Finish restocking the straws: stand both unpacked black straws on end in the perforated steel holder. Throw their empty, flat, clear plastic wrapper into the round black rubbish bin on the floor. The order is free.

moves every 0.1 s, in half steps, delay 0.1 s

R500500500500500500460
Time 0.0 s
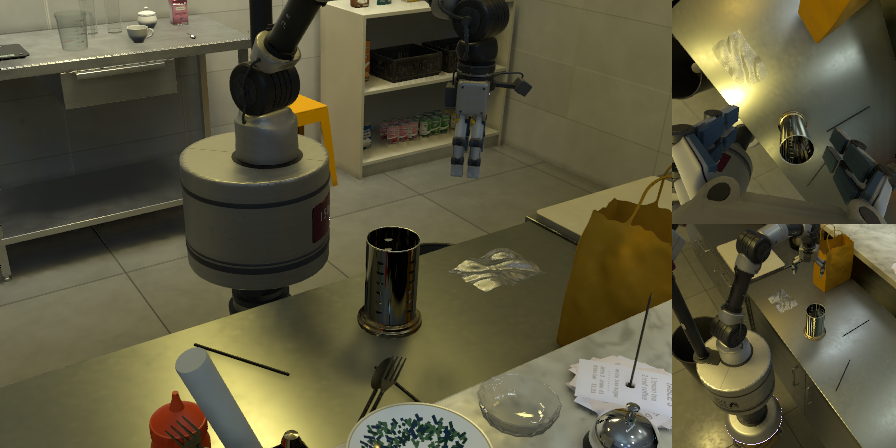C526 R558624558500600500477500403120e498539610

R486500496500500500460
R464500490500500500460
R437508480500502500460
R419520476500502500460
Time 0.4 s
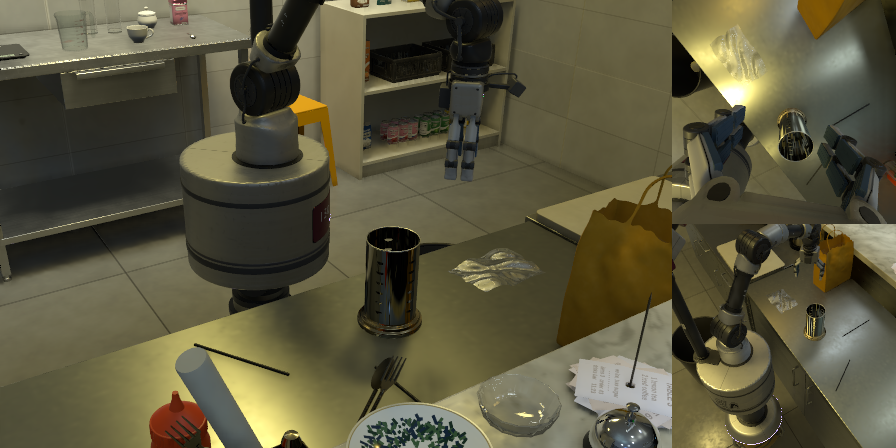C526 R553624557500600500477500403104e496539610

R405532472500504500460
R398538470500506500460
R395542468500506500460
R397544469499506502465
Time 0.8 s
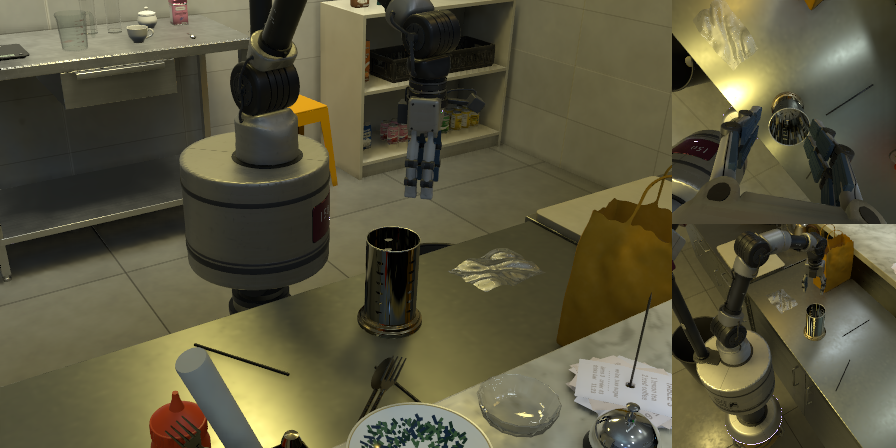C526 R535630551501600500474500403066e488535610

R398544470499506502500
R398544470499506502500
R400544469500506500500
R400548469499506502500
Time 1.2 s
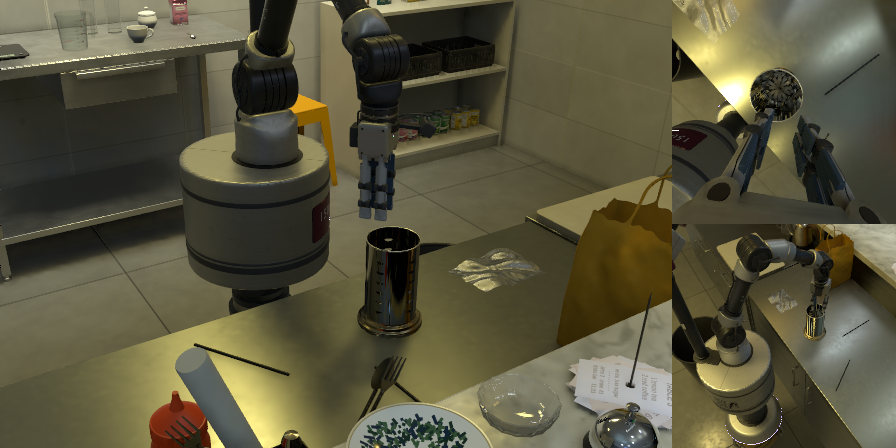C526 R514639545501600500470500405036e481534608

R400548469499508502500
R398548470499508502500
R398548470500506500500
R400550469499506502500
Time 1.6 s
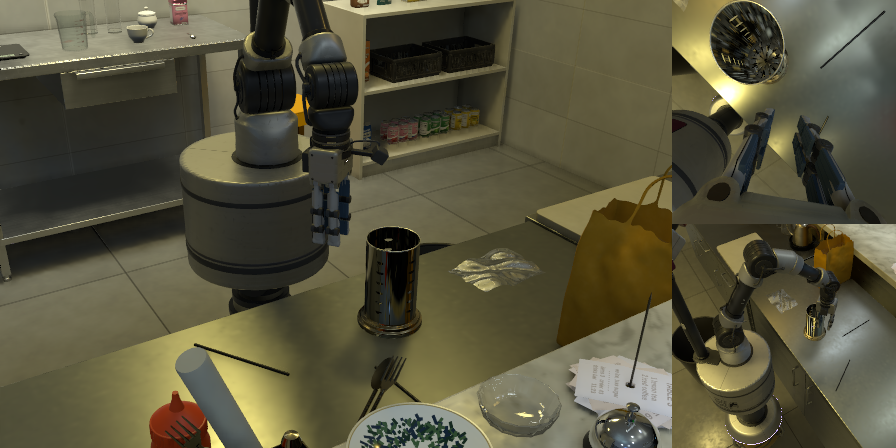C526 R494649539501600500465500406036e474535603

R401550470501506503500
R400552471501506503500
R401552470499506502500
R401554470499506502500
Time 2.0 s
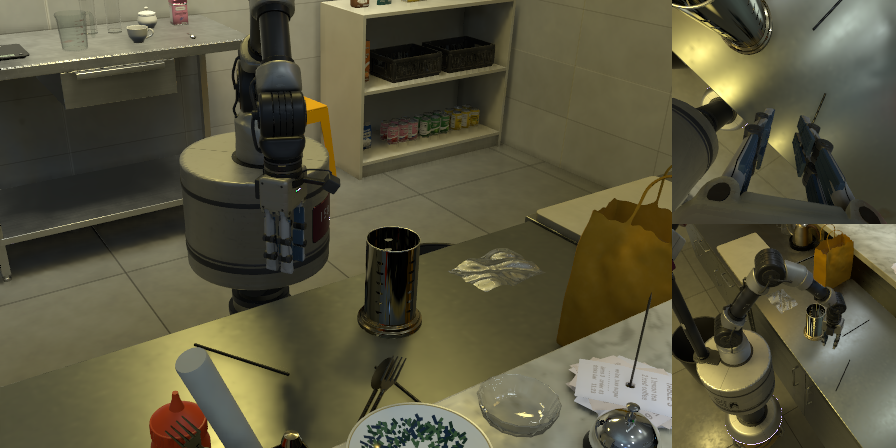C526 R474659533500600501462501408036e468539594

R404554469499506502500
R404556469499506502500
R407558471499506502500
R416558472
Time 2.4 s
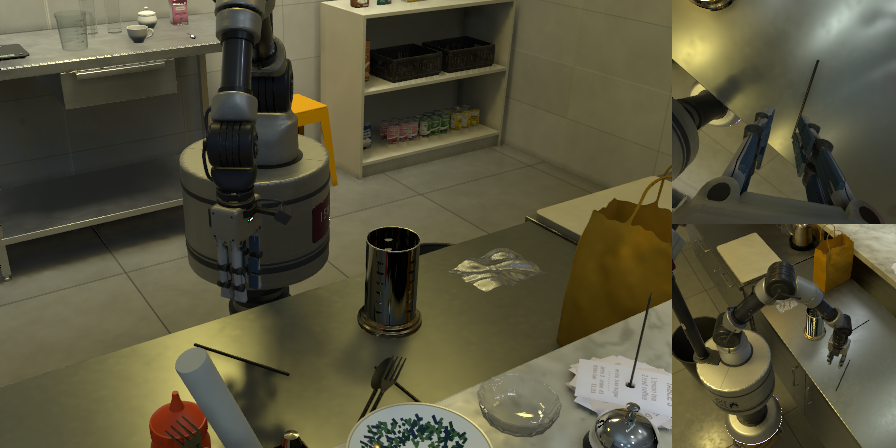C526 R455670527500600500458501409036e459546585

R434558478500504500500
R454552483
R473536490
R489516495
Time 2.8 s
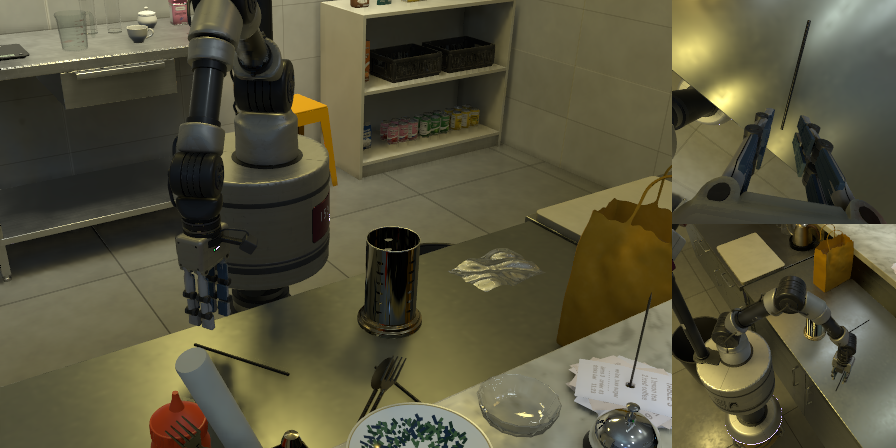C526 R443681523501600501456501410036e451554577

R498502499
hold
hold
R500518500499500502477
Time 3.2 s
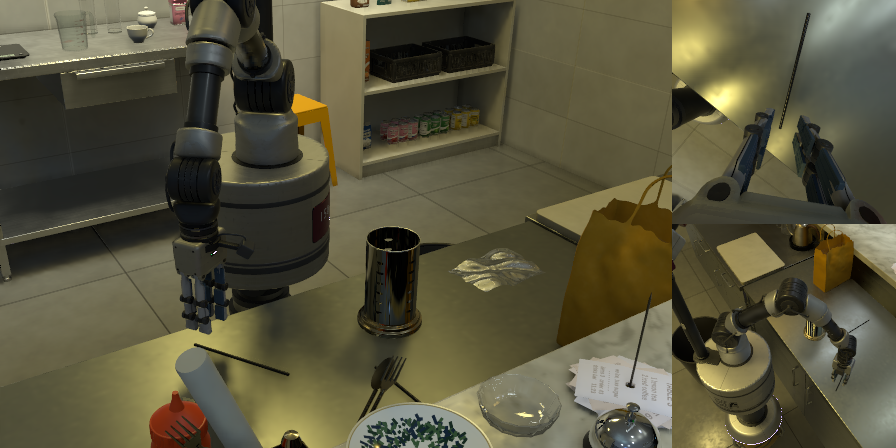C526 R442682523500600500456501410036e450556576

R502536501
R503552502500500500500
R503550499
R499546502
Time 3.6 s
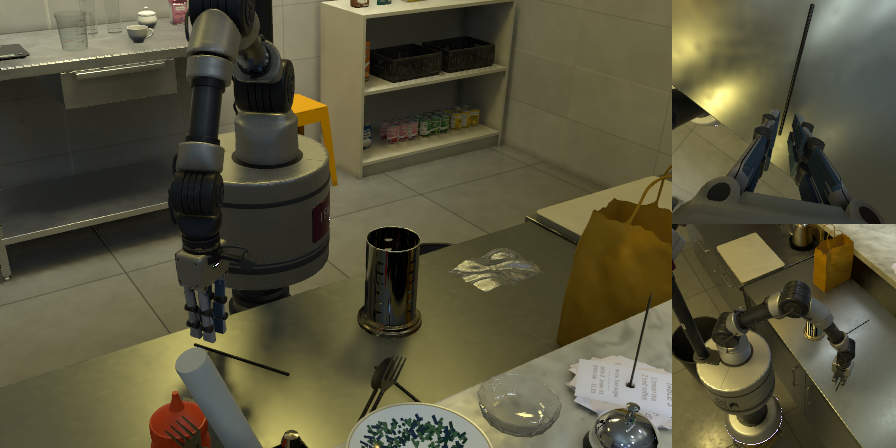C526 R442689523500600500456500410016e450559573

R499540502
R500530500
R501522498
R494510487500502500500
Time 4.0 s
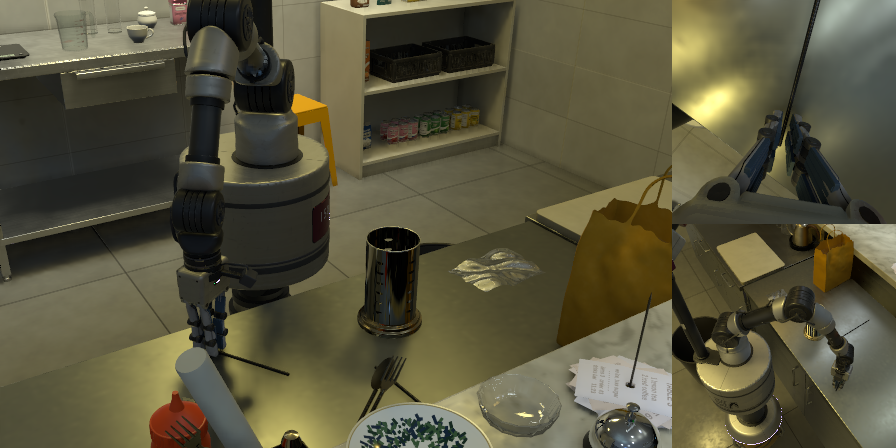C526 R442697523500600500456500410013e449564569

R487504475500504500500
R481504462500506500500
R477504453500508500500
R472504443500514500500
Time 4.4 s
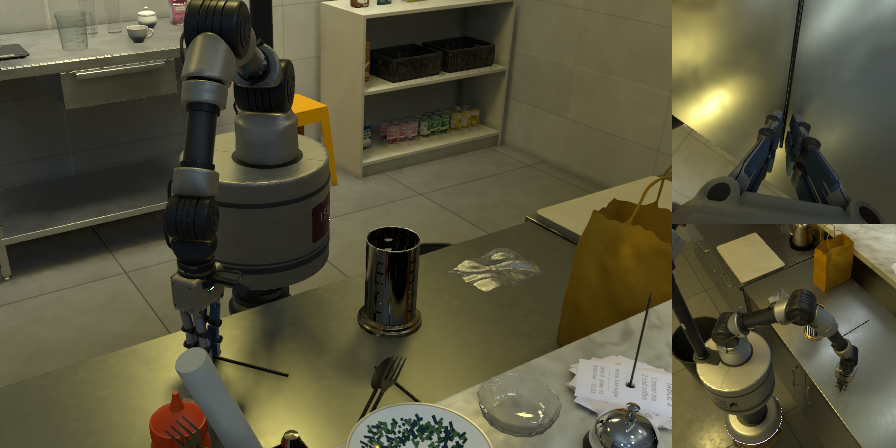C526 R440697518500600501453501412012e448567568

R465504431499520502500
R460504424499526502500
R456504423497530501500
R451504423497534501500
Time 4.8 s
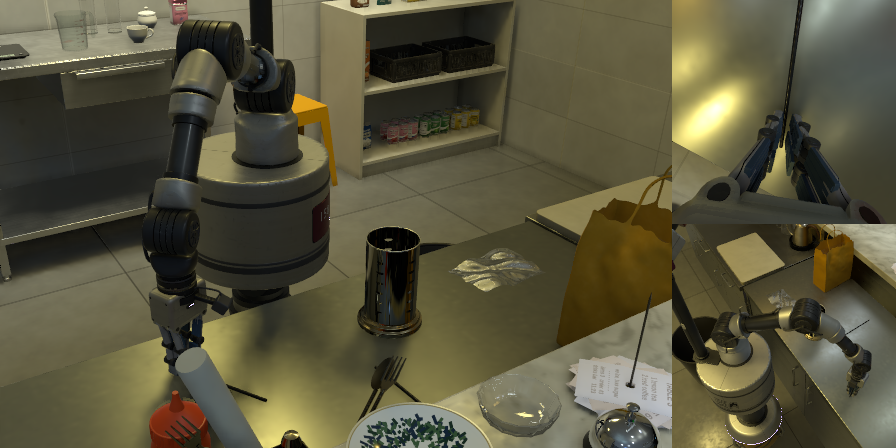C526 R433697505500600501442501419012e445575564

R449504426499536502500
R453504438499536502500
R461504453499536502500
R476504474497536501500
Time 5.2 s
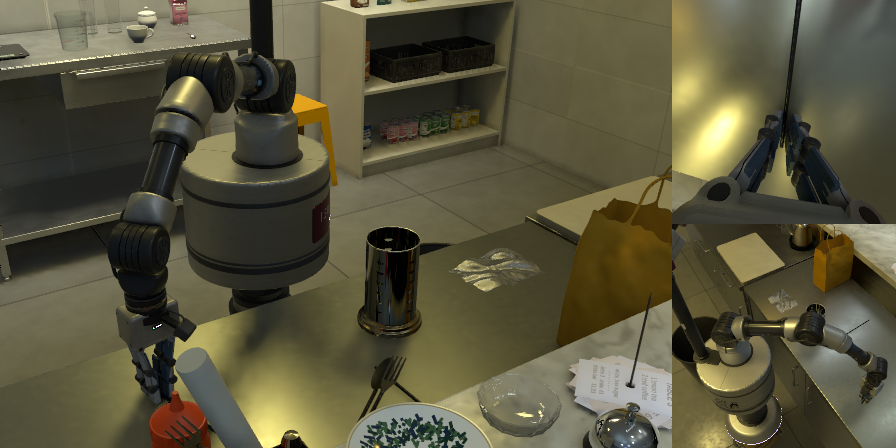C526 R424697492500600501424501435012e441589560

R491504488497538501500
R511504505499538502500
R531504514500536500500
R557504526500536500500
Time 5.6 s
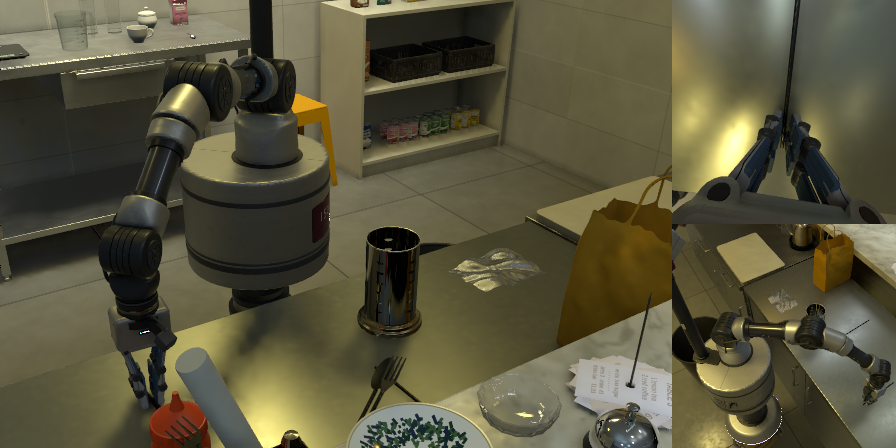C526 R423697490500600500410500456012e440592559

R576504528500536500500
R591504528500534500500
R600504521501530498500
R604504515501526498500
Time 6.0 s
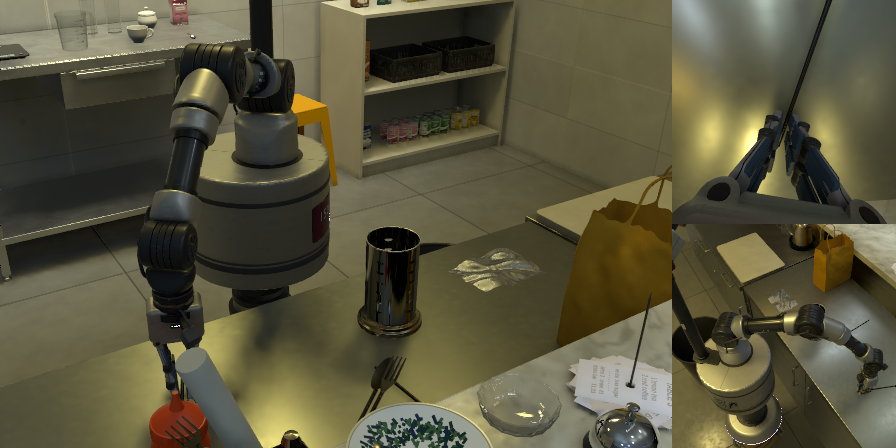C526 R437697495499600499402499478012e446584560

R606504507501524498500
R605504501500518500500
R604504499500512500500
R605504494
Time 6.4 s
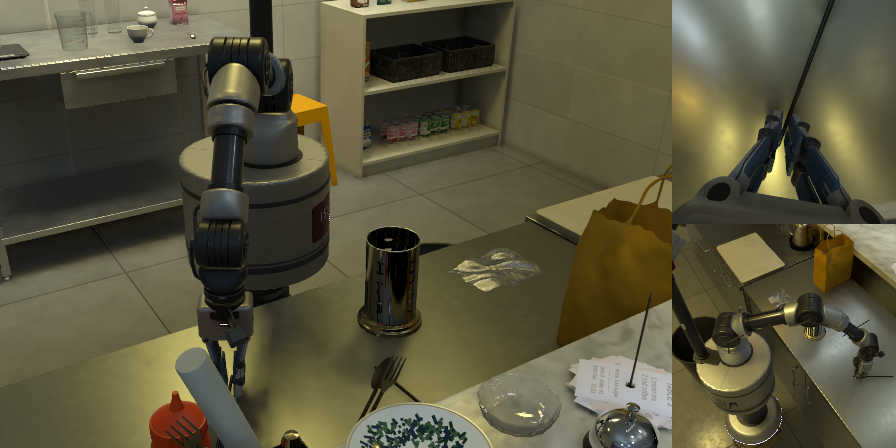C526 R457697496499600500400499493012e457581560

R604504491501500498500
R603504493501492498500
R602504495499486497500
R603504498499480497500
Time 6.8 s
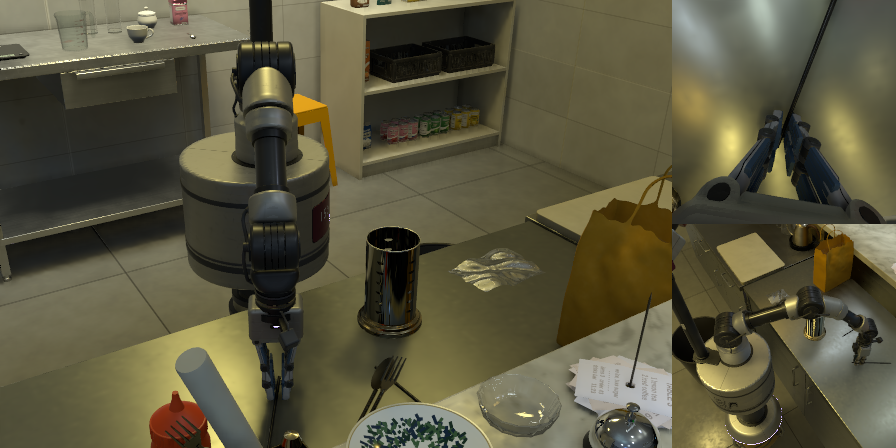C526 R477697495499600500400499491013e469583560

R602504502500476500500
R602504506500472500500
R599504512500470500500
R586504513501470498500
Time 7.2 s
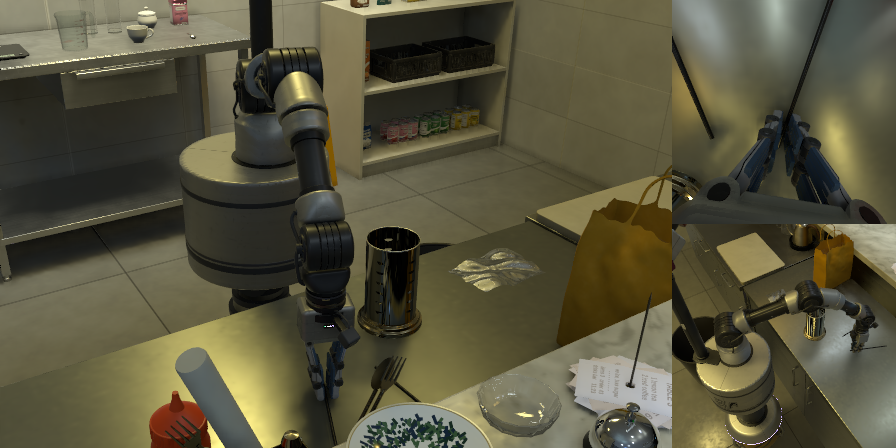C526 R497697496499600500403499475012e480586561

R574504513501472498500
R560504513501474498500
R550504514501478498500
R533504511501484498500
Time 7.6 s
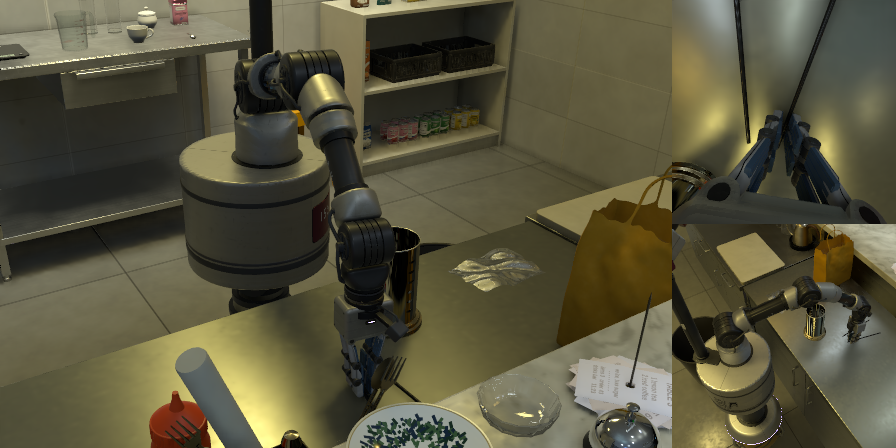C526 R511697498499600500409499458012e488588563

R524504507500488500500
R514504504
hold
hold
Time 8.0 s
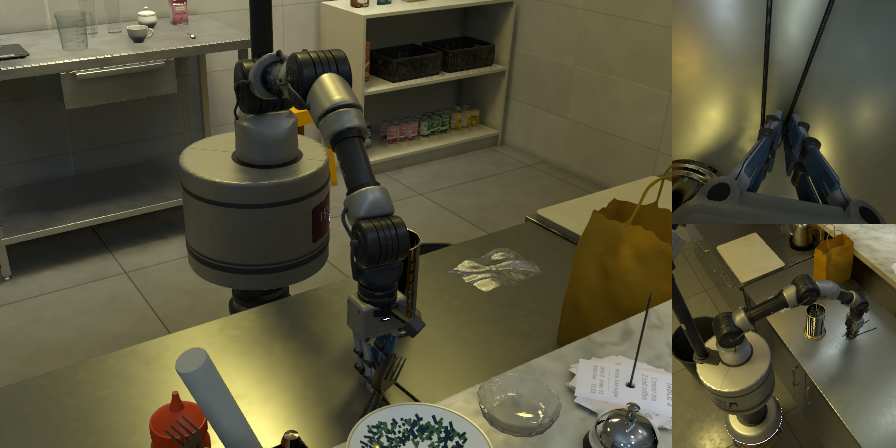C526 R515697500499600500412499452012e491588564

hold
hold
R500492500
R499482502501500498540
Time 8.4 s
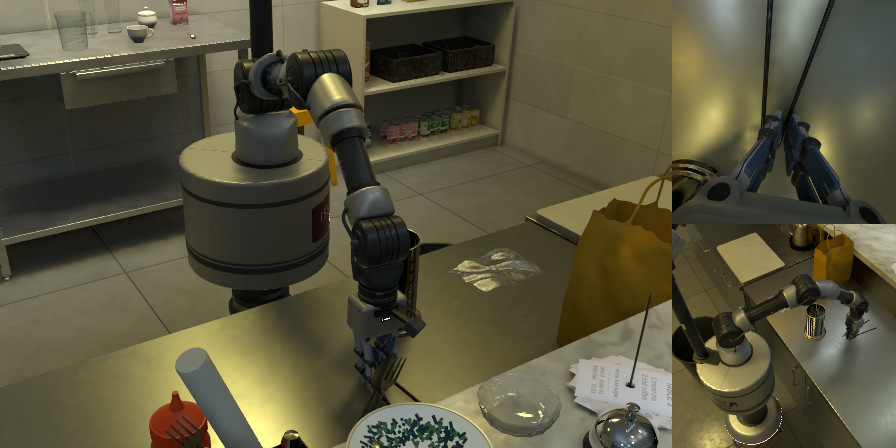C526 R515697500499600500412499452012e491588564

R500472504501500498540
R500474512500500500540
R503478518500500500539
R505482522500502500500
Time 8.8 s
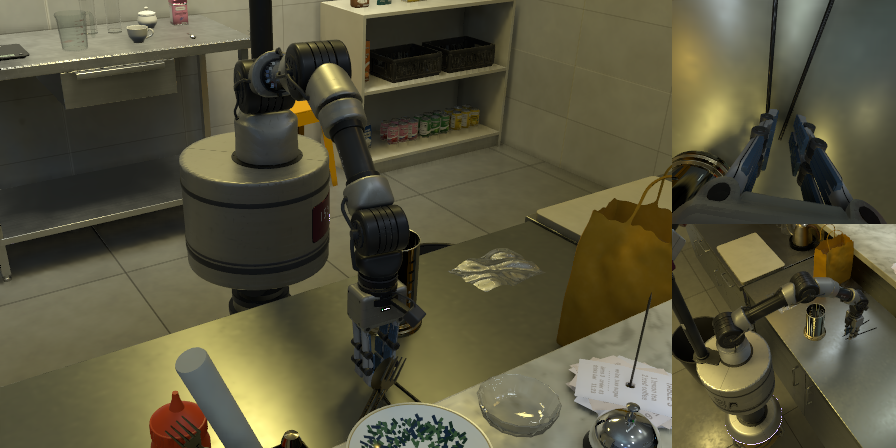C526 R515693501500600500412500452025e491584565

R502488520
R502496515
R503500511
R502500504
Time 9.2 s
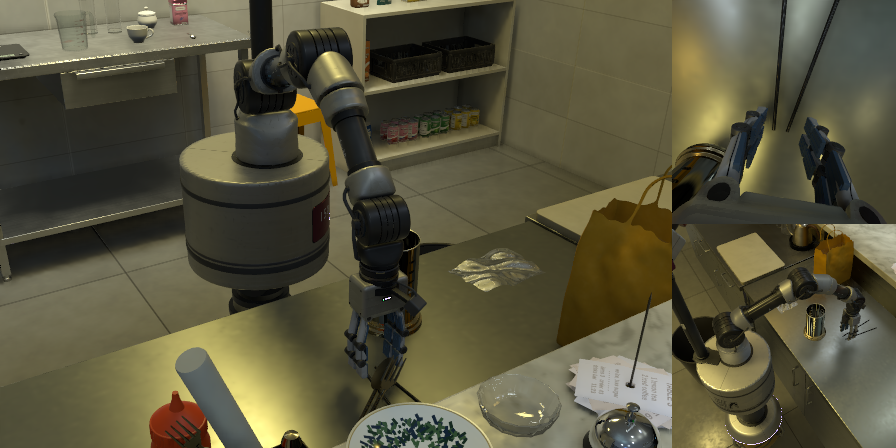C526 R516691505500600500412500453056e491579567

hold
hold
hold
R499516502500498500491
R499530502500496500500
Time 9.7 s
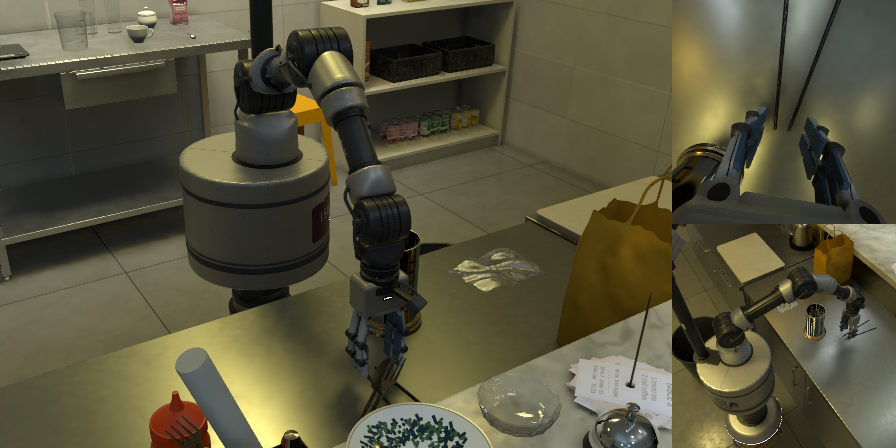C526 R516691505500600500412500453056e491579567

R499534502
R501524498
R500512500
hold
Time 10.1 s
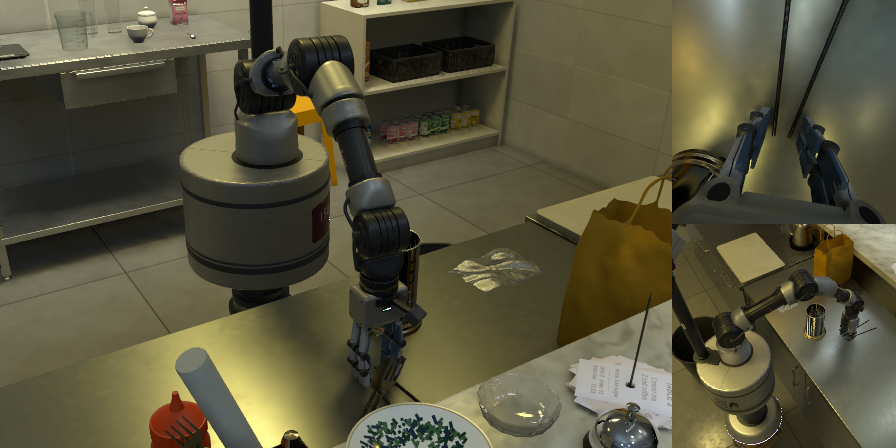C526 R516697506500600500413500451047e492582566

hold
R500500500500500500469
hold
hold
hold
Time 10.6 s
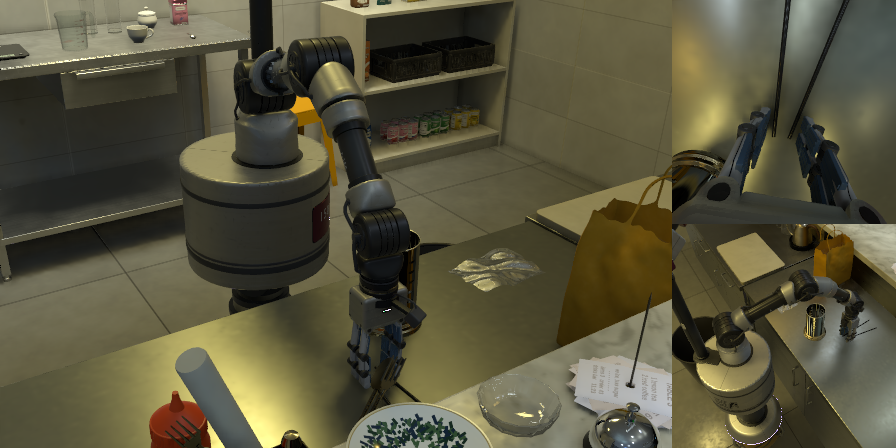C526 R516697506500600500413500451044e492583566

hold
hold
hold
hold
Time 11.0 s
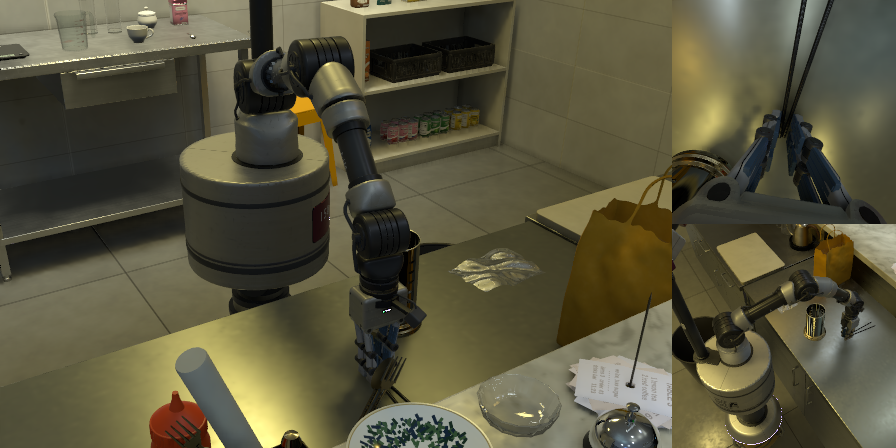C526 R516697506500600500413500451016e492583566

hold
R500502500
R500504500500500500495
hold
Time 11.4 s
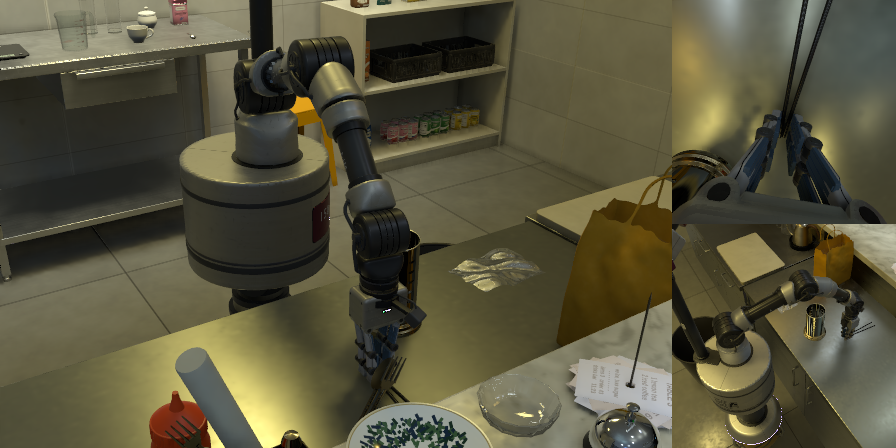C526 R516697506500600500413500451016e492583566

R500502500500500500494
hold
R500498500
R500490500
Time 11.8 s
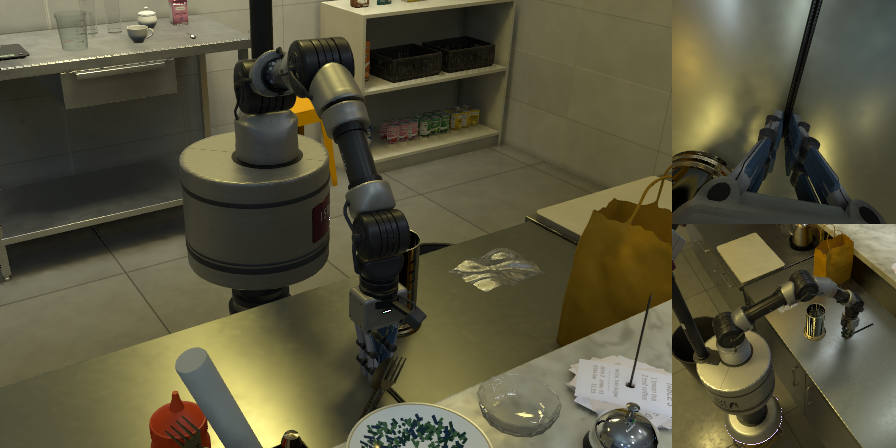C526 R516697506500600500413500451011e492583566

R500480500
R500472500
R500470500
R500478500
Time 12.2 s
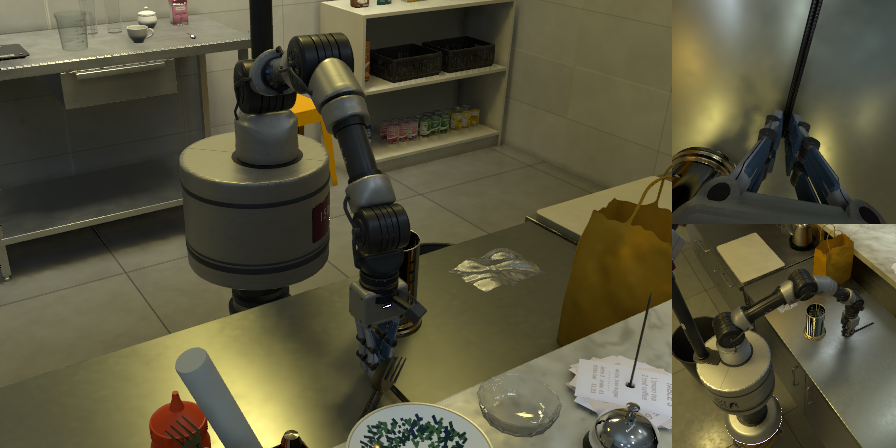C526 R516694506500600500413500451011e491581566

hold
hold
hold
R500482500
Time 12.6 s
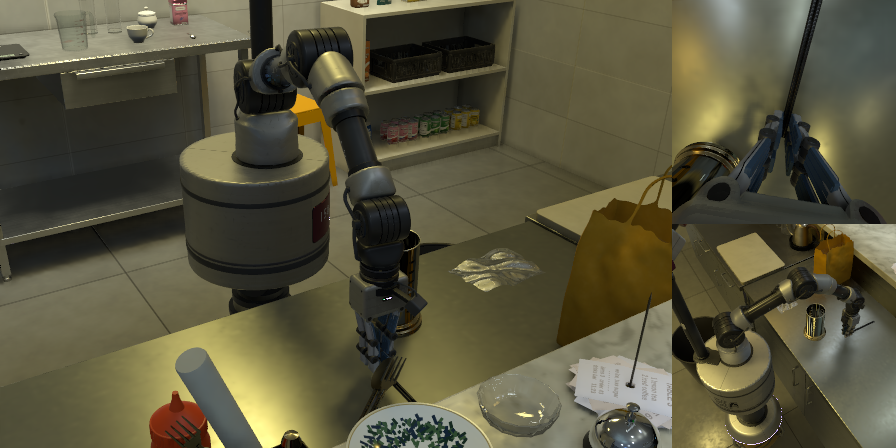C526 R516691506500600500413500451011e491579567

R500460500500496500500
R501432503500488500500
R499418506502480501500
R500410507505472503500
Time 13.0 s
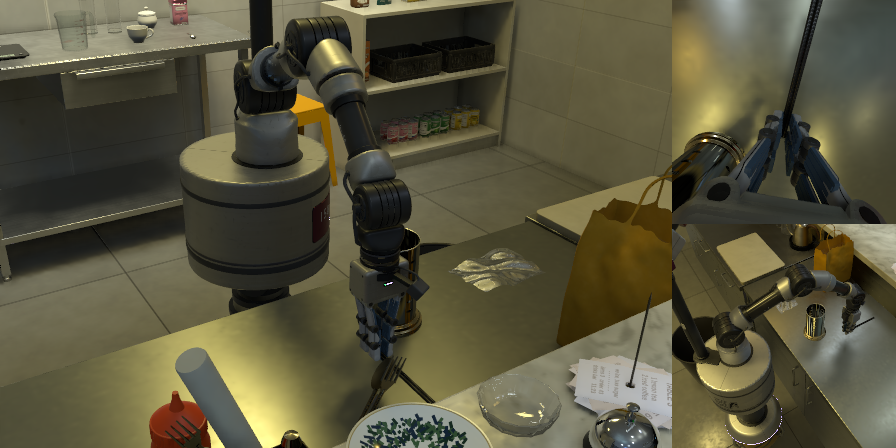C526 R516682506500600500415500447012e490575569

R499416509509466508500
R502422508515466514500
R501428510517466518500
R501434510520470522500
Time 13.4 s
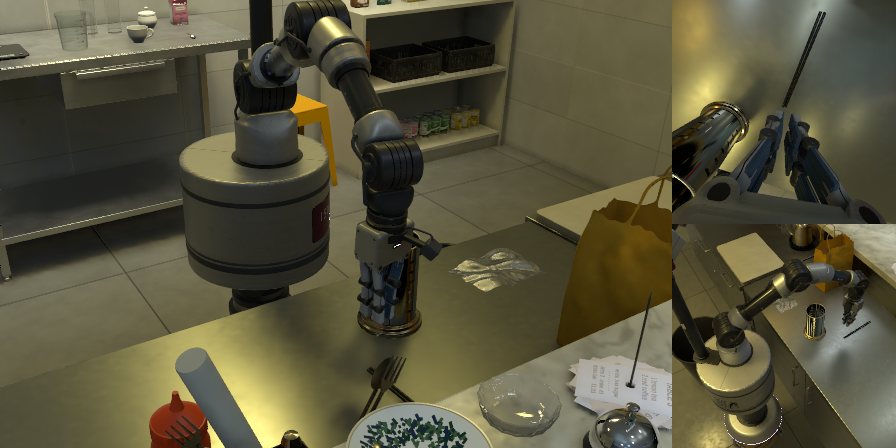C526 R516666508493600507429500430010e490568573

R499438513520470522500
R501440514519470523500
R501438517518470525500
R502438520516470527500
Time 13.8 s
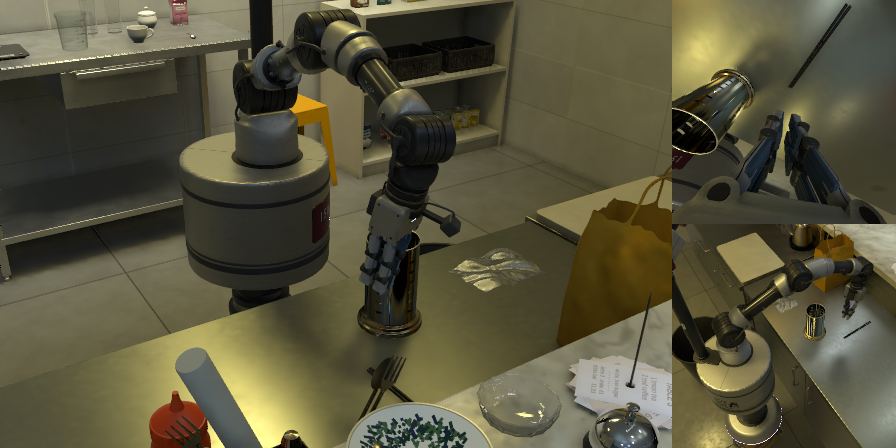C526 R516653510476596516445500416010e495572572

R501440522514470527500
R500442523512470526500
R499440525511470528500
R499440525510470530500
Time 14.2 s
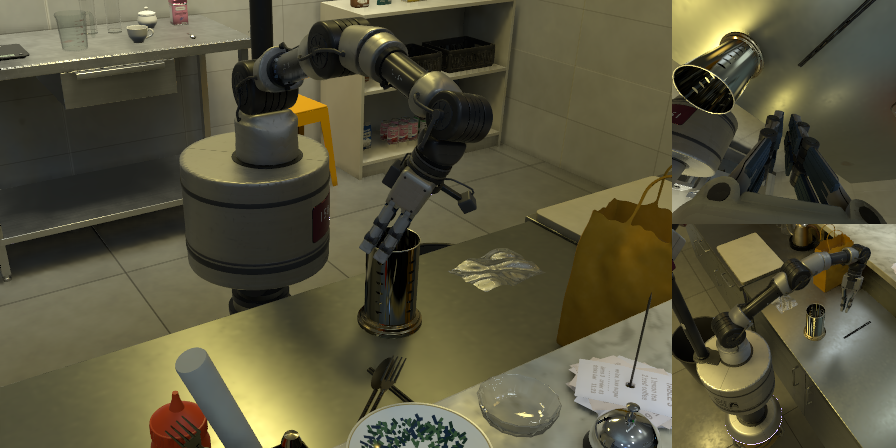C526 R516640515457589517463500407010e501576573

R499442528510470530500
R498444529507472530500
R498442534505472529500
R498444534503470530500
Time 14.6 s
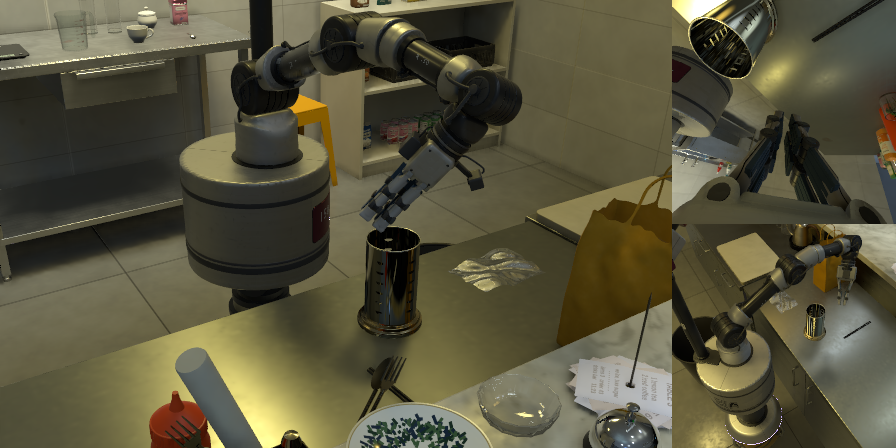C526 R516630519440579512481500402010e507575578

R499444537501470529500
R497446538501470529500
R496446540501472529500
R495450542498472529500
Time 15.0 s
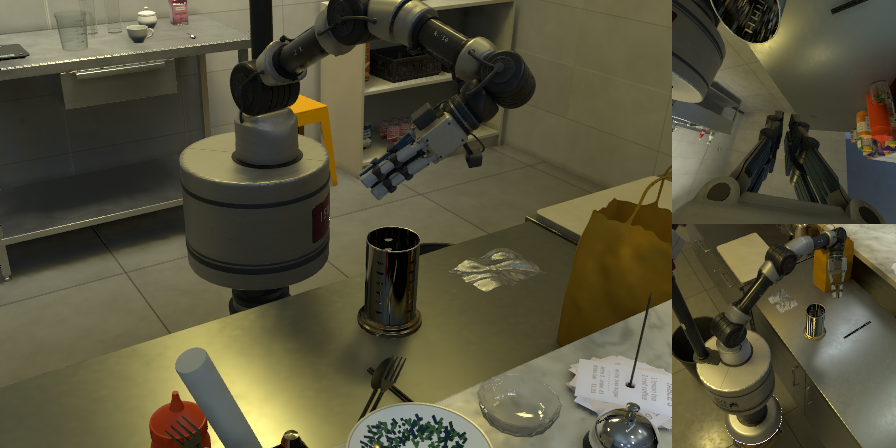C526 R516618527422563497504500400010e510565588

R493452545497472528500
R494454555495474527500
R492460563496476526500
R492484559497484517500
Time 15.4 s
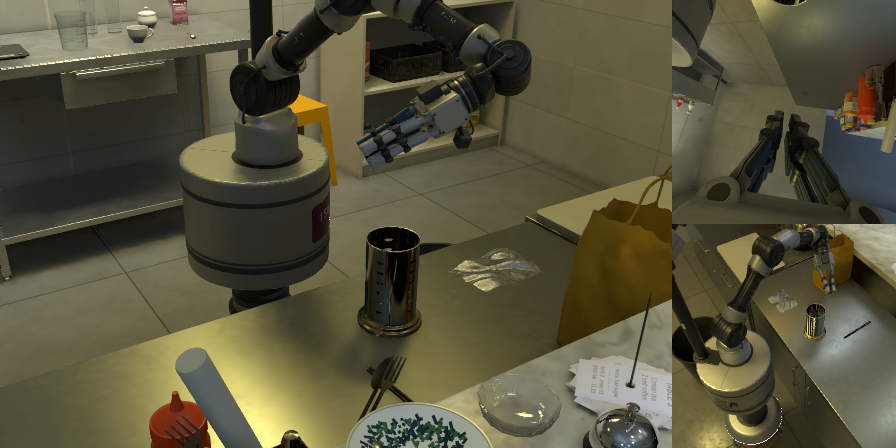C526 R514608537414547480523499403010e510554599

R492510547499492509500
R494518525500498504500
R498510511
hold
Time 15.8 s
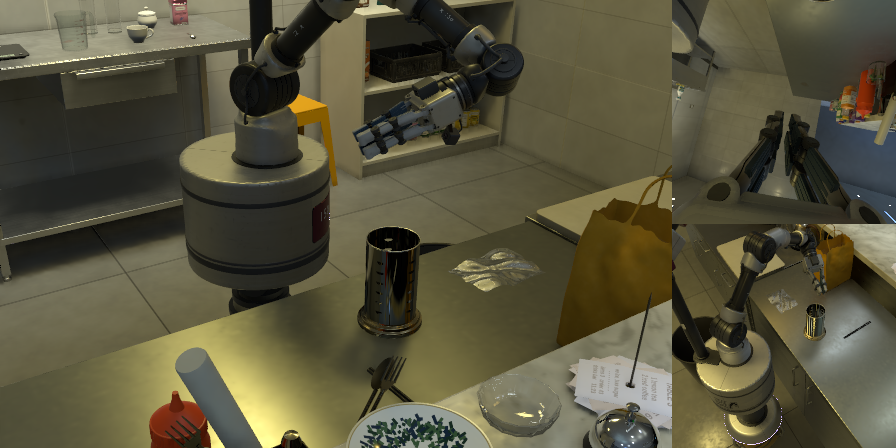C526 R513609545412540473529500404010e509548607

hold
hold
R503518483502504497522
R504536470501508494500
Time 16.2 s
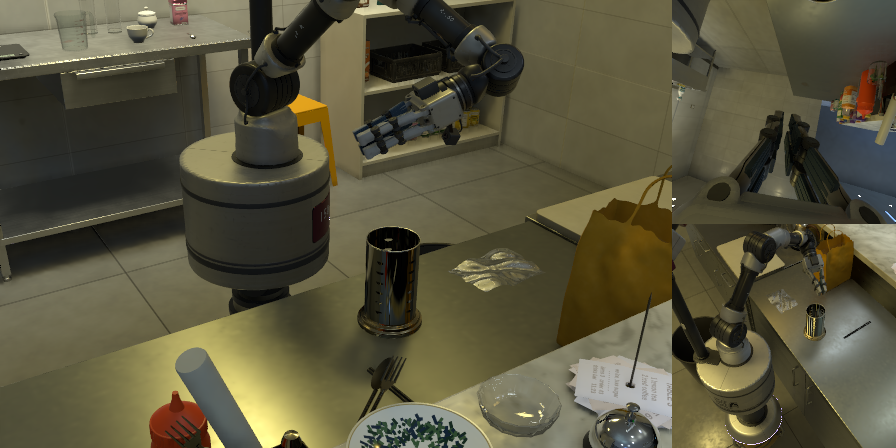C526 R513609545412541474529500404010e509548607

R506554459504514486500
R506560459504522482500
R504560463503526476500
R501558463502528473500
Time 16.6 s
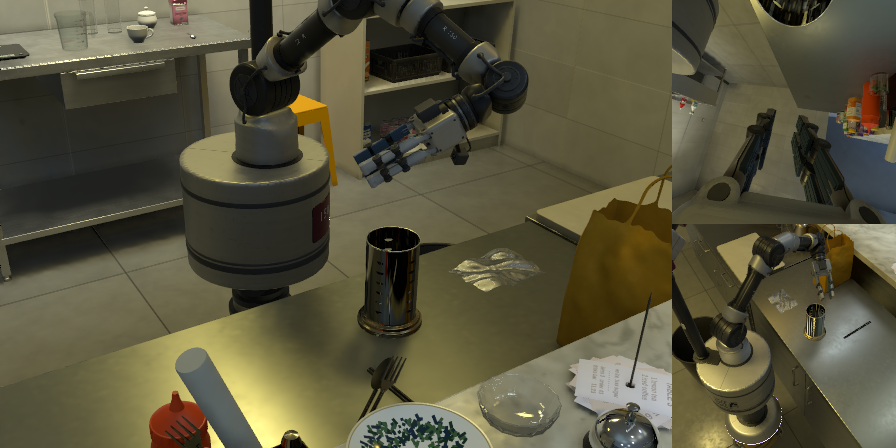C526 R514619538414550485517500401032e512556599

R502556466502528471500
R502554466502530471500
R504556467499530471500
R502556466498528473500
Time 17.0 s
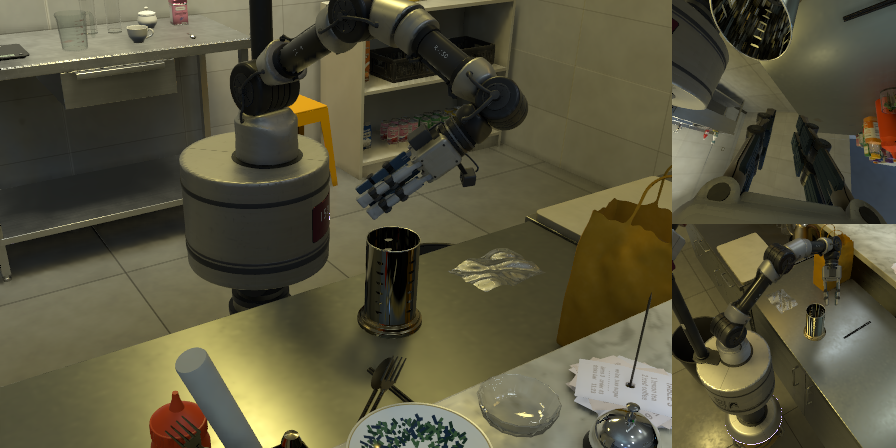C526 R515630531424565503497500400032e511564589

R501556468495528474500
R500556469495528474500
R503556469493530472500
R502556471493528472500
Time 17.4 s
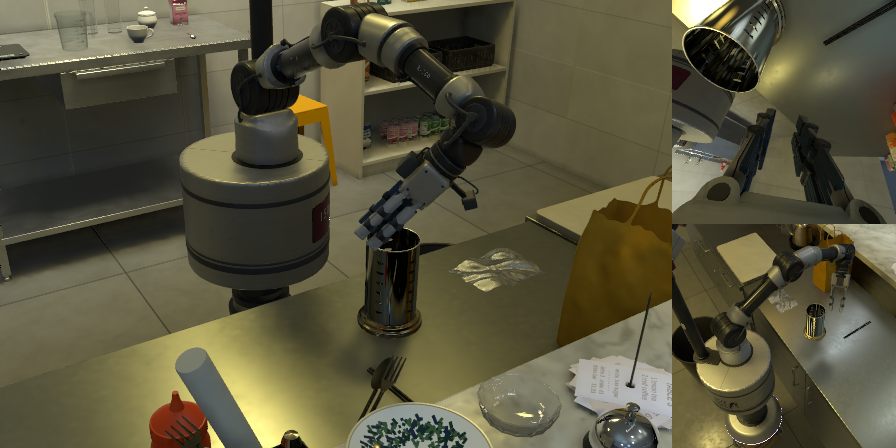C526 R515642525439578514477500403032e507571581

R502556471491530473500
R502556471490528475500
R502558471488530474500
R501558472487528475500
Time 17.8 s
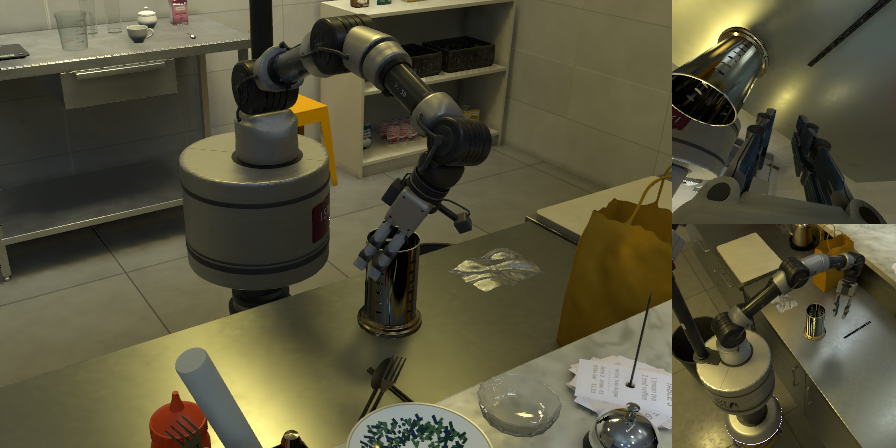C526 R516653519458588520458500409032e502575575

R500558474485530474500
R502556473484530476500
R500556474483530478500
R501558475482528480500
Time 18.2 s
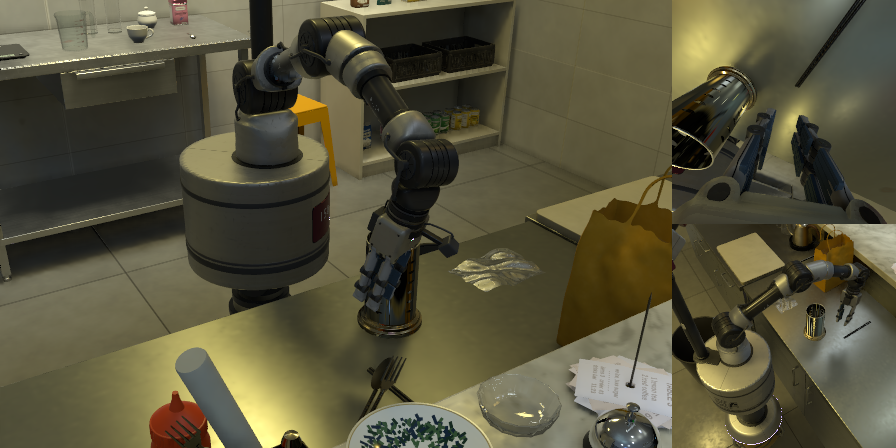C526 R516664513477596517440500420032e497575572

R502560478480528478500
R501560479480528478500
R501566479481528481500
R501570479482524484500
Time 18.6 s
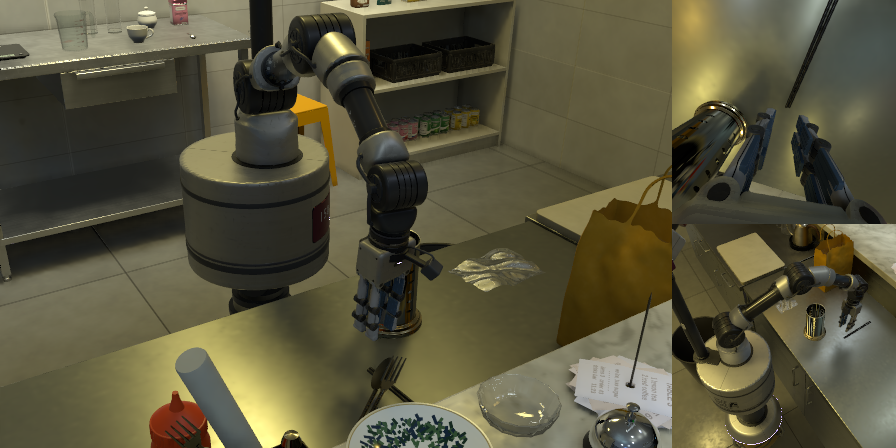C526 R516677509493599508425500433032e492574570

R502568485487518490500
R501556491491510495500
R502534497
hold
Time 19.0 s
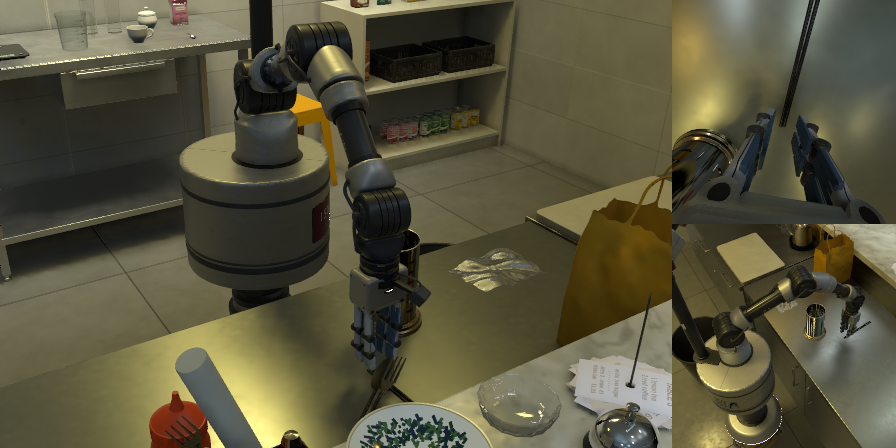C526 R516689506500600500418500442032e491577568

hold
R500500500
hold
R500508500
R500518500
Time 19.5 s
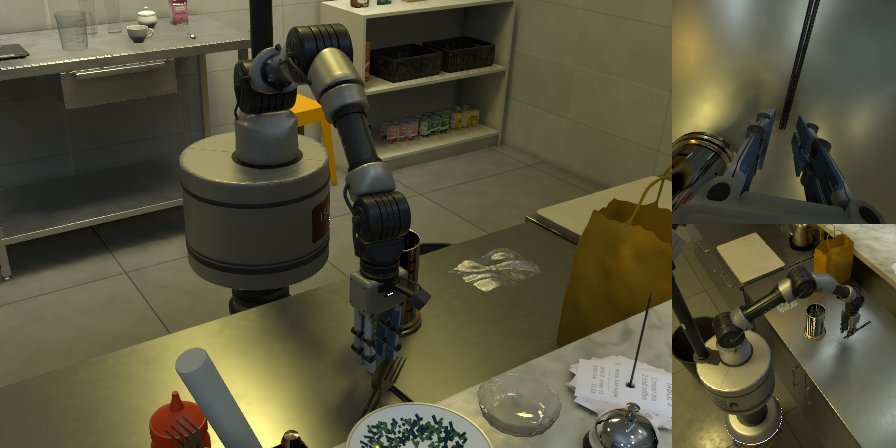C526 R516690506500600500419500442032e491578568

R500526500
R500528500
R500524500
R500520500
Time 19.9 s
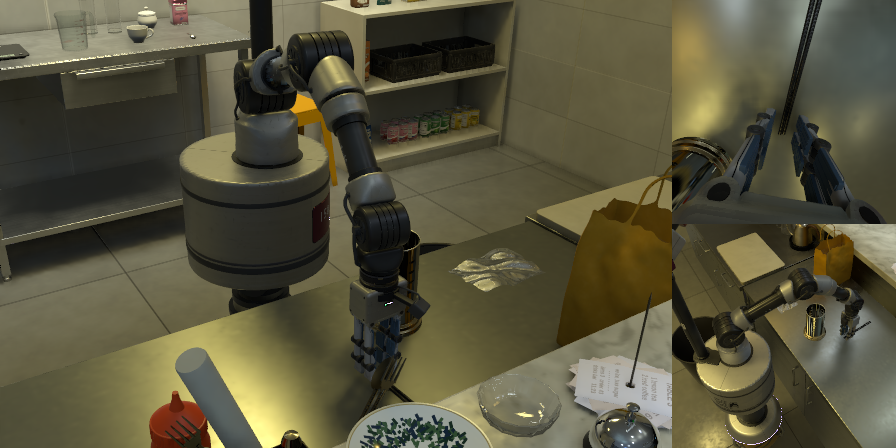C526 R516695506500600500419500442032e492580567

R501512498
hold
hold
R499500502500500500484
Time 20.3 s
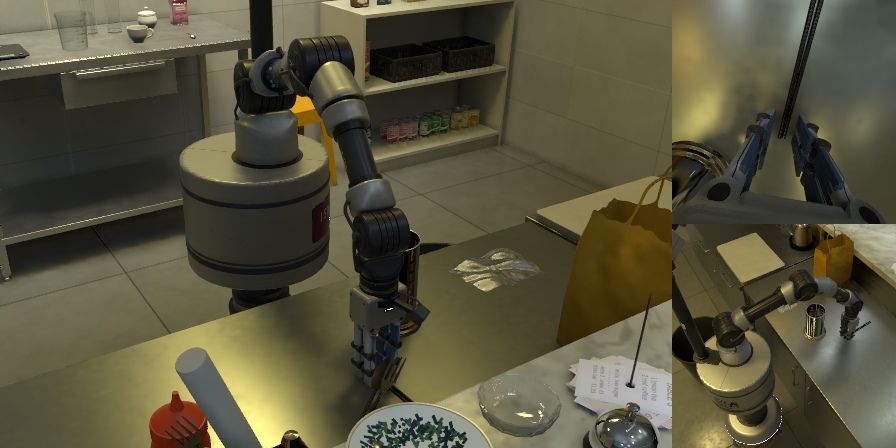C526 R516697506500600500419500442032e492582566

hold
hold
hold
hold
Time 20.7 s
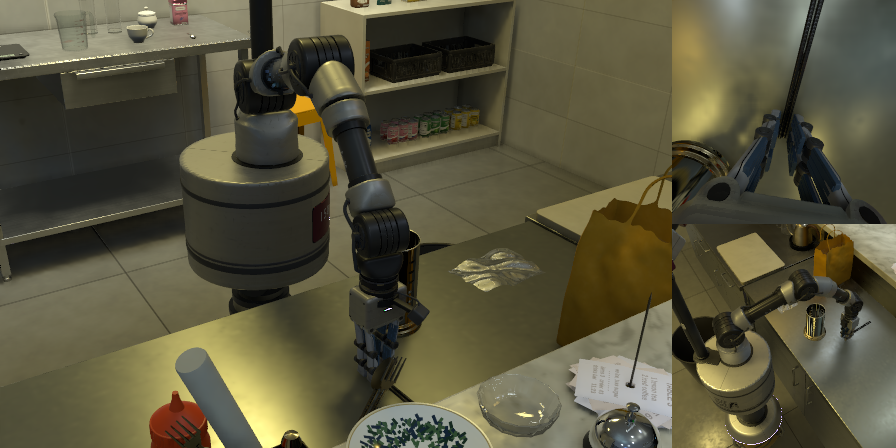C526 R516697506500600500419500442016e492582566

hold
hold
hold
R500502500500500500495
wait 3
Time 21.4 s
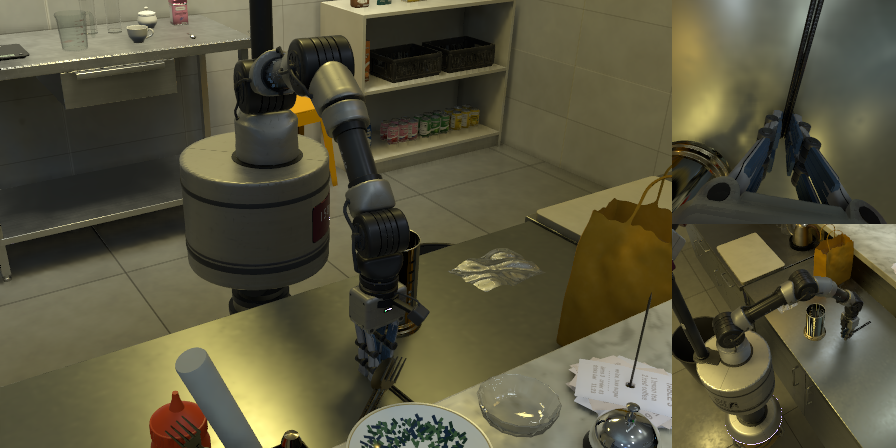C526 R516697506500600500419500442012e492582566

hold
R500492500
R500482500
R500470500
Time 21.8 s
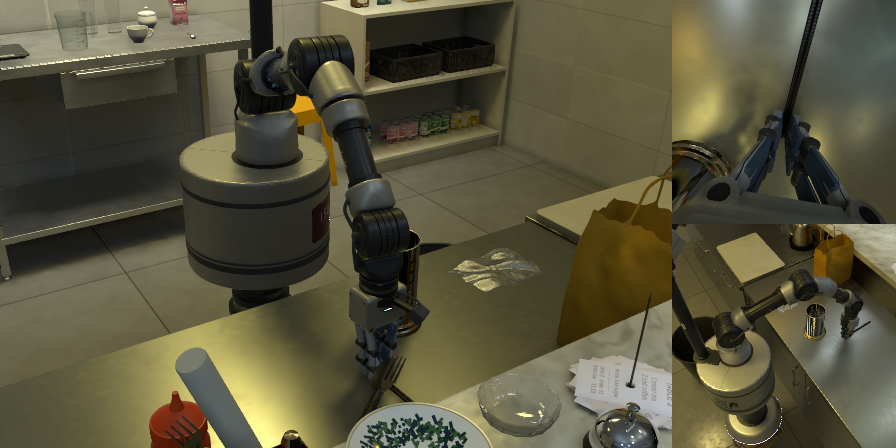C526 R516696506500600500419500442012e492582566

R500468500
R501478498
R500492500
hold
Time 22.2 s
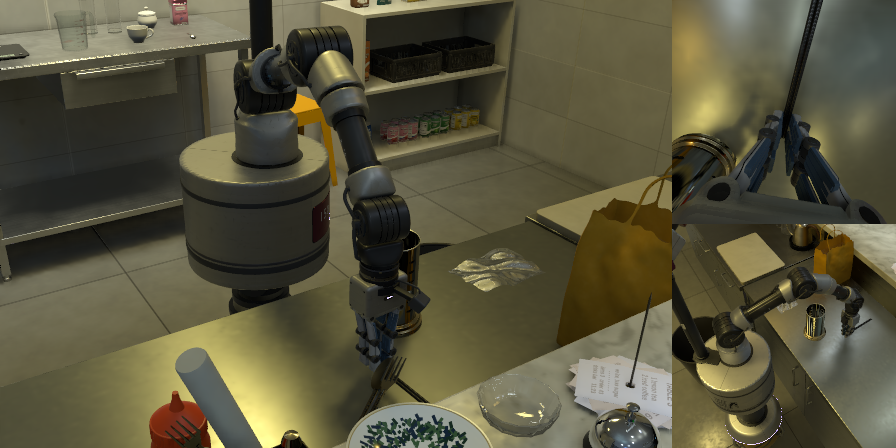C526 R516691506500600500419500442012e491578567

hold
R500480500
R500458500500496500500
R500430500502488501500
R500416504505480503500
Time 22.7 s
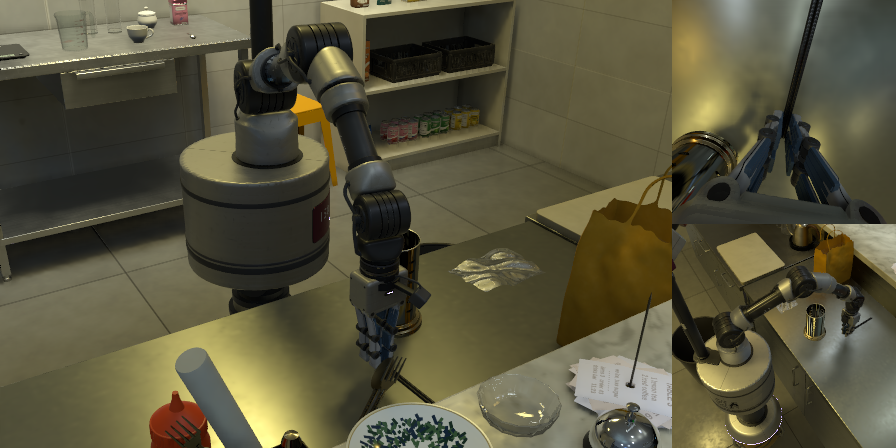C526 R516688506500600500419500441012e491576568

R501410503511474509500
R501414506517470515500
R501420506520468522500
R500426507519468523500
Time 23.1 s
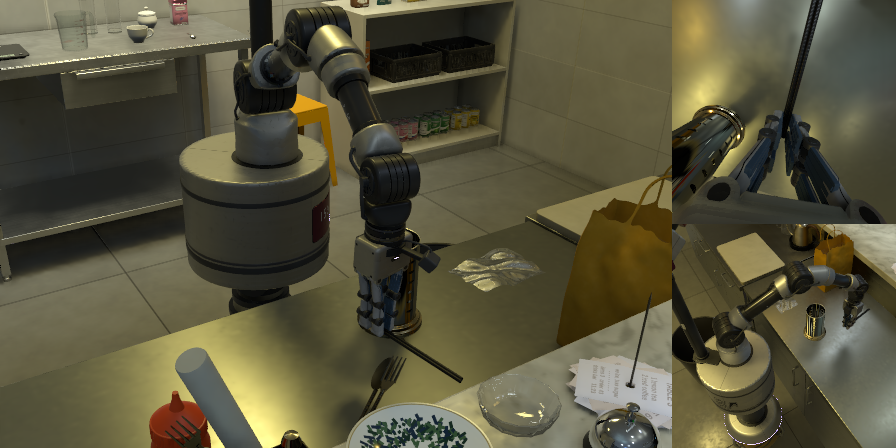C526 R516671507494600506430500429012e491571571

R501430510518470525500
R502430513518470525500
R501430514516470527500
R498432518515468528500
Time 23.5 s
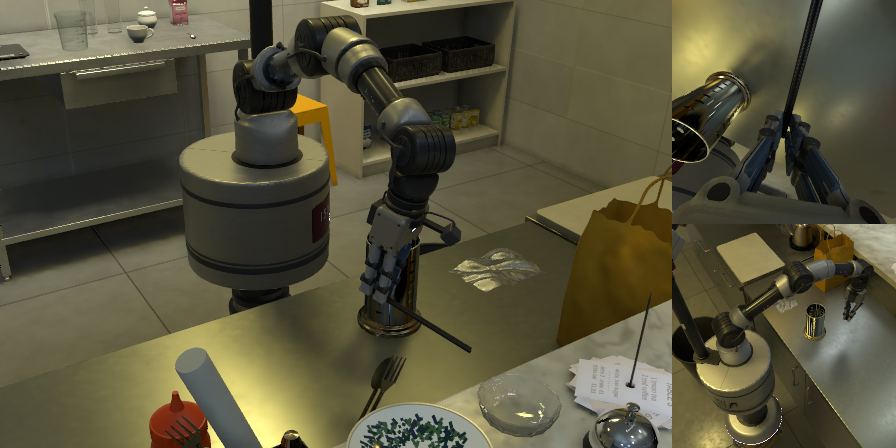C526 R516656509477596515446500416012e496575571

R499432521514468530500
R501432522513470529500
R499432525512470531500
R497434528509470531500
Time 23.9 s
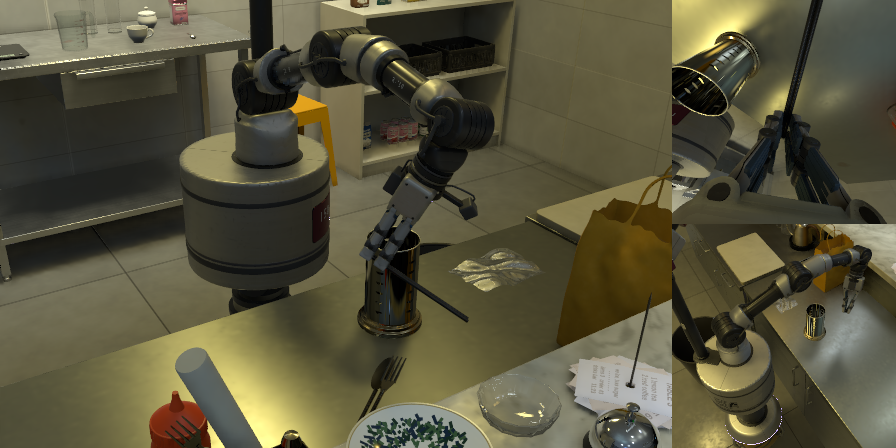C526 R517642512456588516465500406012e503580572

R499434532507470530500
R498436534507470530500
R497436536504470531500
R495438539502470532500
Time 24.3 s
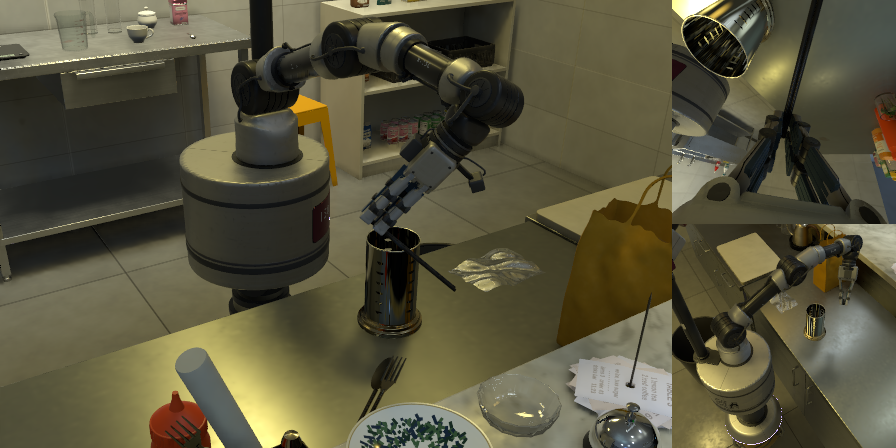C526 R516629518437577509485500401012e508576578

R497440543500470531500
R495442546500470531500
R496444549500470531500
R495446553498470529500
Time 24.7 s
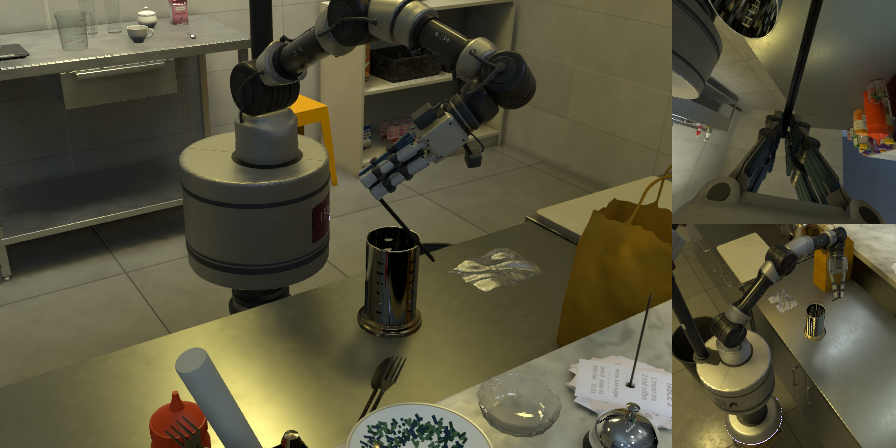C526 R515617526421562495506499400012e511564589

R493450564495474527500
R492460570494478525500
R492486566496486518500
R495510551498492511500
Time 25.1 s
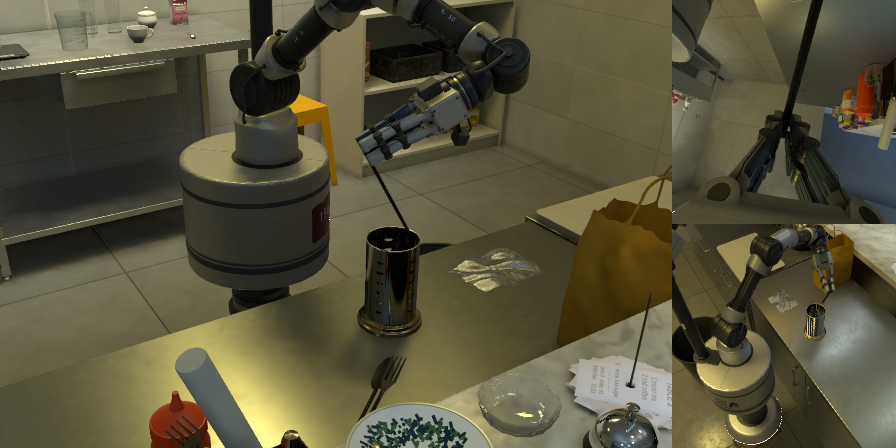C526 R514607538414545477525500403012e509551602

R498518527
hold
R499502502
hold
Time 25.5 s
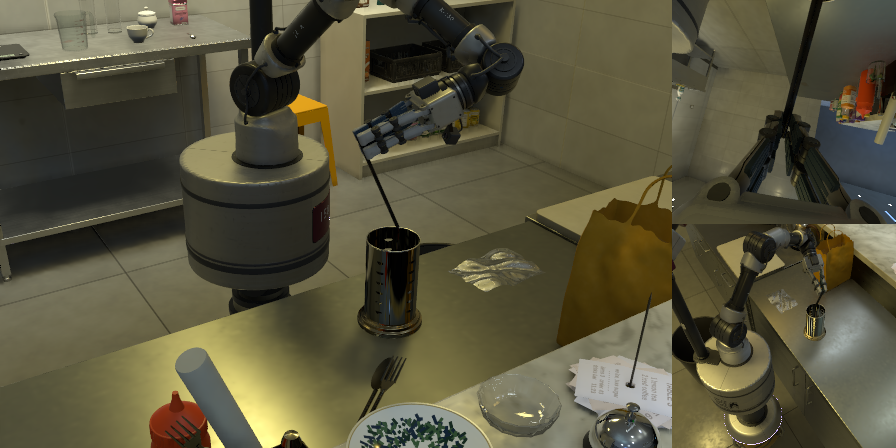C526 R513609545413541474529500404012e509548607

hold
R504524500499500502500
R509550501500500504500
R516576505499500506500
R520586505498500508500
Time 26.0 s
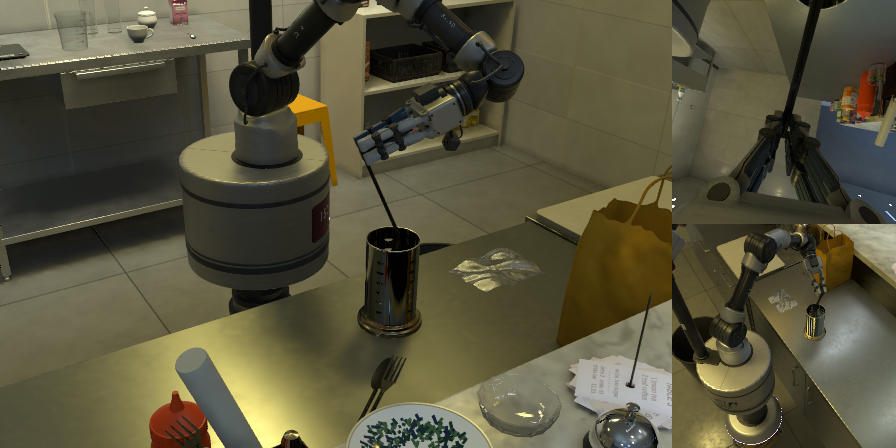C526 R514613545412540474529500404012e511551606

R525598509496500510500
R528606508498500511500
R528602508498500511500
R522592506498500508500
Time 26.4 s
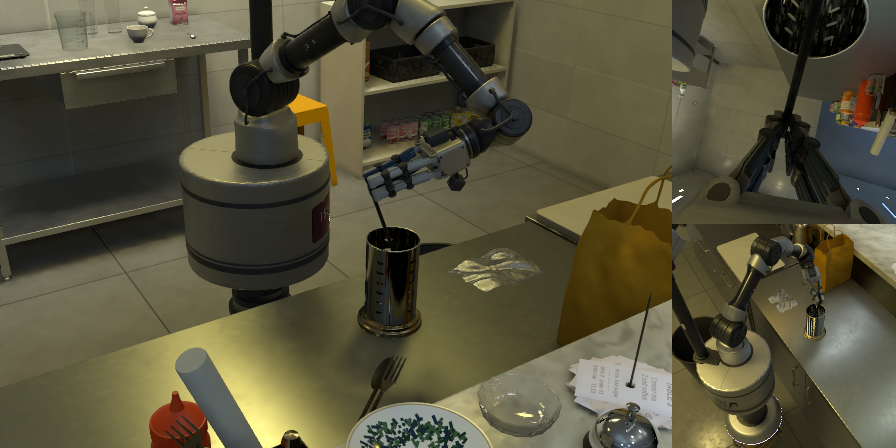C526 R518632547410533473528500404012e521563602

R517576506497500505500
R513564506498500503500
R510546504
R503534502500500500516
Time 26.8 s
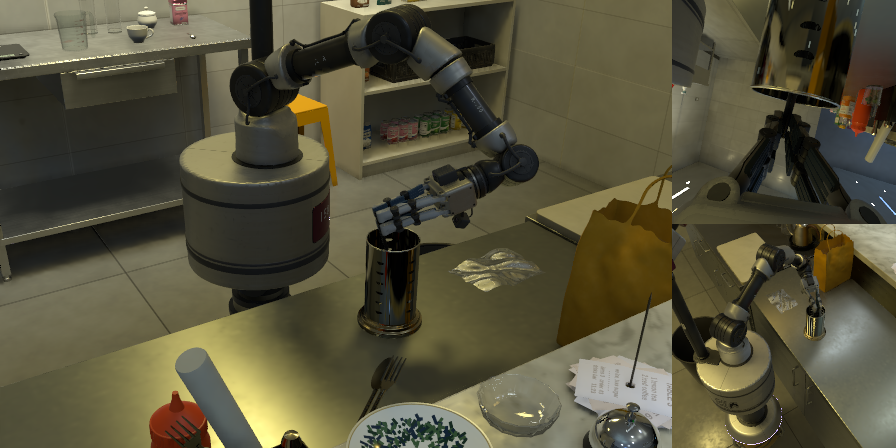C526 R522648548408528473528500404012e528577599

R501518498500500500500
R498508499
R500502500
R500500500
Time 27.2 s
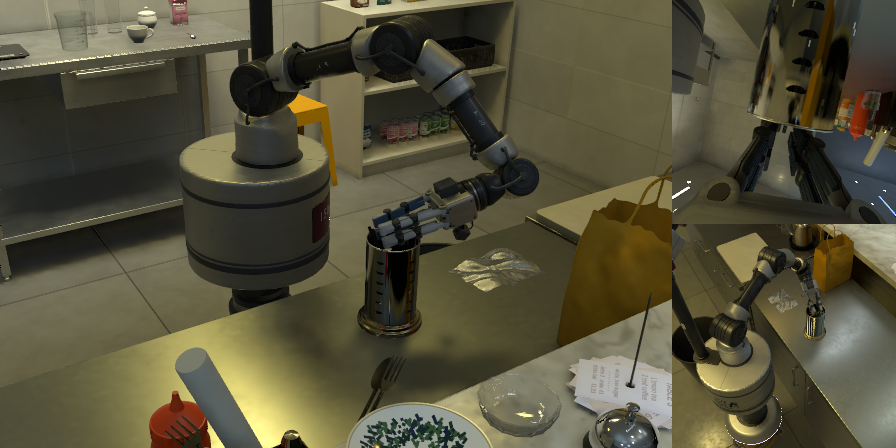C526 R523653548408528473528500404025e530581599

hold
hold
hold
hold
R511488505
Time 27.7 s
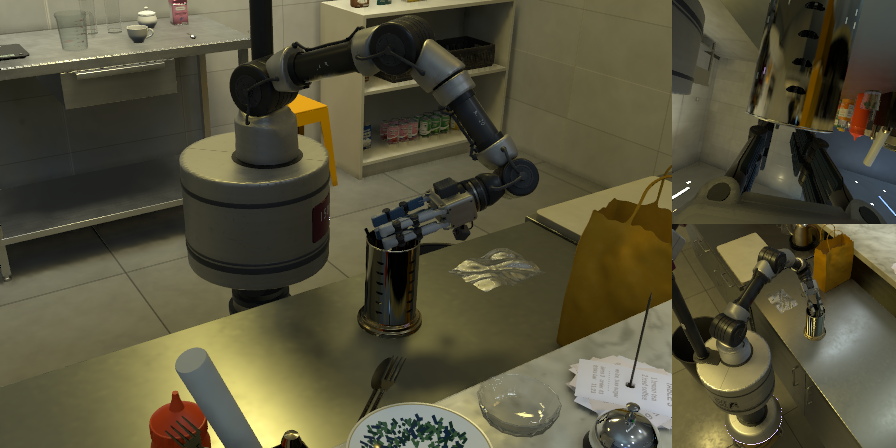C526 R523653548408528473528500404028e530581599

R525474509502498497500
R543458517504498490500
R553452525506500483500
R563454534507500474500
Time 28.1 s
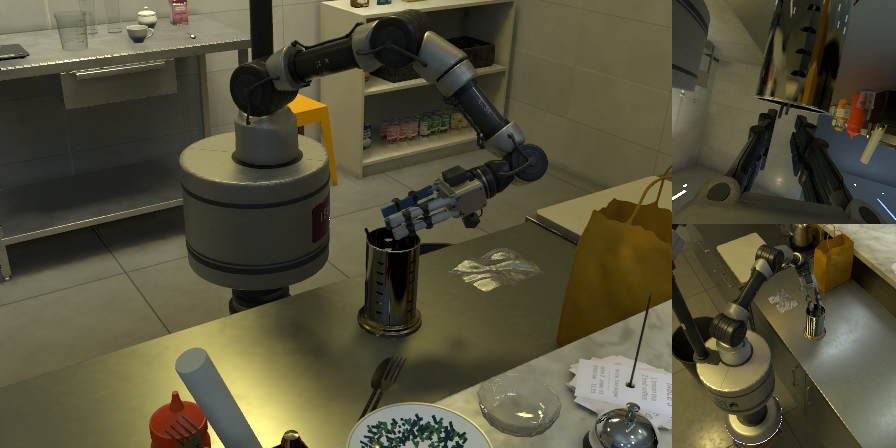C526 R529647551409532473529500404028e530578601

R567462539509498466528
R569478548511498462500
R567492551513500463500
R563510553513500463500
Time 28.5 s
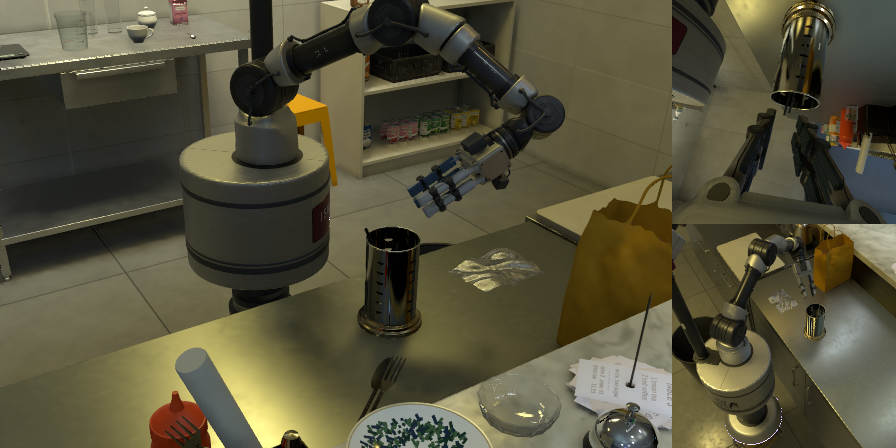C526 R542640559419554475530500405035e529569607

R563518553511498462500
R561528554511498462500
R559532553512500461500
R556538551514500462500
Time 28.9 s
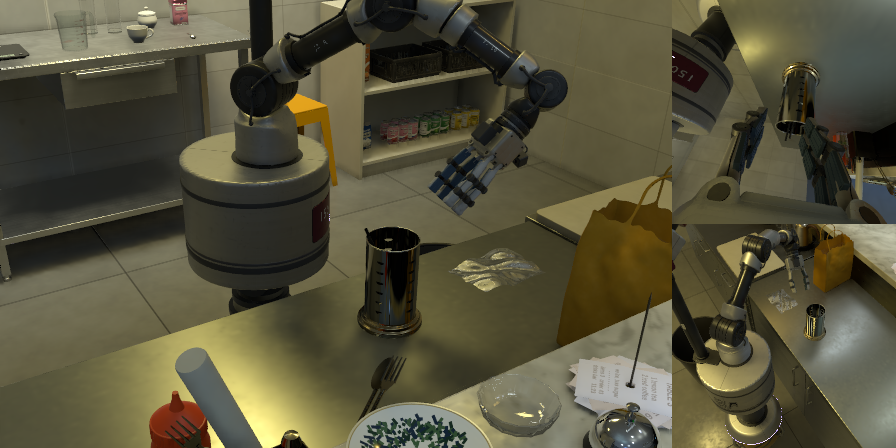C526 R553643568433571478531500405056e528564613

R554540550512500461500
R552544549511498462500
R553546547511498462500
R552550546514498462500
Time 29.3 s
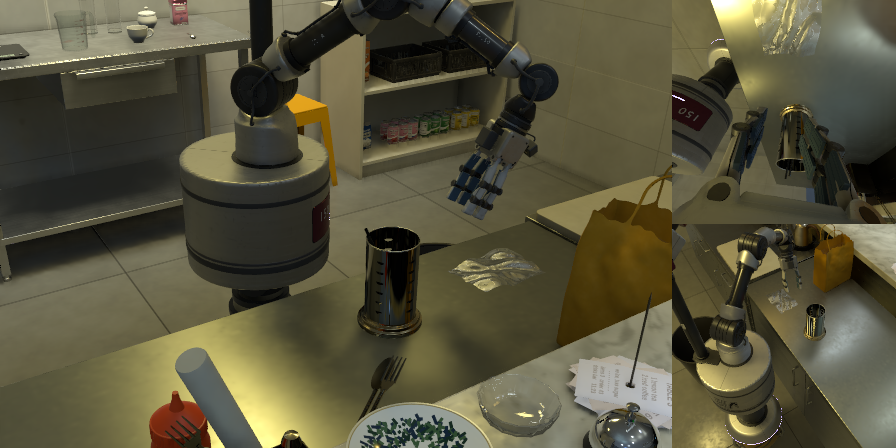C526 R565653579457589485532500405056e525559616

R553552544514500462500
R549552542514500462500
R549554542514498462500
R549560539512498465500
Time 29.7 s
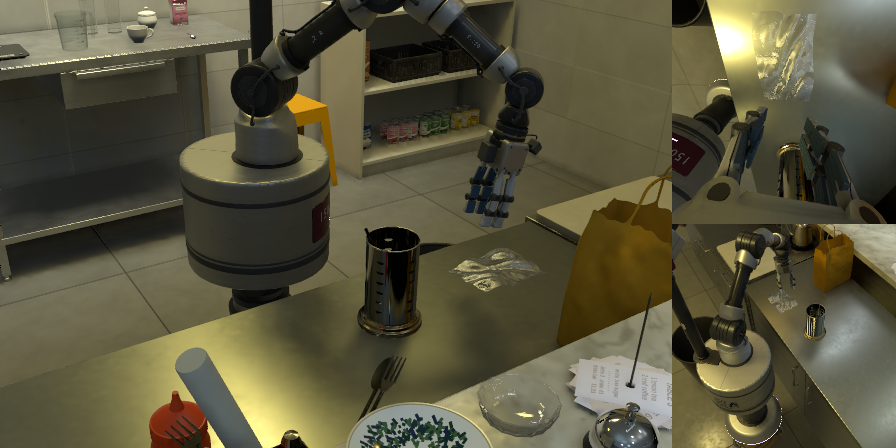C526 R574661587478597493532500405056e523556618

R548564537509500470500
R539562529507500481500
R525552520505500489500
R511532509
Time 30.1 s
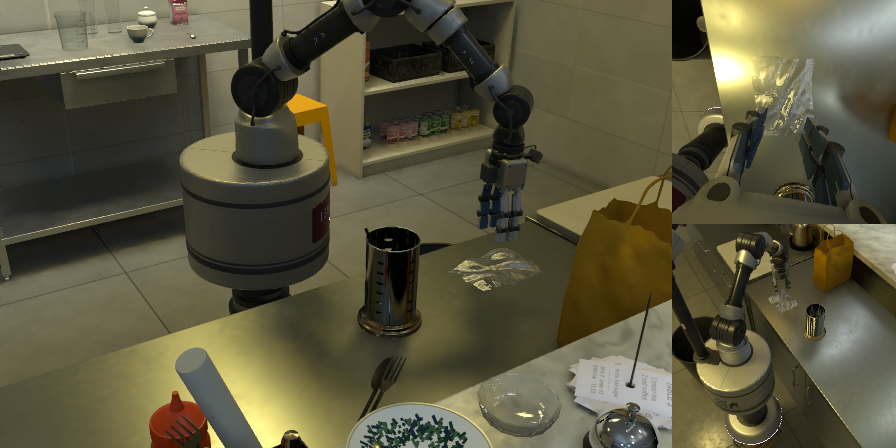C526 R584675595499600500533500405056e525558618

hold
hold
hold
hold
R500522500
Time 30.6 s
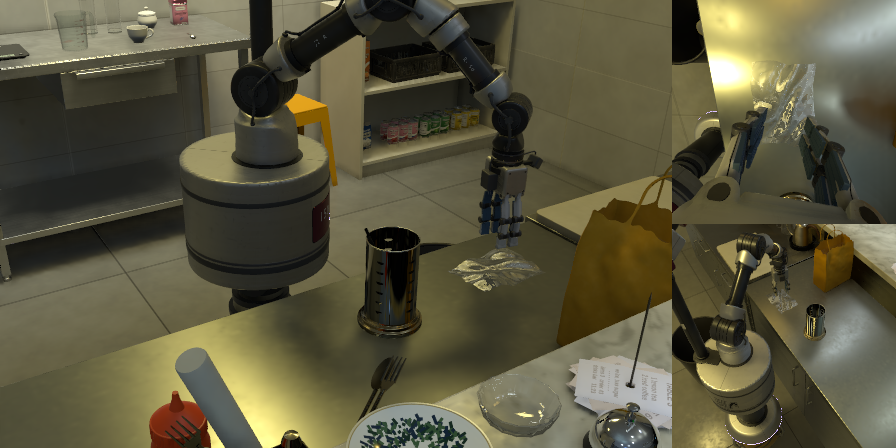C526 R585677596500600500533500405056e527560618

R500546500
R500568500
R503570499
R500564500
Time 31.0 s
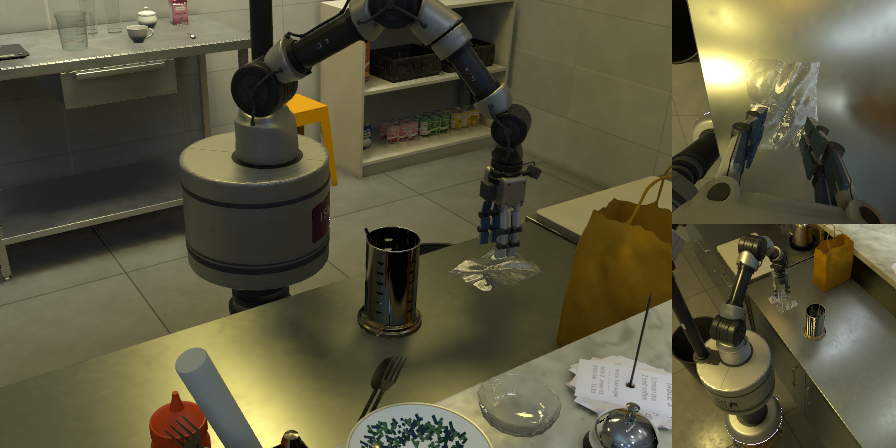C526 R585685596500600500533500405056e530564617

R500554500
R500542500
R500530500500500500460
R500514500500500500490
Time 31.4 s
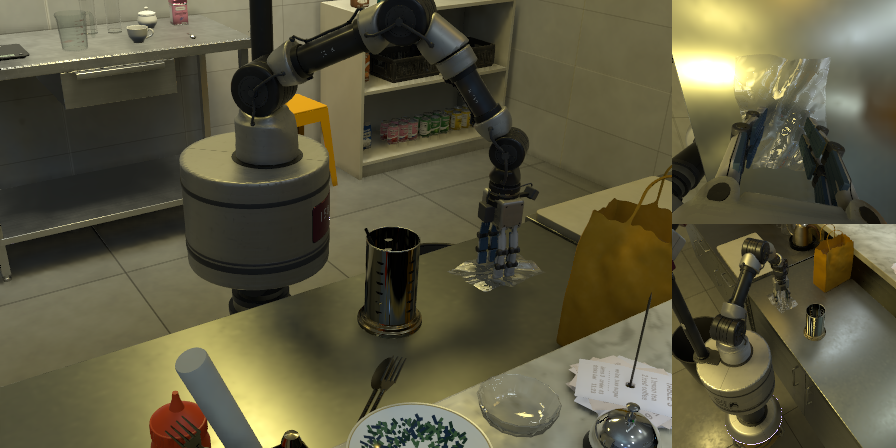C526 R585696596500600500533500405056e534571615

R499508502500500500490
R502508501500500500490
R502508501500500500490
R502508501500500500490
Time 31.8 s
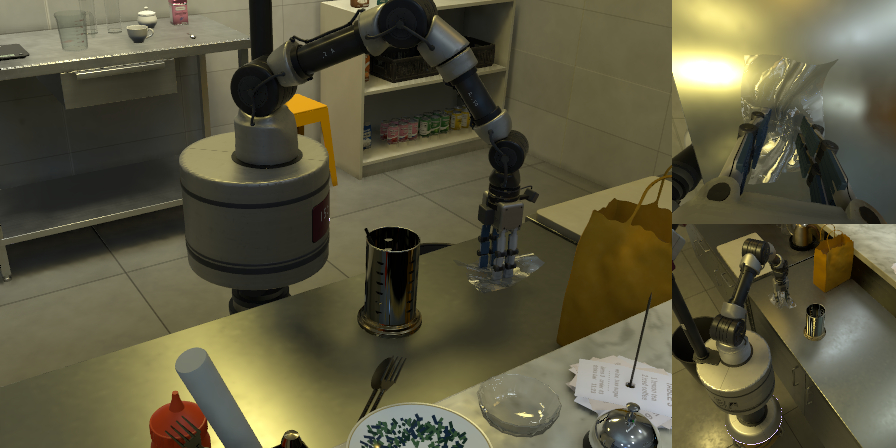C526 R585697596500600500533500405042e534572615

R501510503500500500490
R501510503500500500490
R502510501500500500490
R502510501500500500490
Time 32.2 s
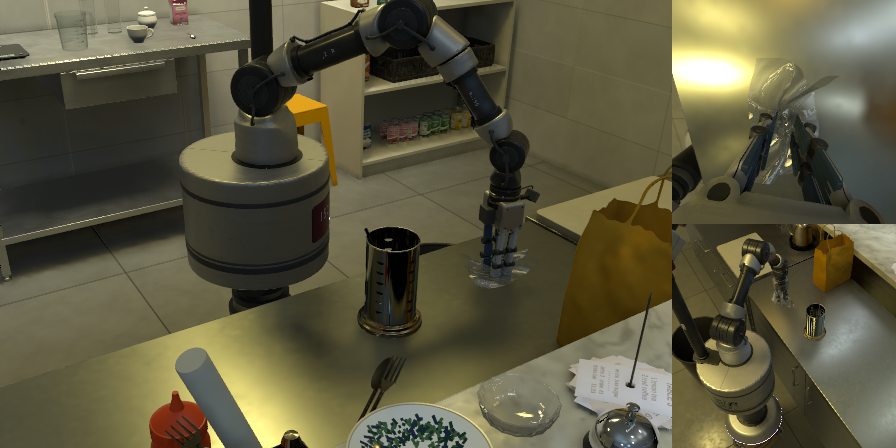C526 R586697596500600500532500405025e534572615

R502508501500500500490
R501494503500500500492
R500476500500498500494
R500452500
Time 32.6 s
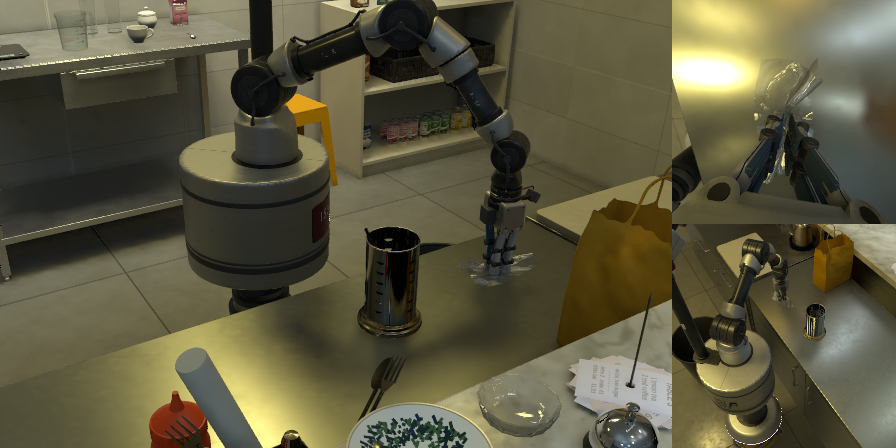C526 R586697596500600500532500405007e534572616

R500438500500500500500
R500436500
R500446500
R500466500
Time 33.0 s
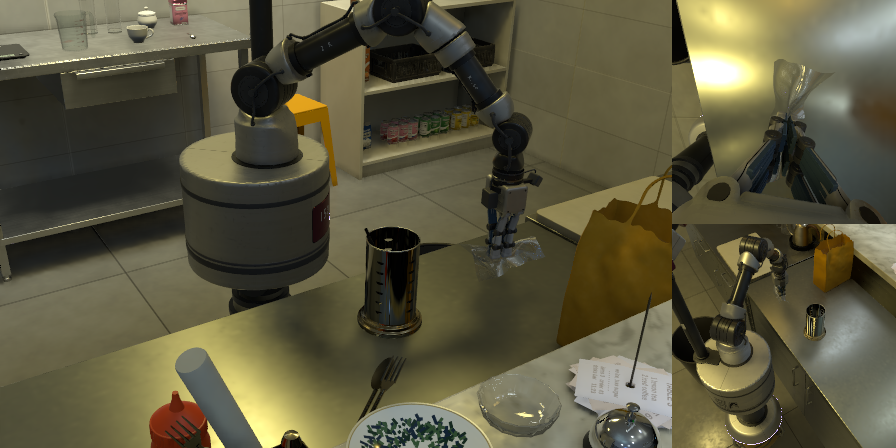C526 R586686596500600500533500406002e531565617

hold
R500500500
hold
hold
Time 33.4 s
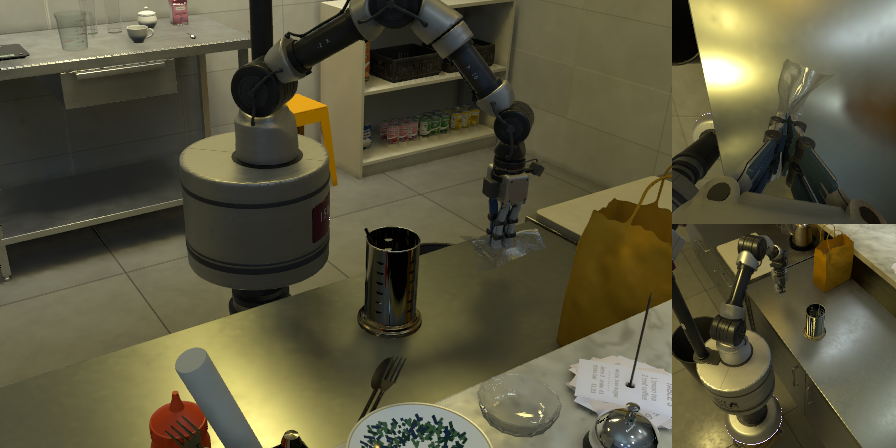C526 R586682596500600500533500406002e529563618

hold
hold
hold
hold
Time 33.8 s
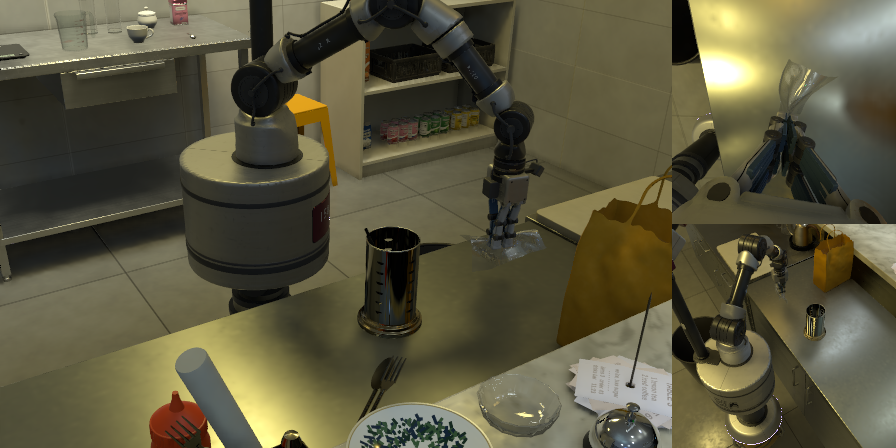C526 R586682596500600500533500406002e529563617

hold
hold
hold
hold
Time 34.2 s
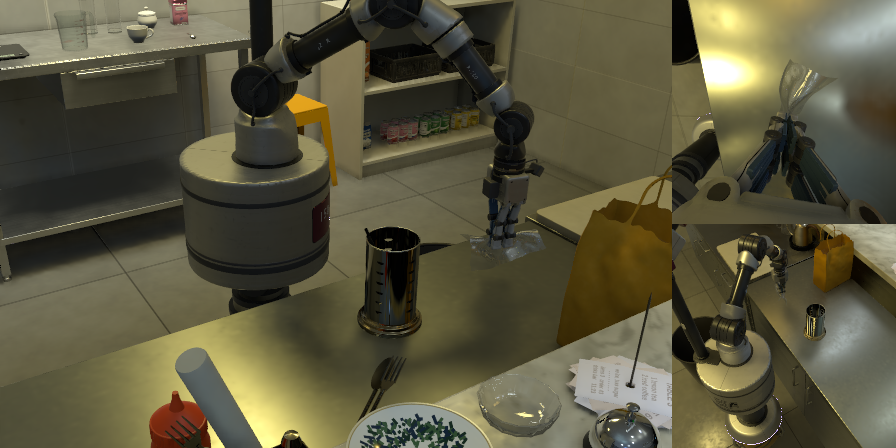C526 R586682596500600500533500406002e529563617

R501496503
R499482521
R498464541
R495446565501500498500
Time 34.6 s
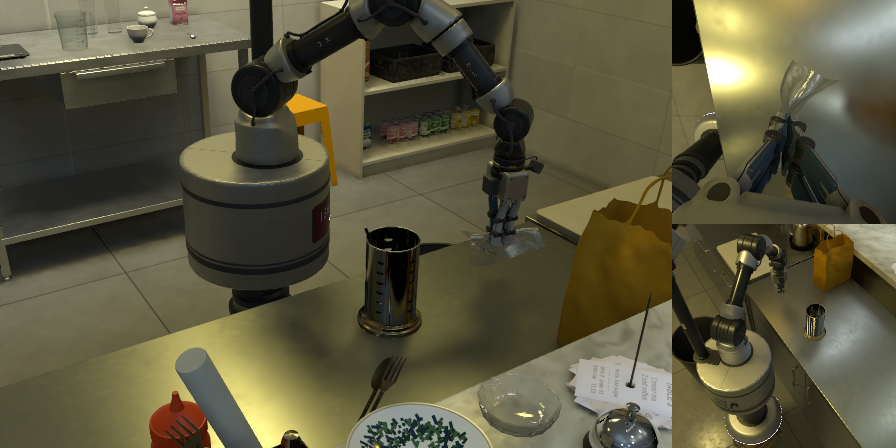C526 R586680599500600500533500406002e529562618

R495438581
R494440597502500497500
R495450607
R493466613502500497500
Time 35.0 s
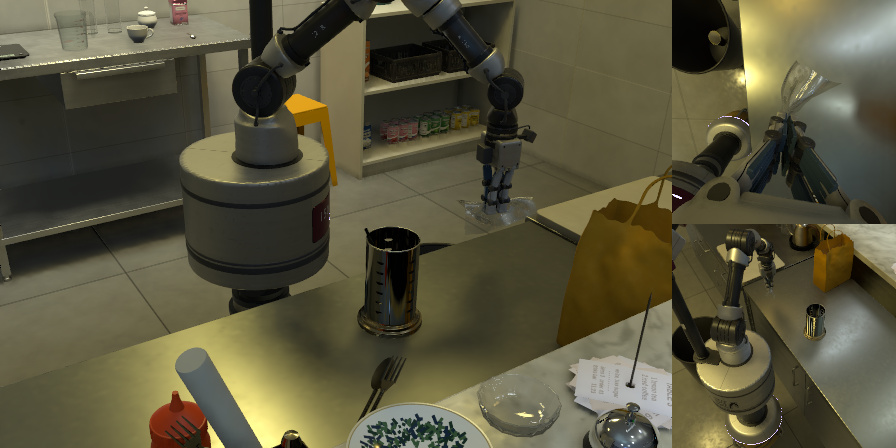C526 R585668615502600501533500406002e523553627

R493484618502498497500
R492508620503498495500
R492526620503500495500
R492542615503500495500
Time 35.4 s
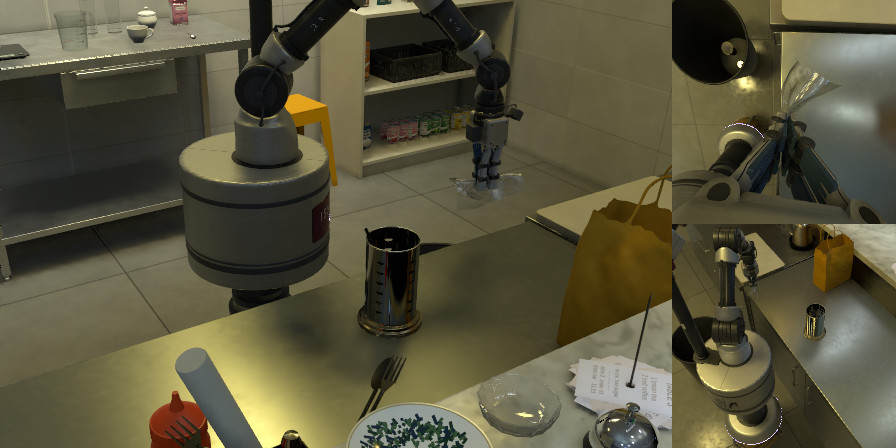C526 R584666639505600501534500406002e520547639

R493550611
R493560606502500497500
R493566603503500495500
R492570601503500495500
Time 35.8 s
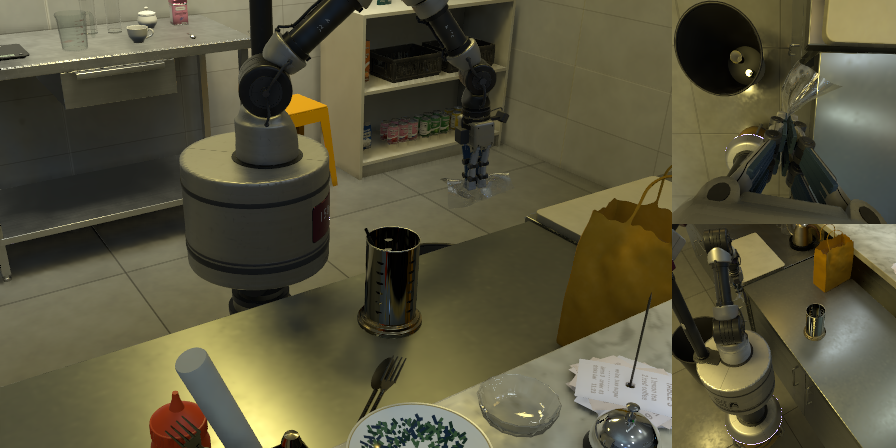C526 R582677661508600502533499406002e523550650

R493574599503500495500
R497578597503500495500
R496580594503498495500
R496580594503498495500
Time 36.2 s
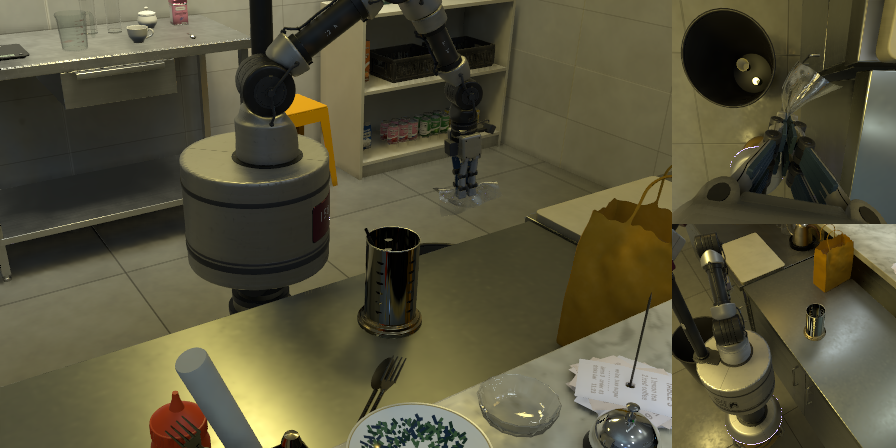C526 R581691680511599503533500406002e528559662

R494580593503500495500
R495582591503500495500
R495584588503500495500
R495586588503498495500
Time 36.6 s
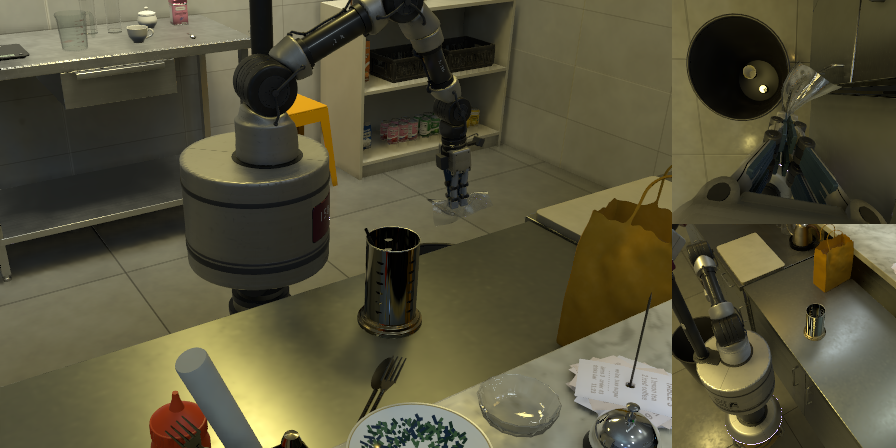C526 R580707698514599505534500406002e532572675

R496586589
R496586587502500497500
R497588585
R495590584
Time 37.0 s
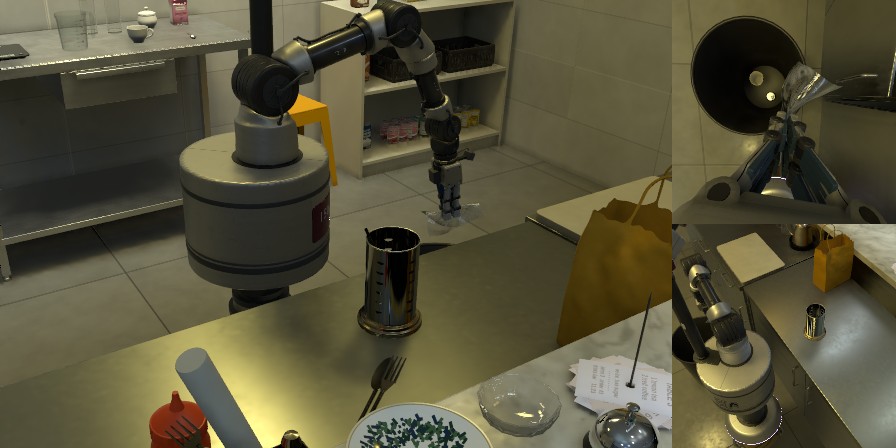C526 R579724716516599506534500406002e533589688

R496590582
R497592581
R498594576
R498590564
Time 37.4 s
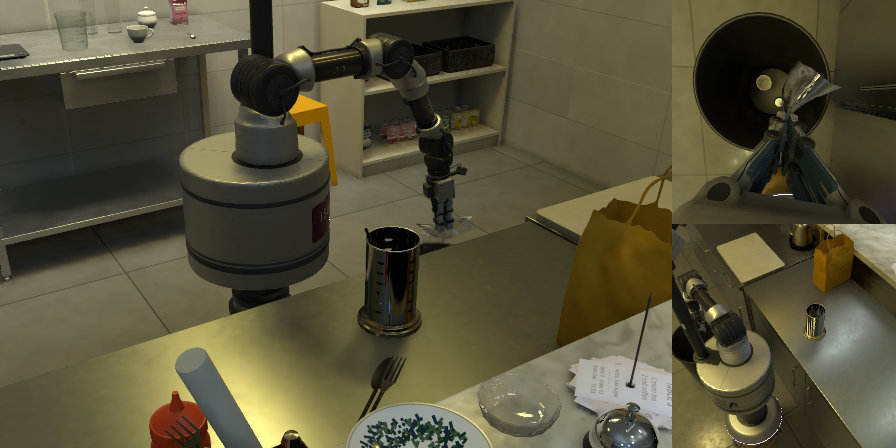C526 R578742732516599505534500406002e530610698

R498584553
R500568535
R500552519501500498540
R503530507501500498540
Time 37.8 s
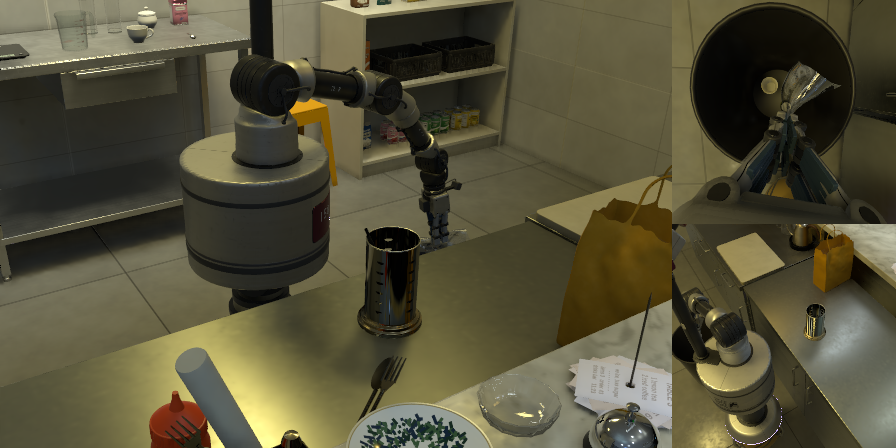C526 R578758742516599505534500406002e525634700

R502516501502500501540
R502504501502500501540
R501502498500500500540
R502500501501500498538
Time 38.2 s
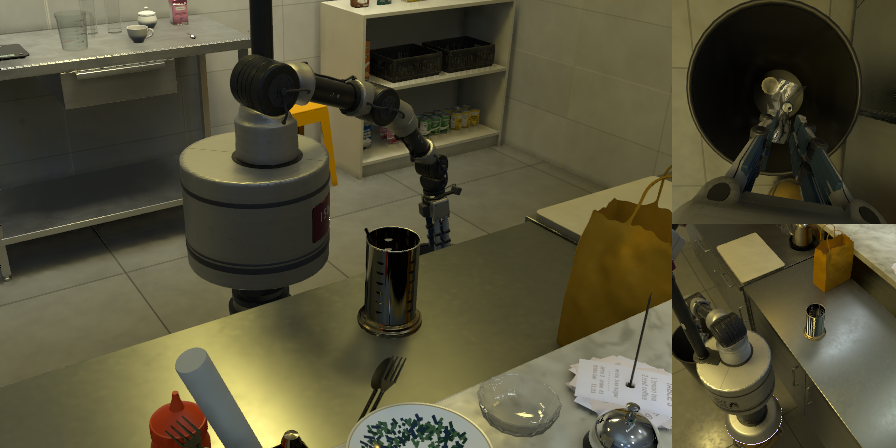C526 R578761742516599506534500406030e523640699

R500500500
R500500500500500500500
hold
R500500500
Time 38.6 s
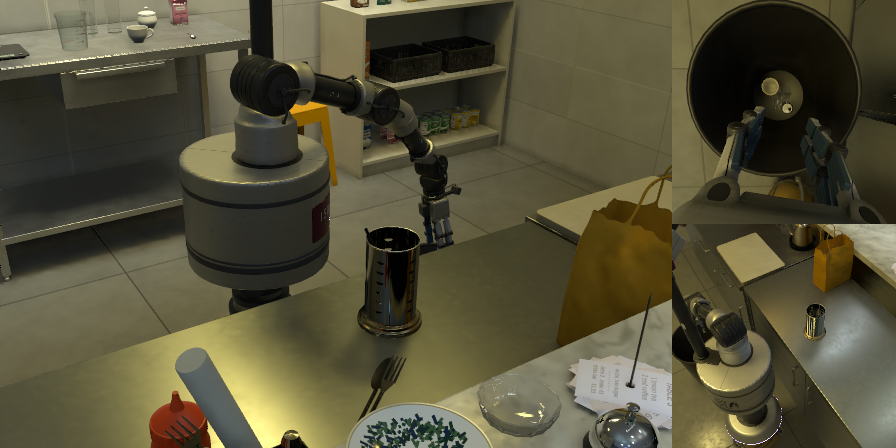C526 R578761742516598506534500406063e523640699

hold
hold
hold
hold
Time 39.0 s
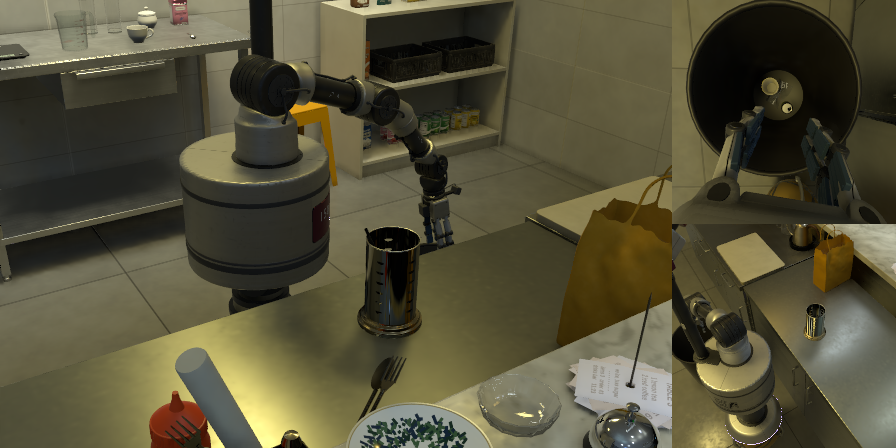C526 R578761742516598506534500406064e523640699

hold
R498484499500500500540
R496466495500500500540
R491440492499500502540
R483426485498500503539
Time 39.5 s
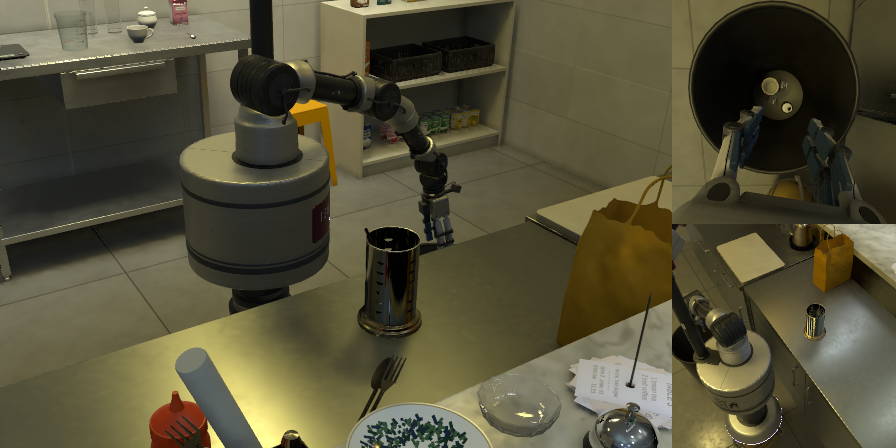C526 R578758742517598506534500406071e524635700

R480412483498500503500
R479406480500500504500
R482416484500500504500
R488436488498500503500
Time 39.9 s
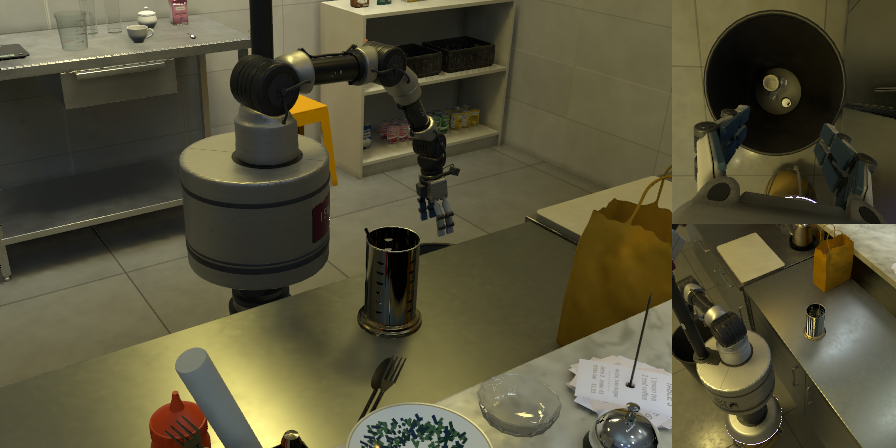C526 R574742739515599506534500406104e527613702

R493466496
R498486499
hold
hold
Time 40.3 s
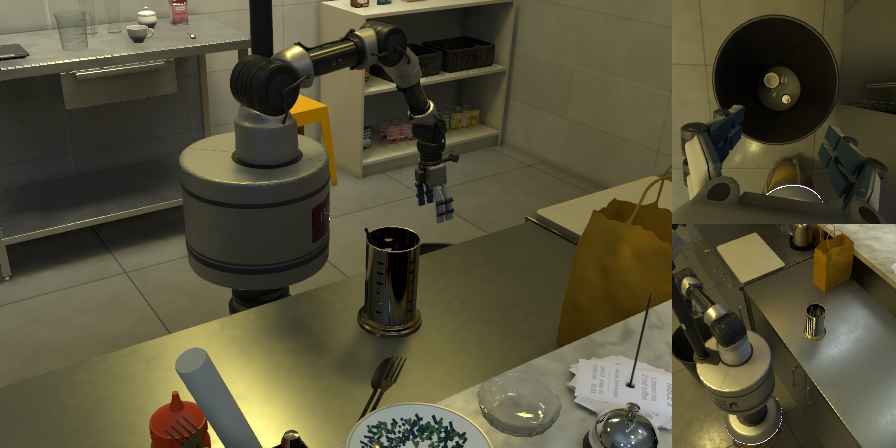C526 R572733738514599505534500406110e526604702

hold
hold
hold
hold
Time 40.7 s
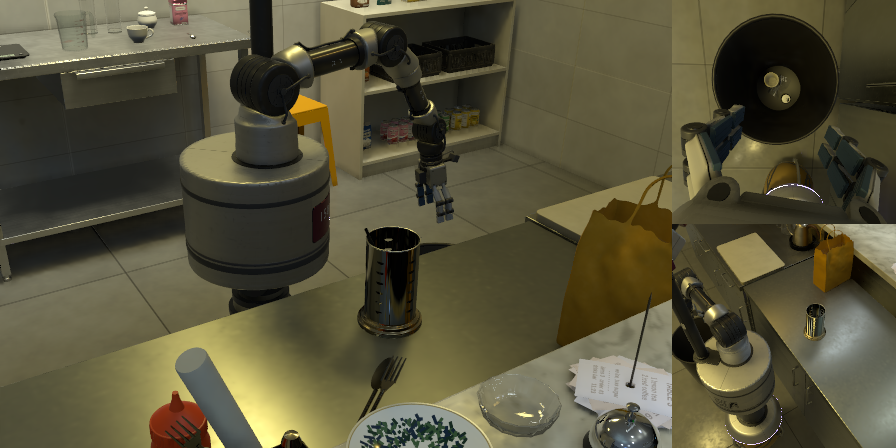C526 R572733738513599505534500406110e526604702

hold
hold
hold
hold
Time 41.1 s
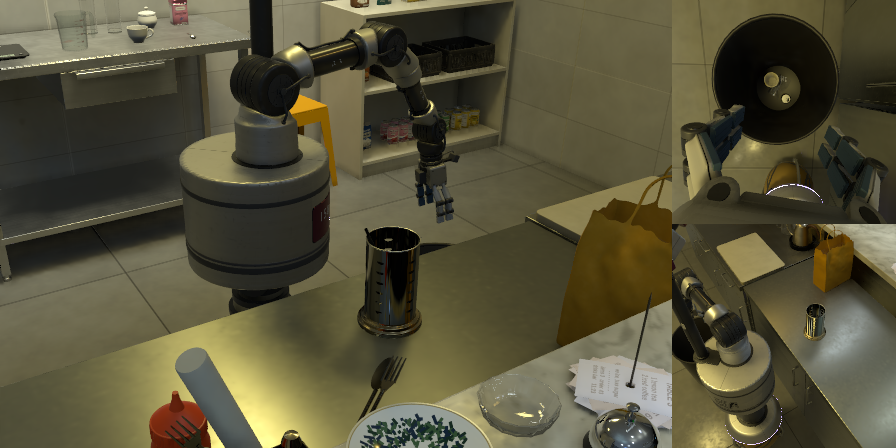C526 R572733738513599505534500406110e526604702

done
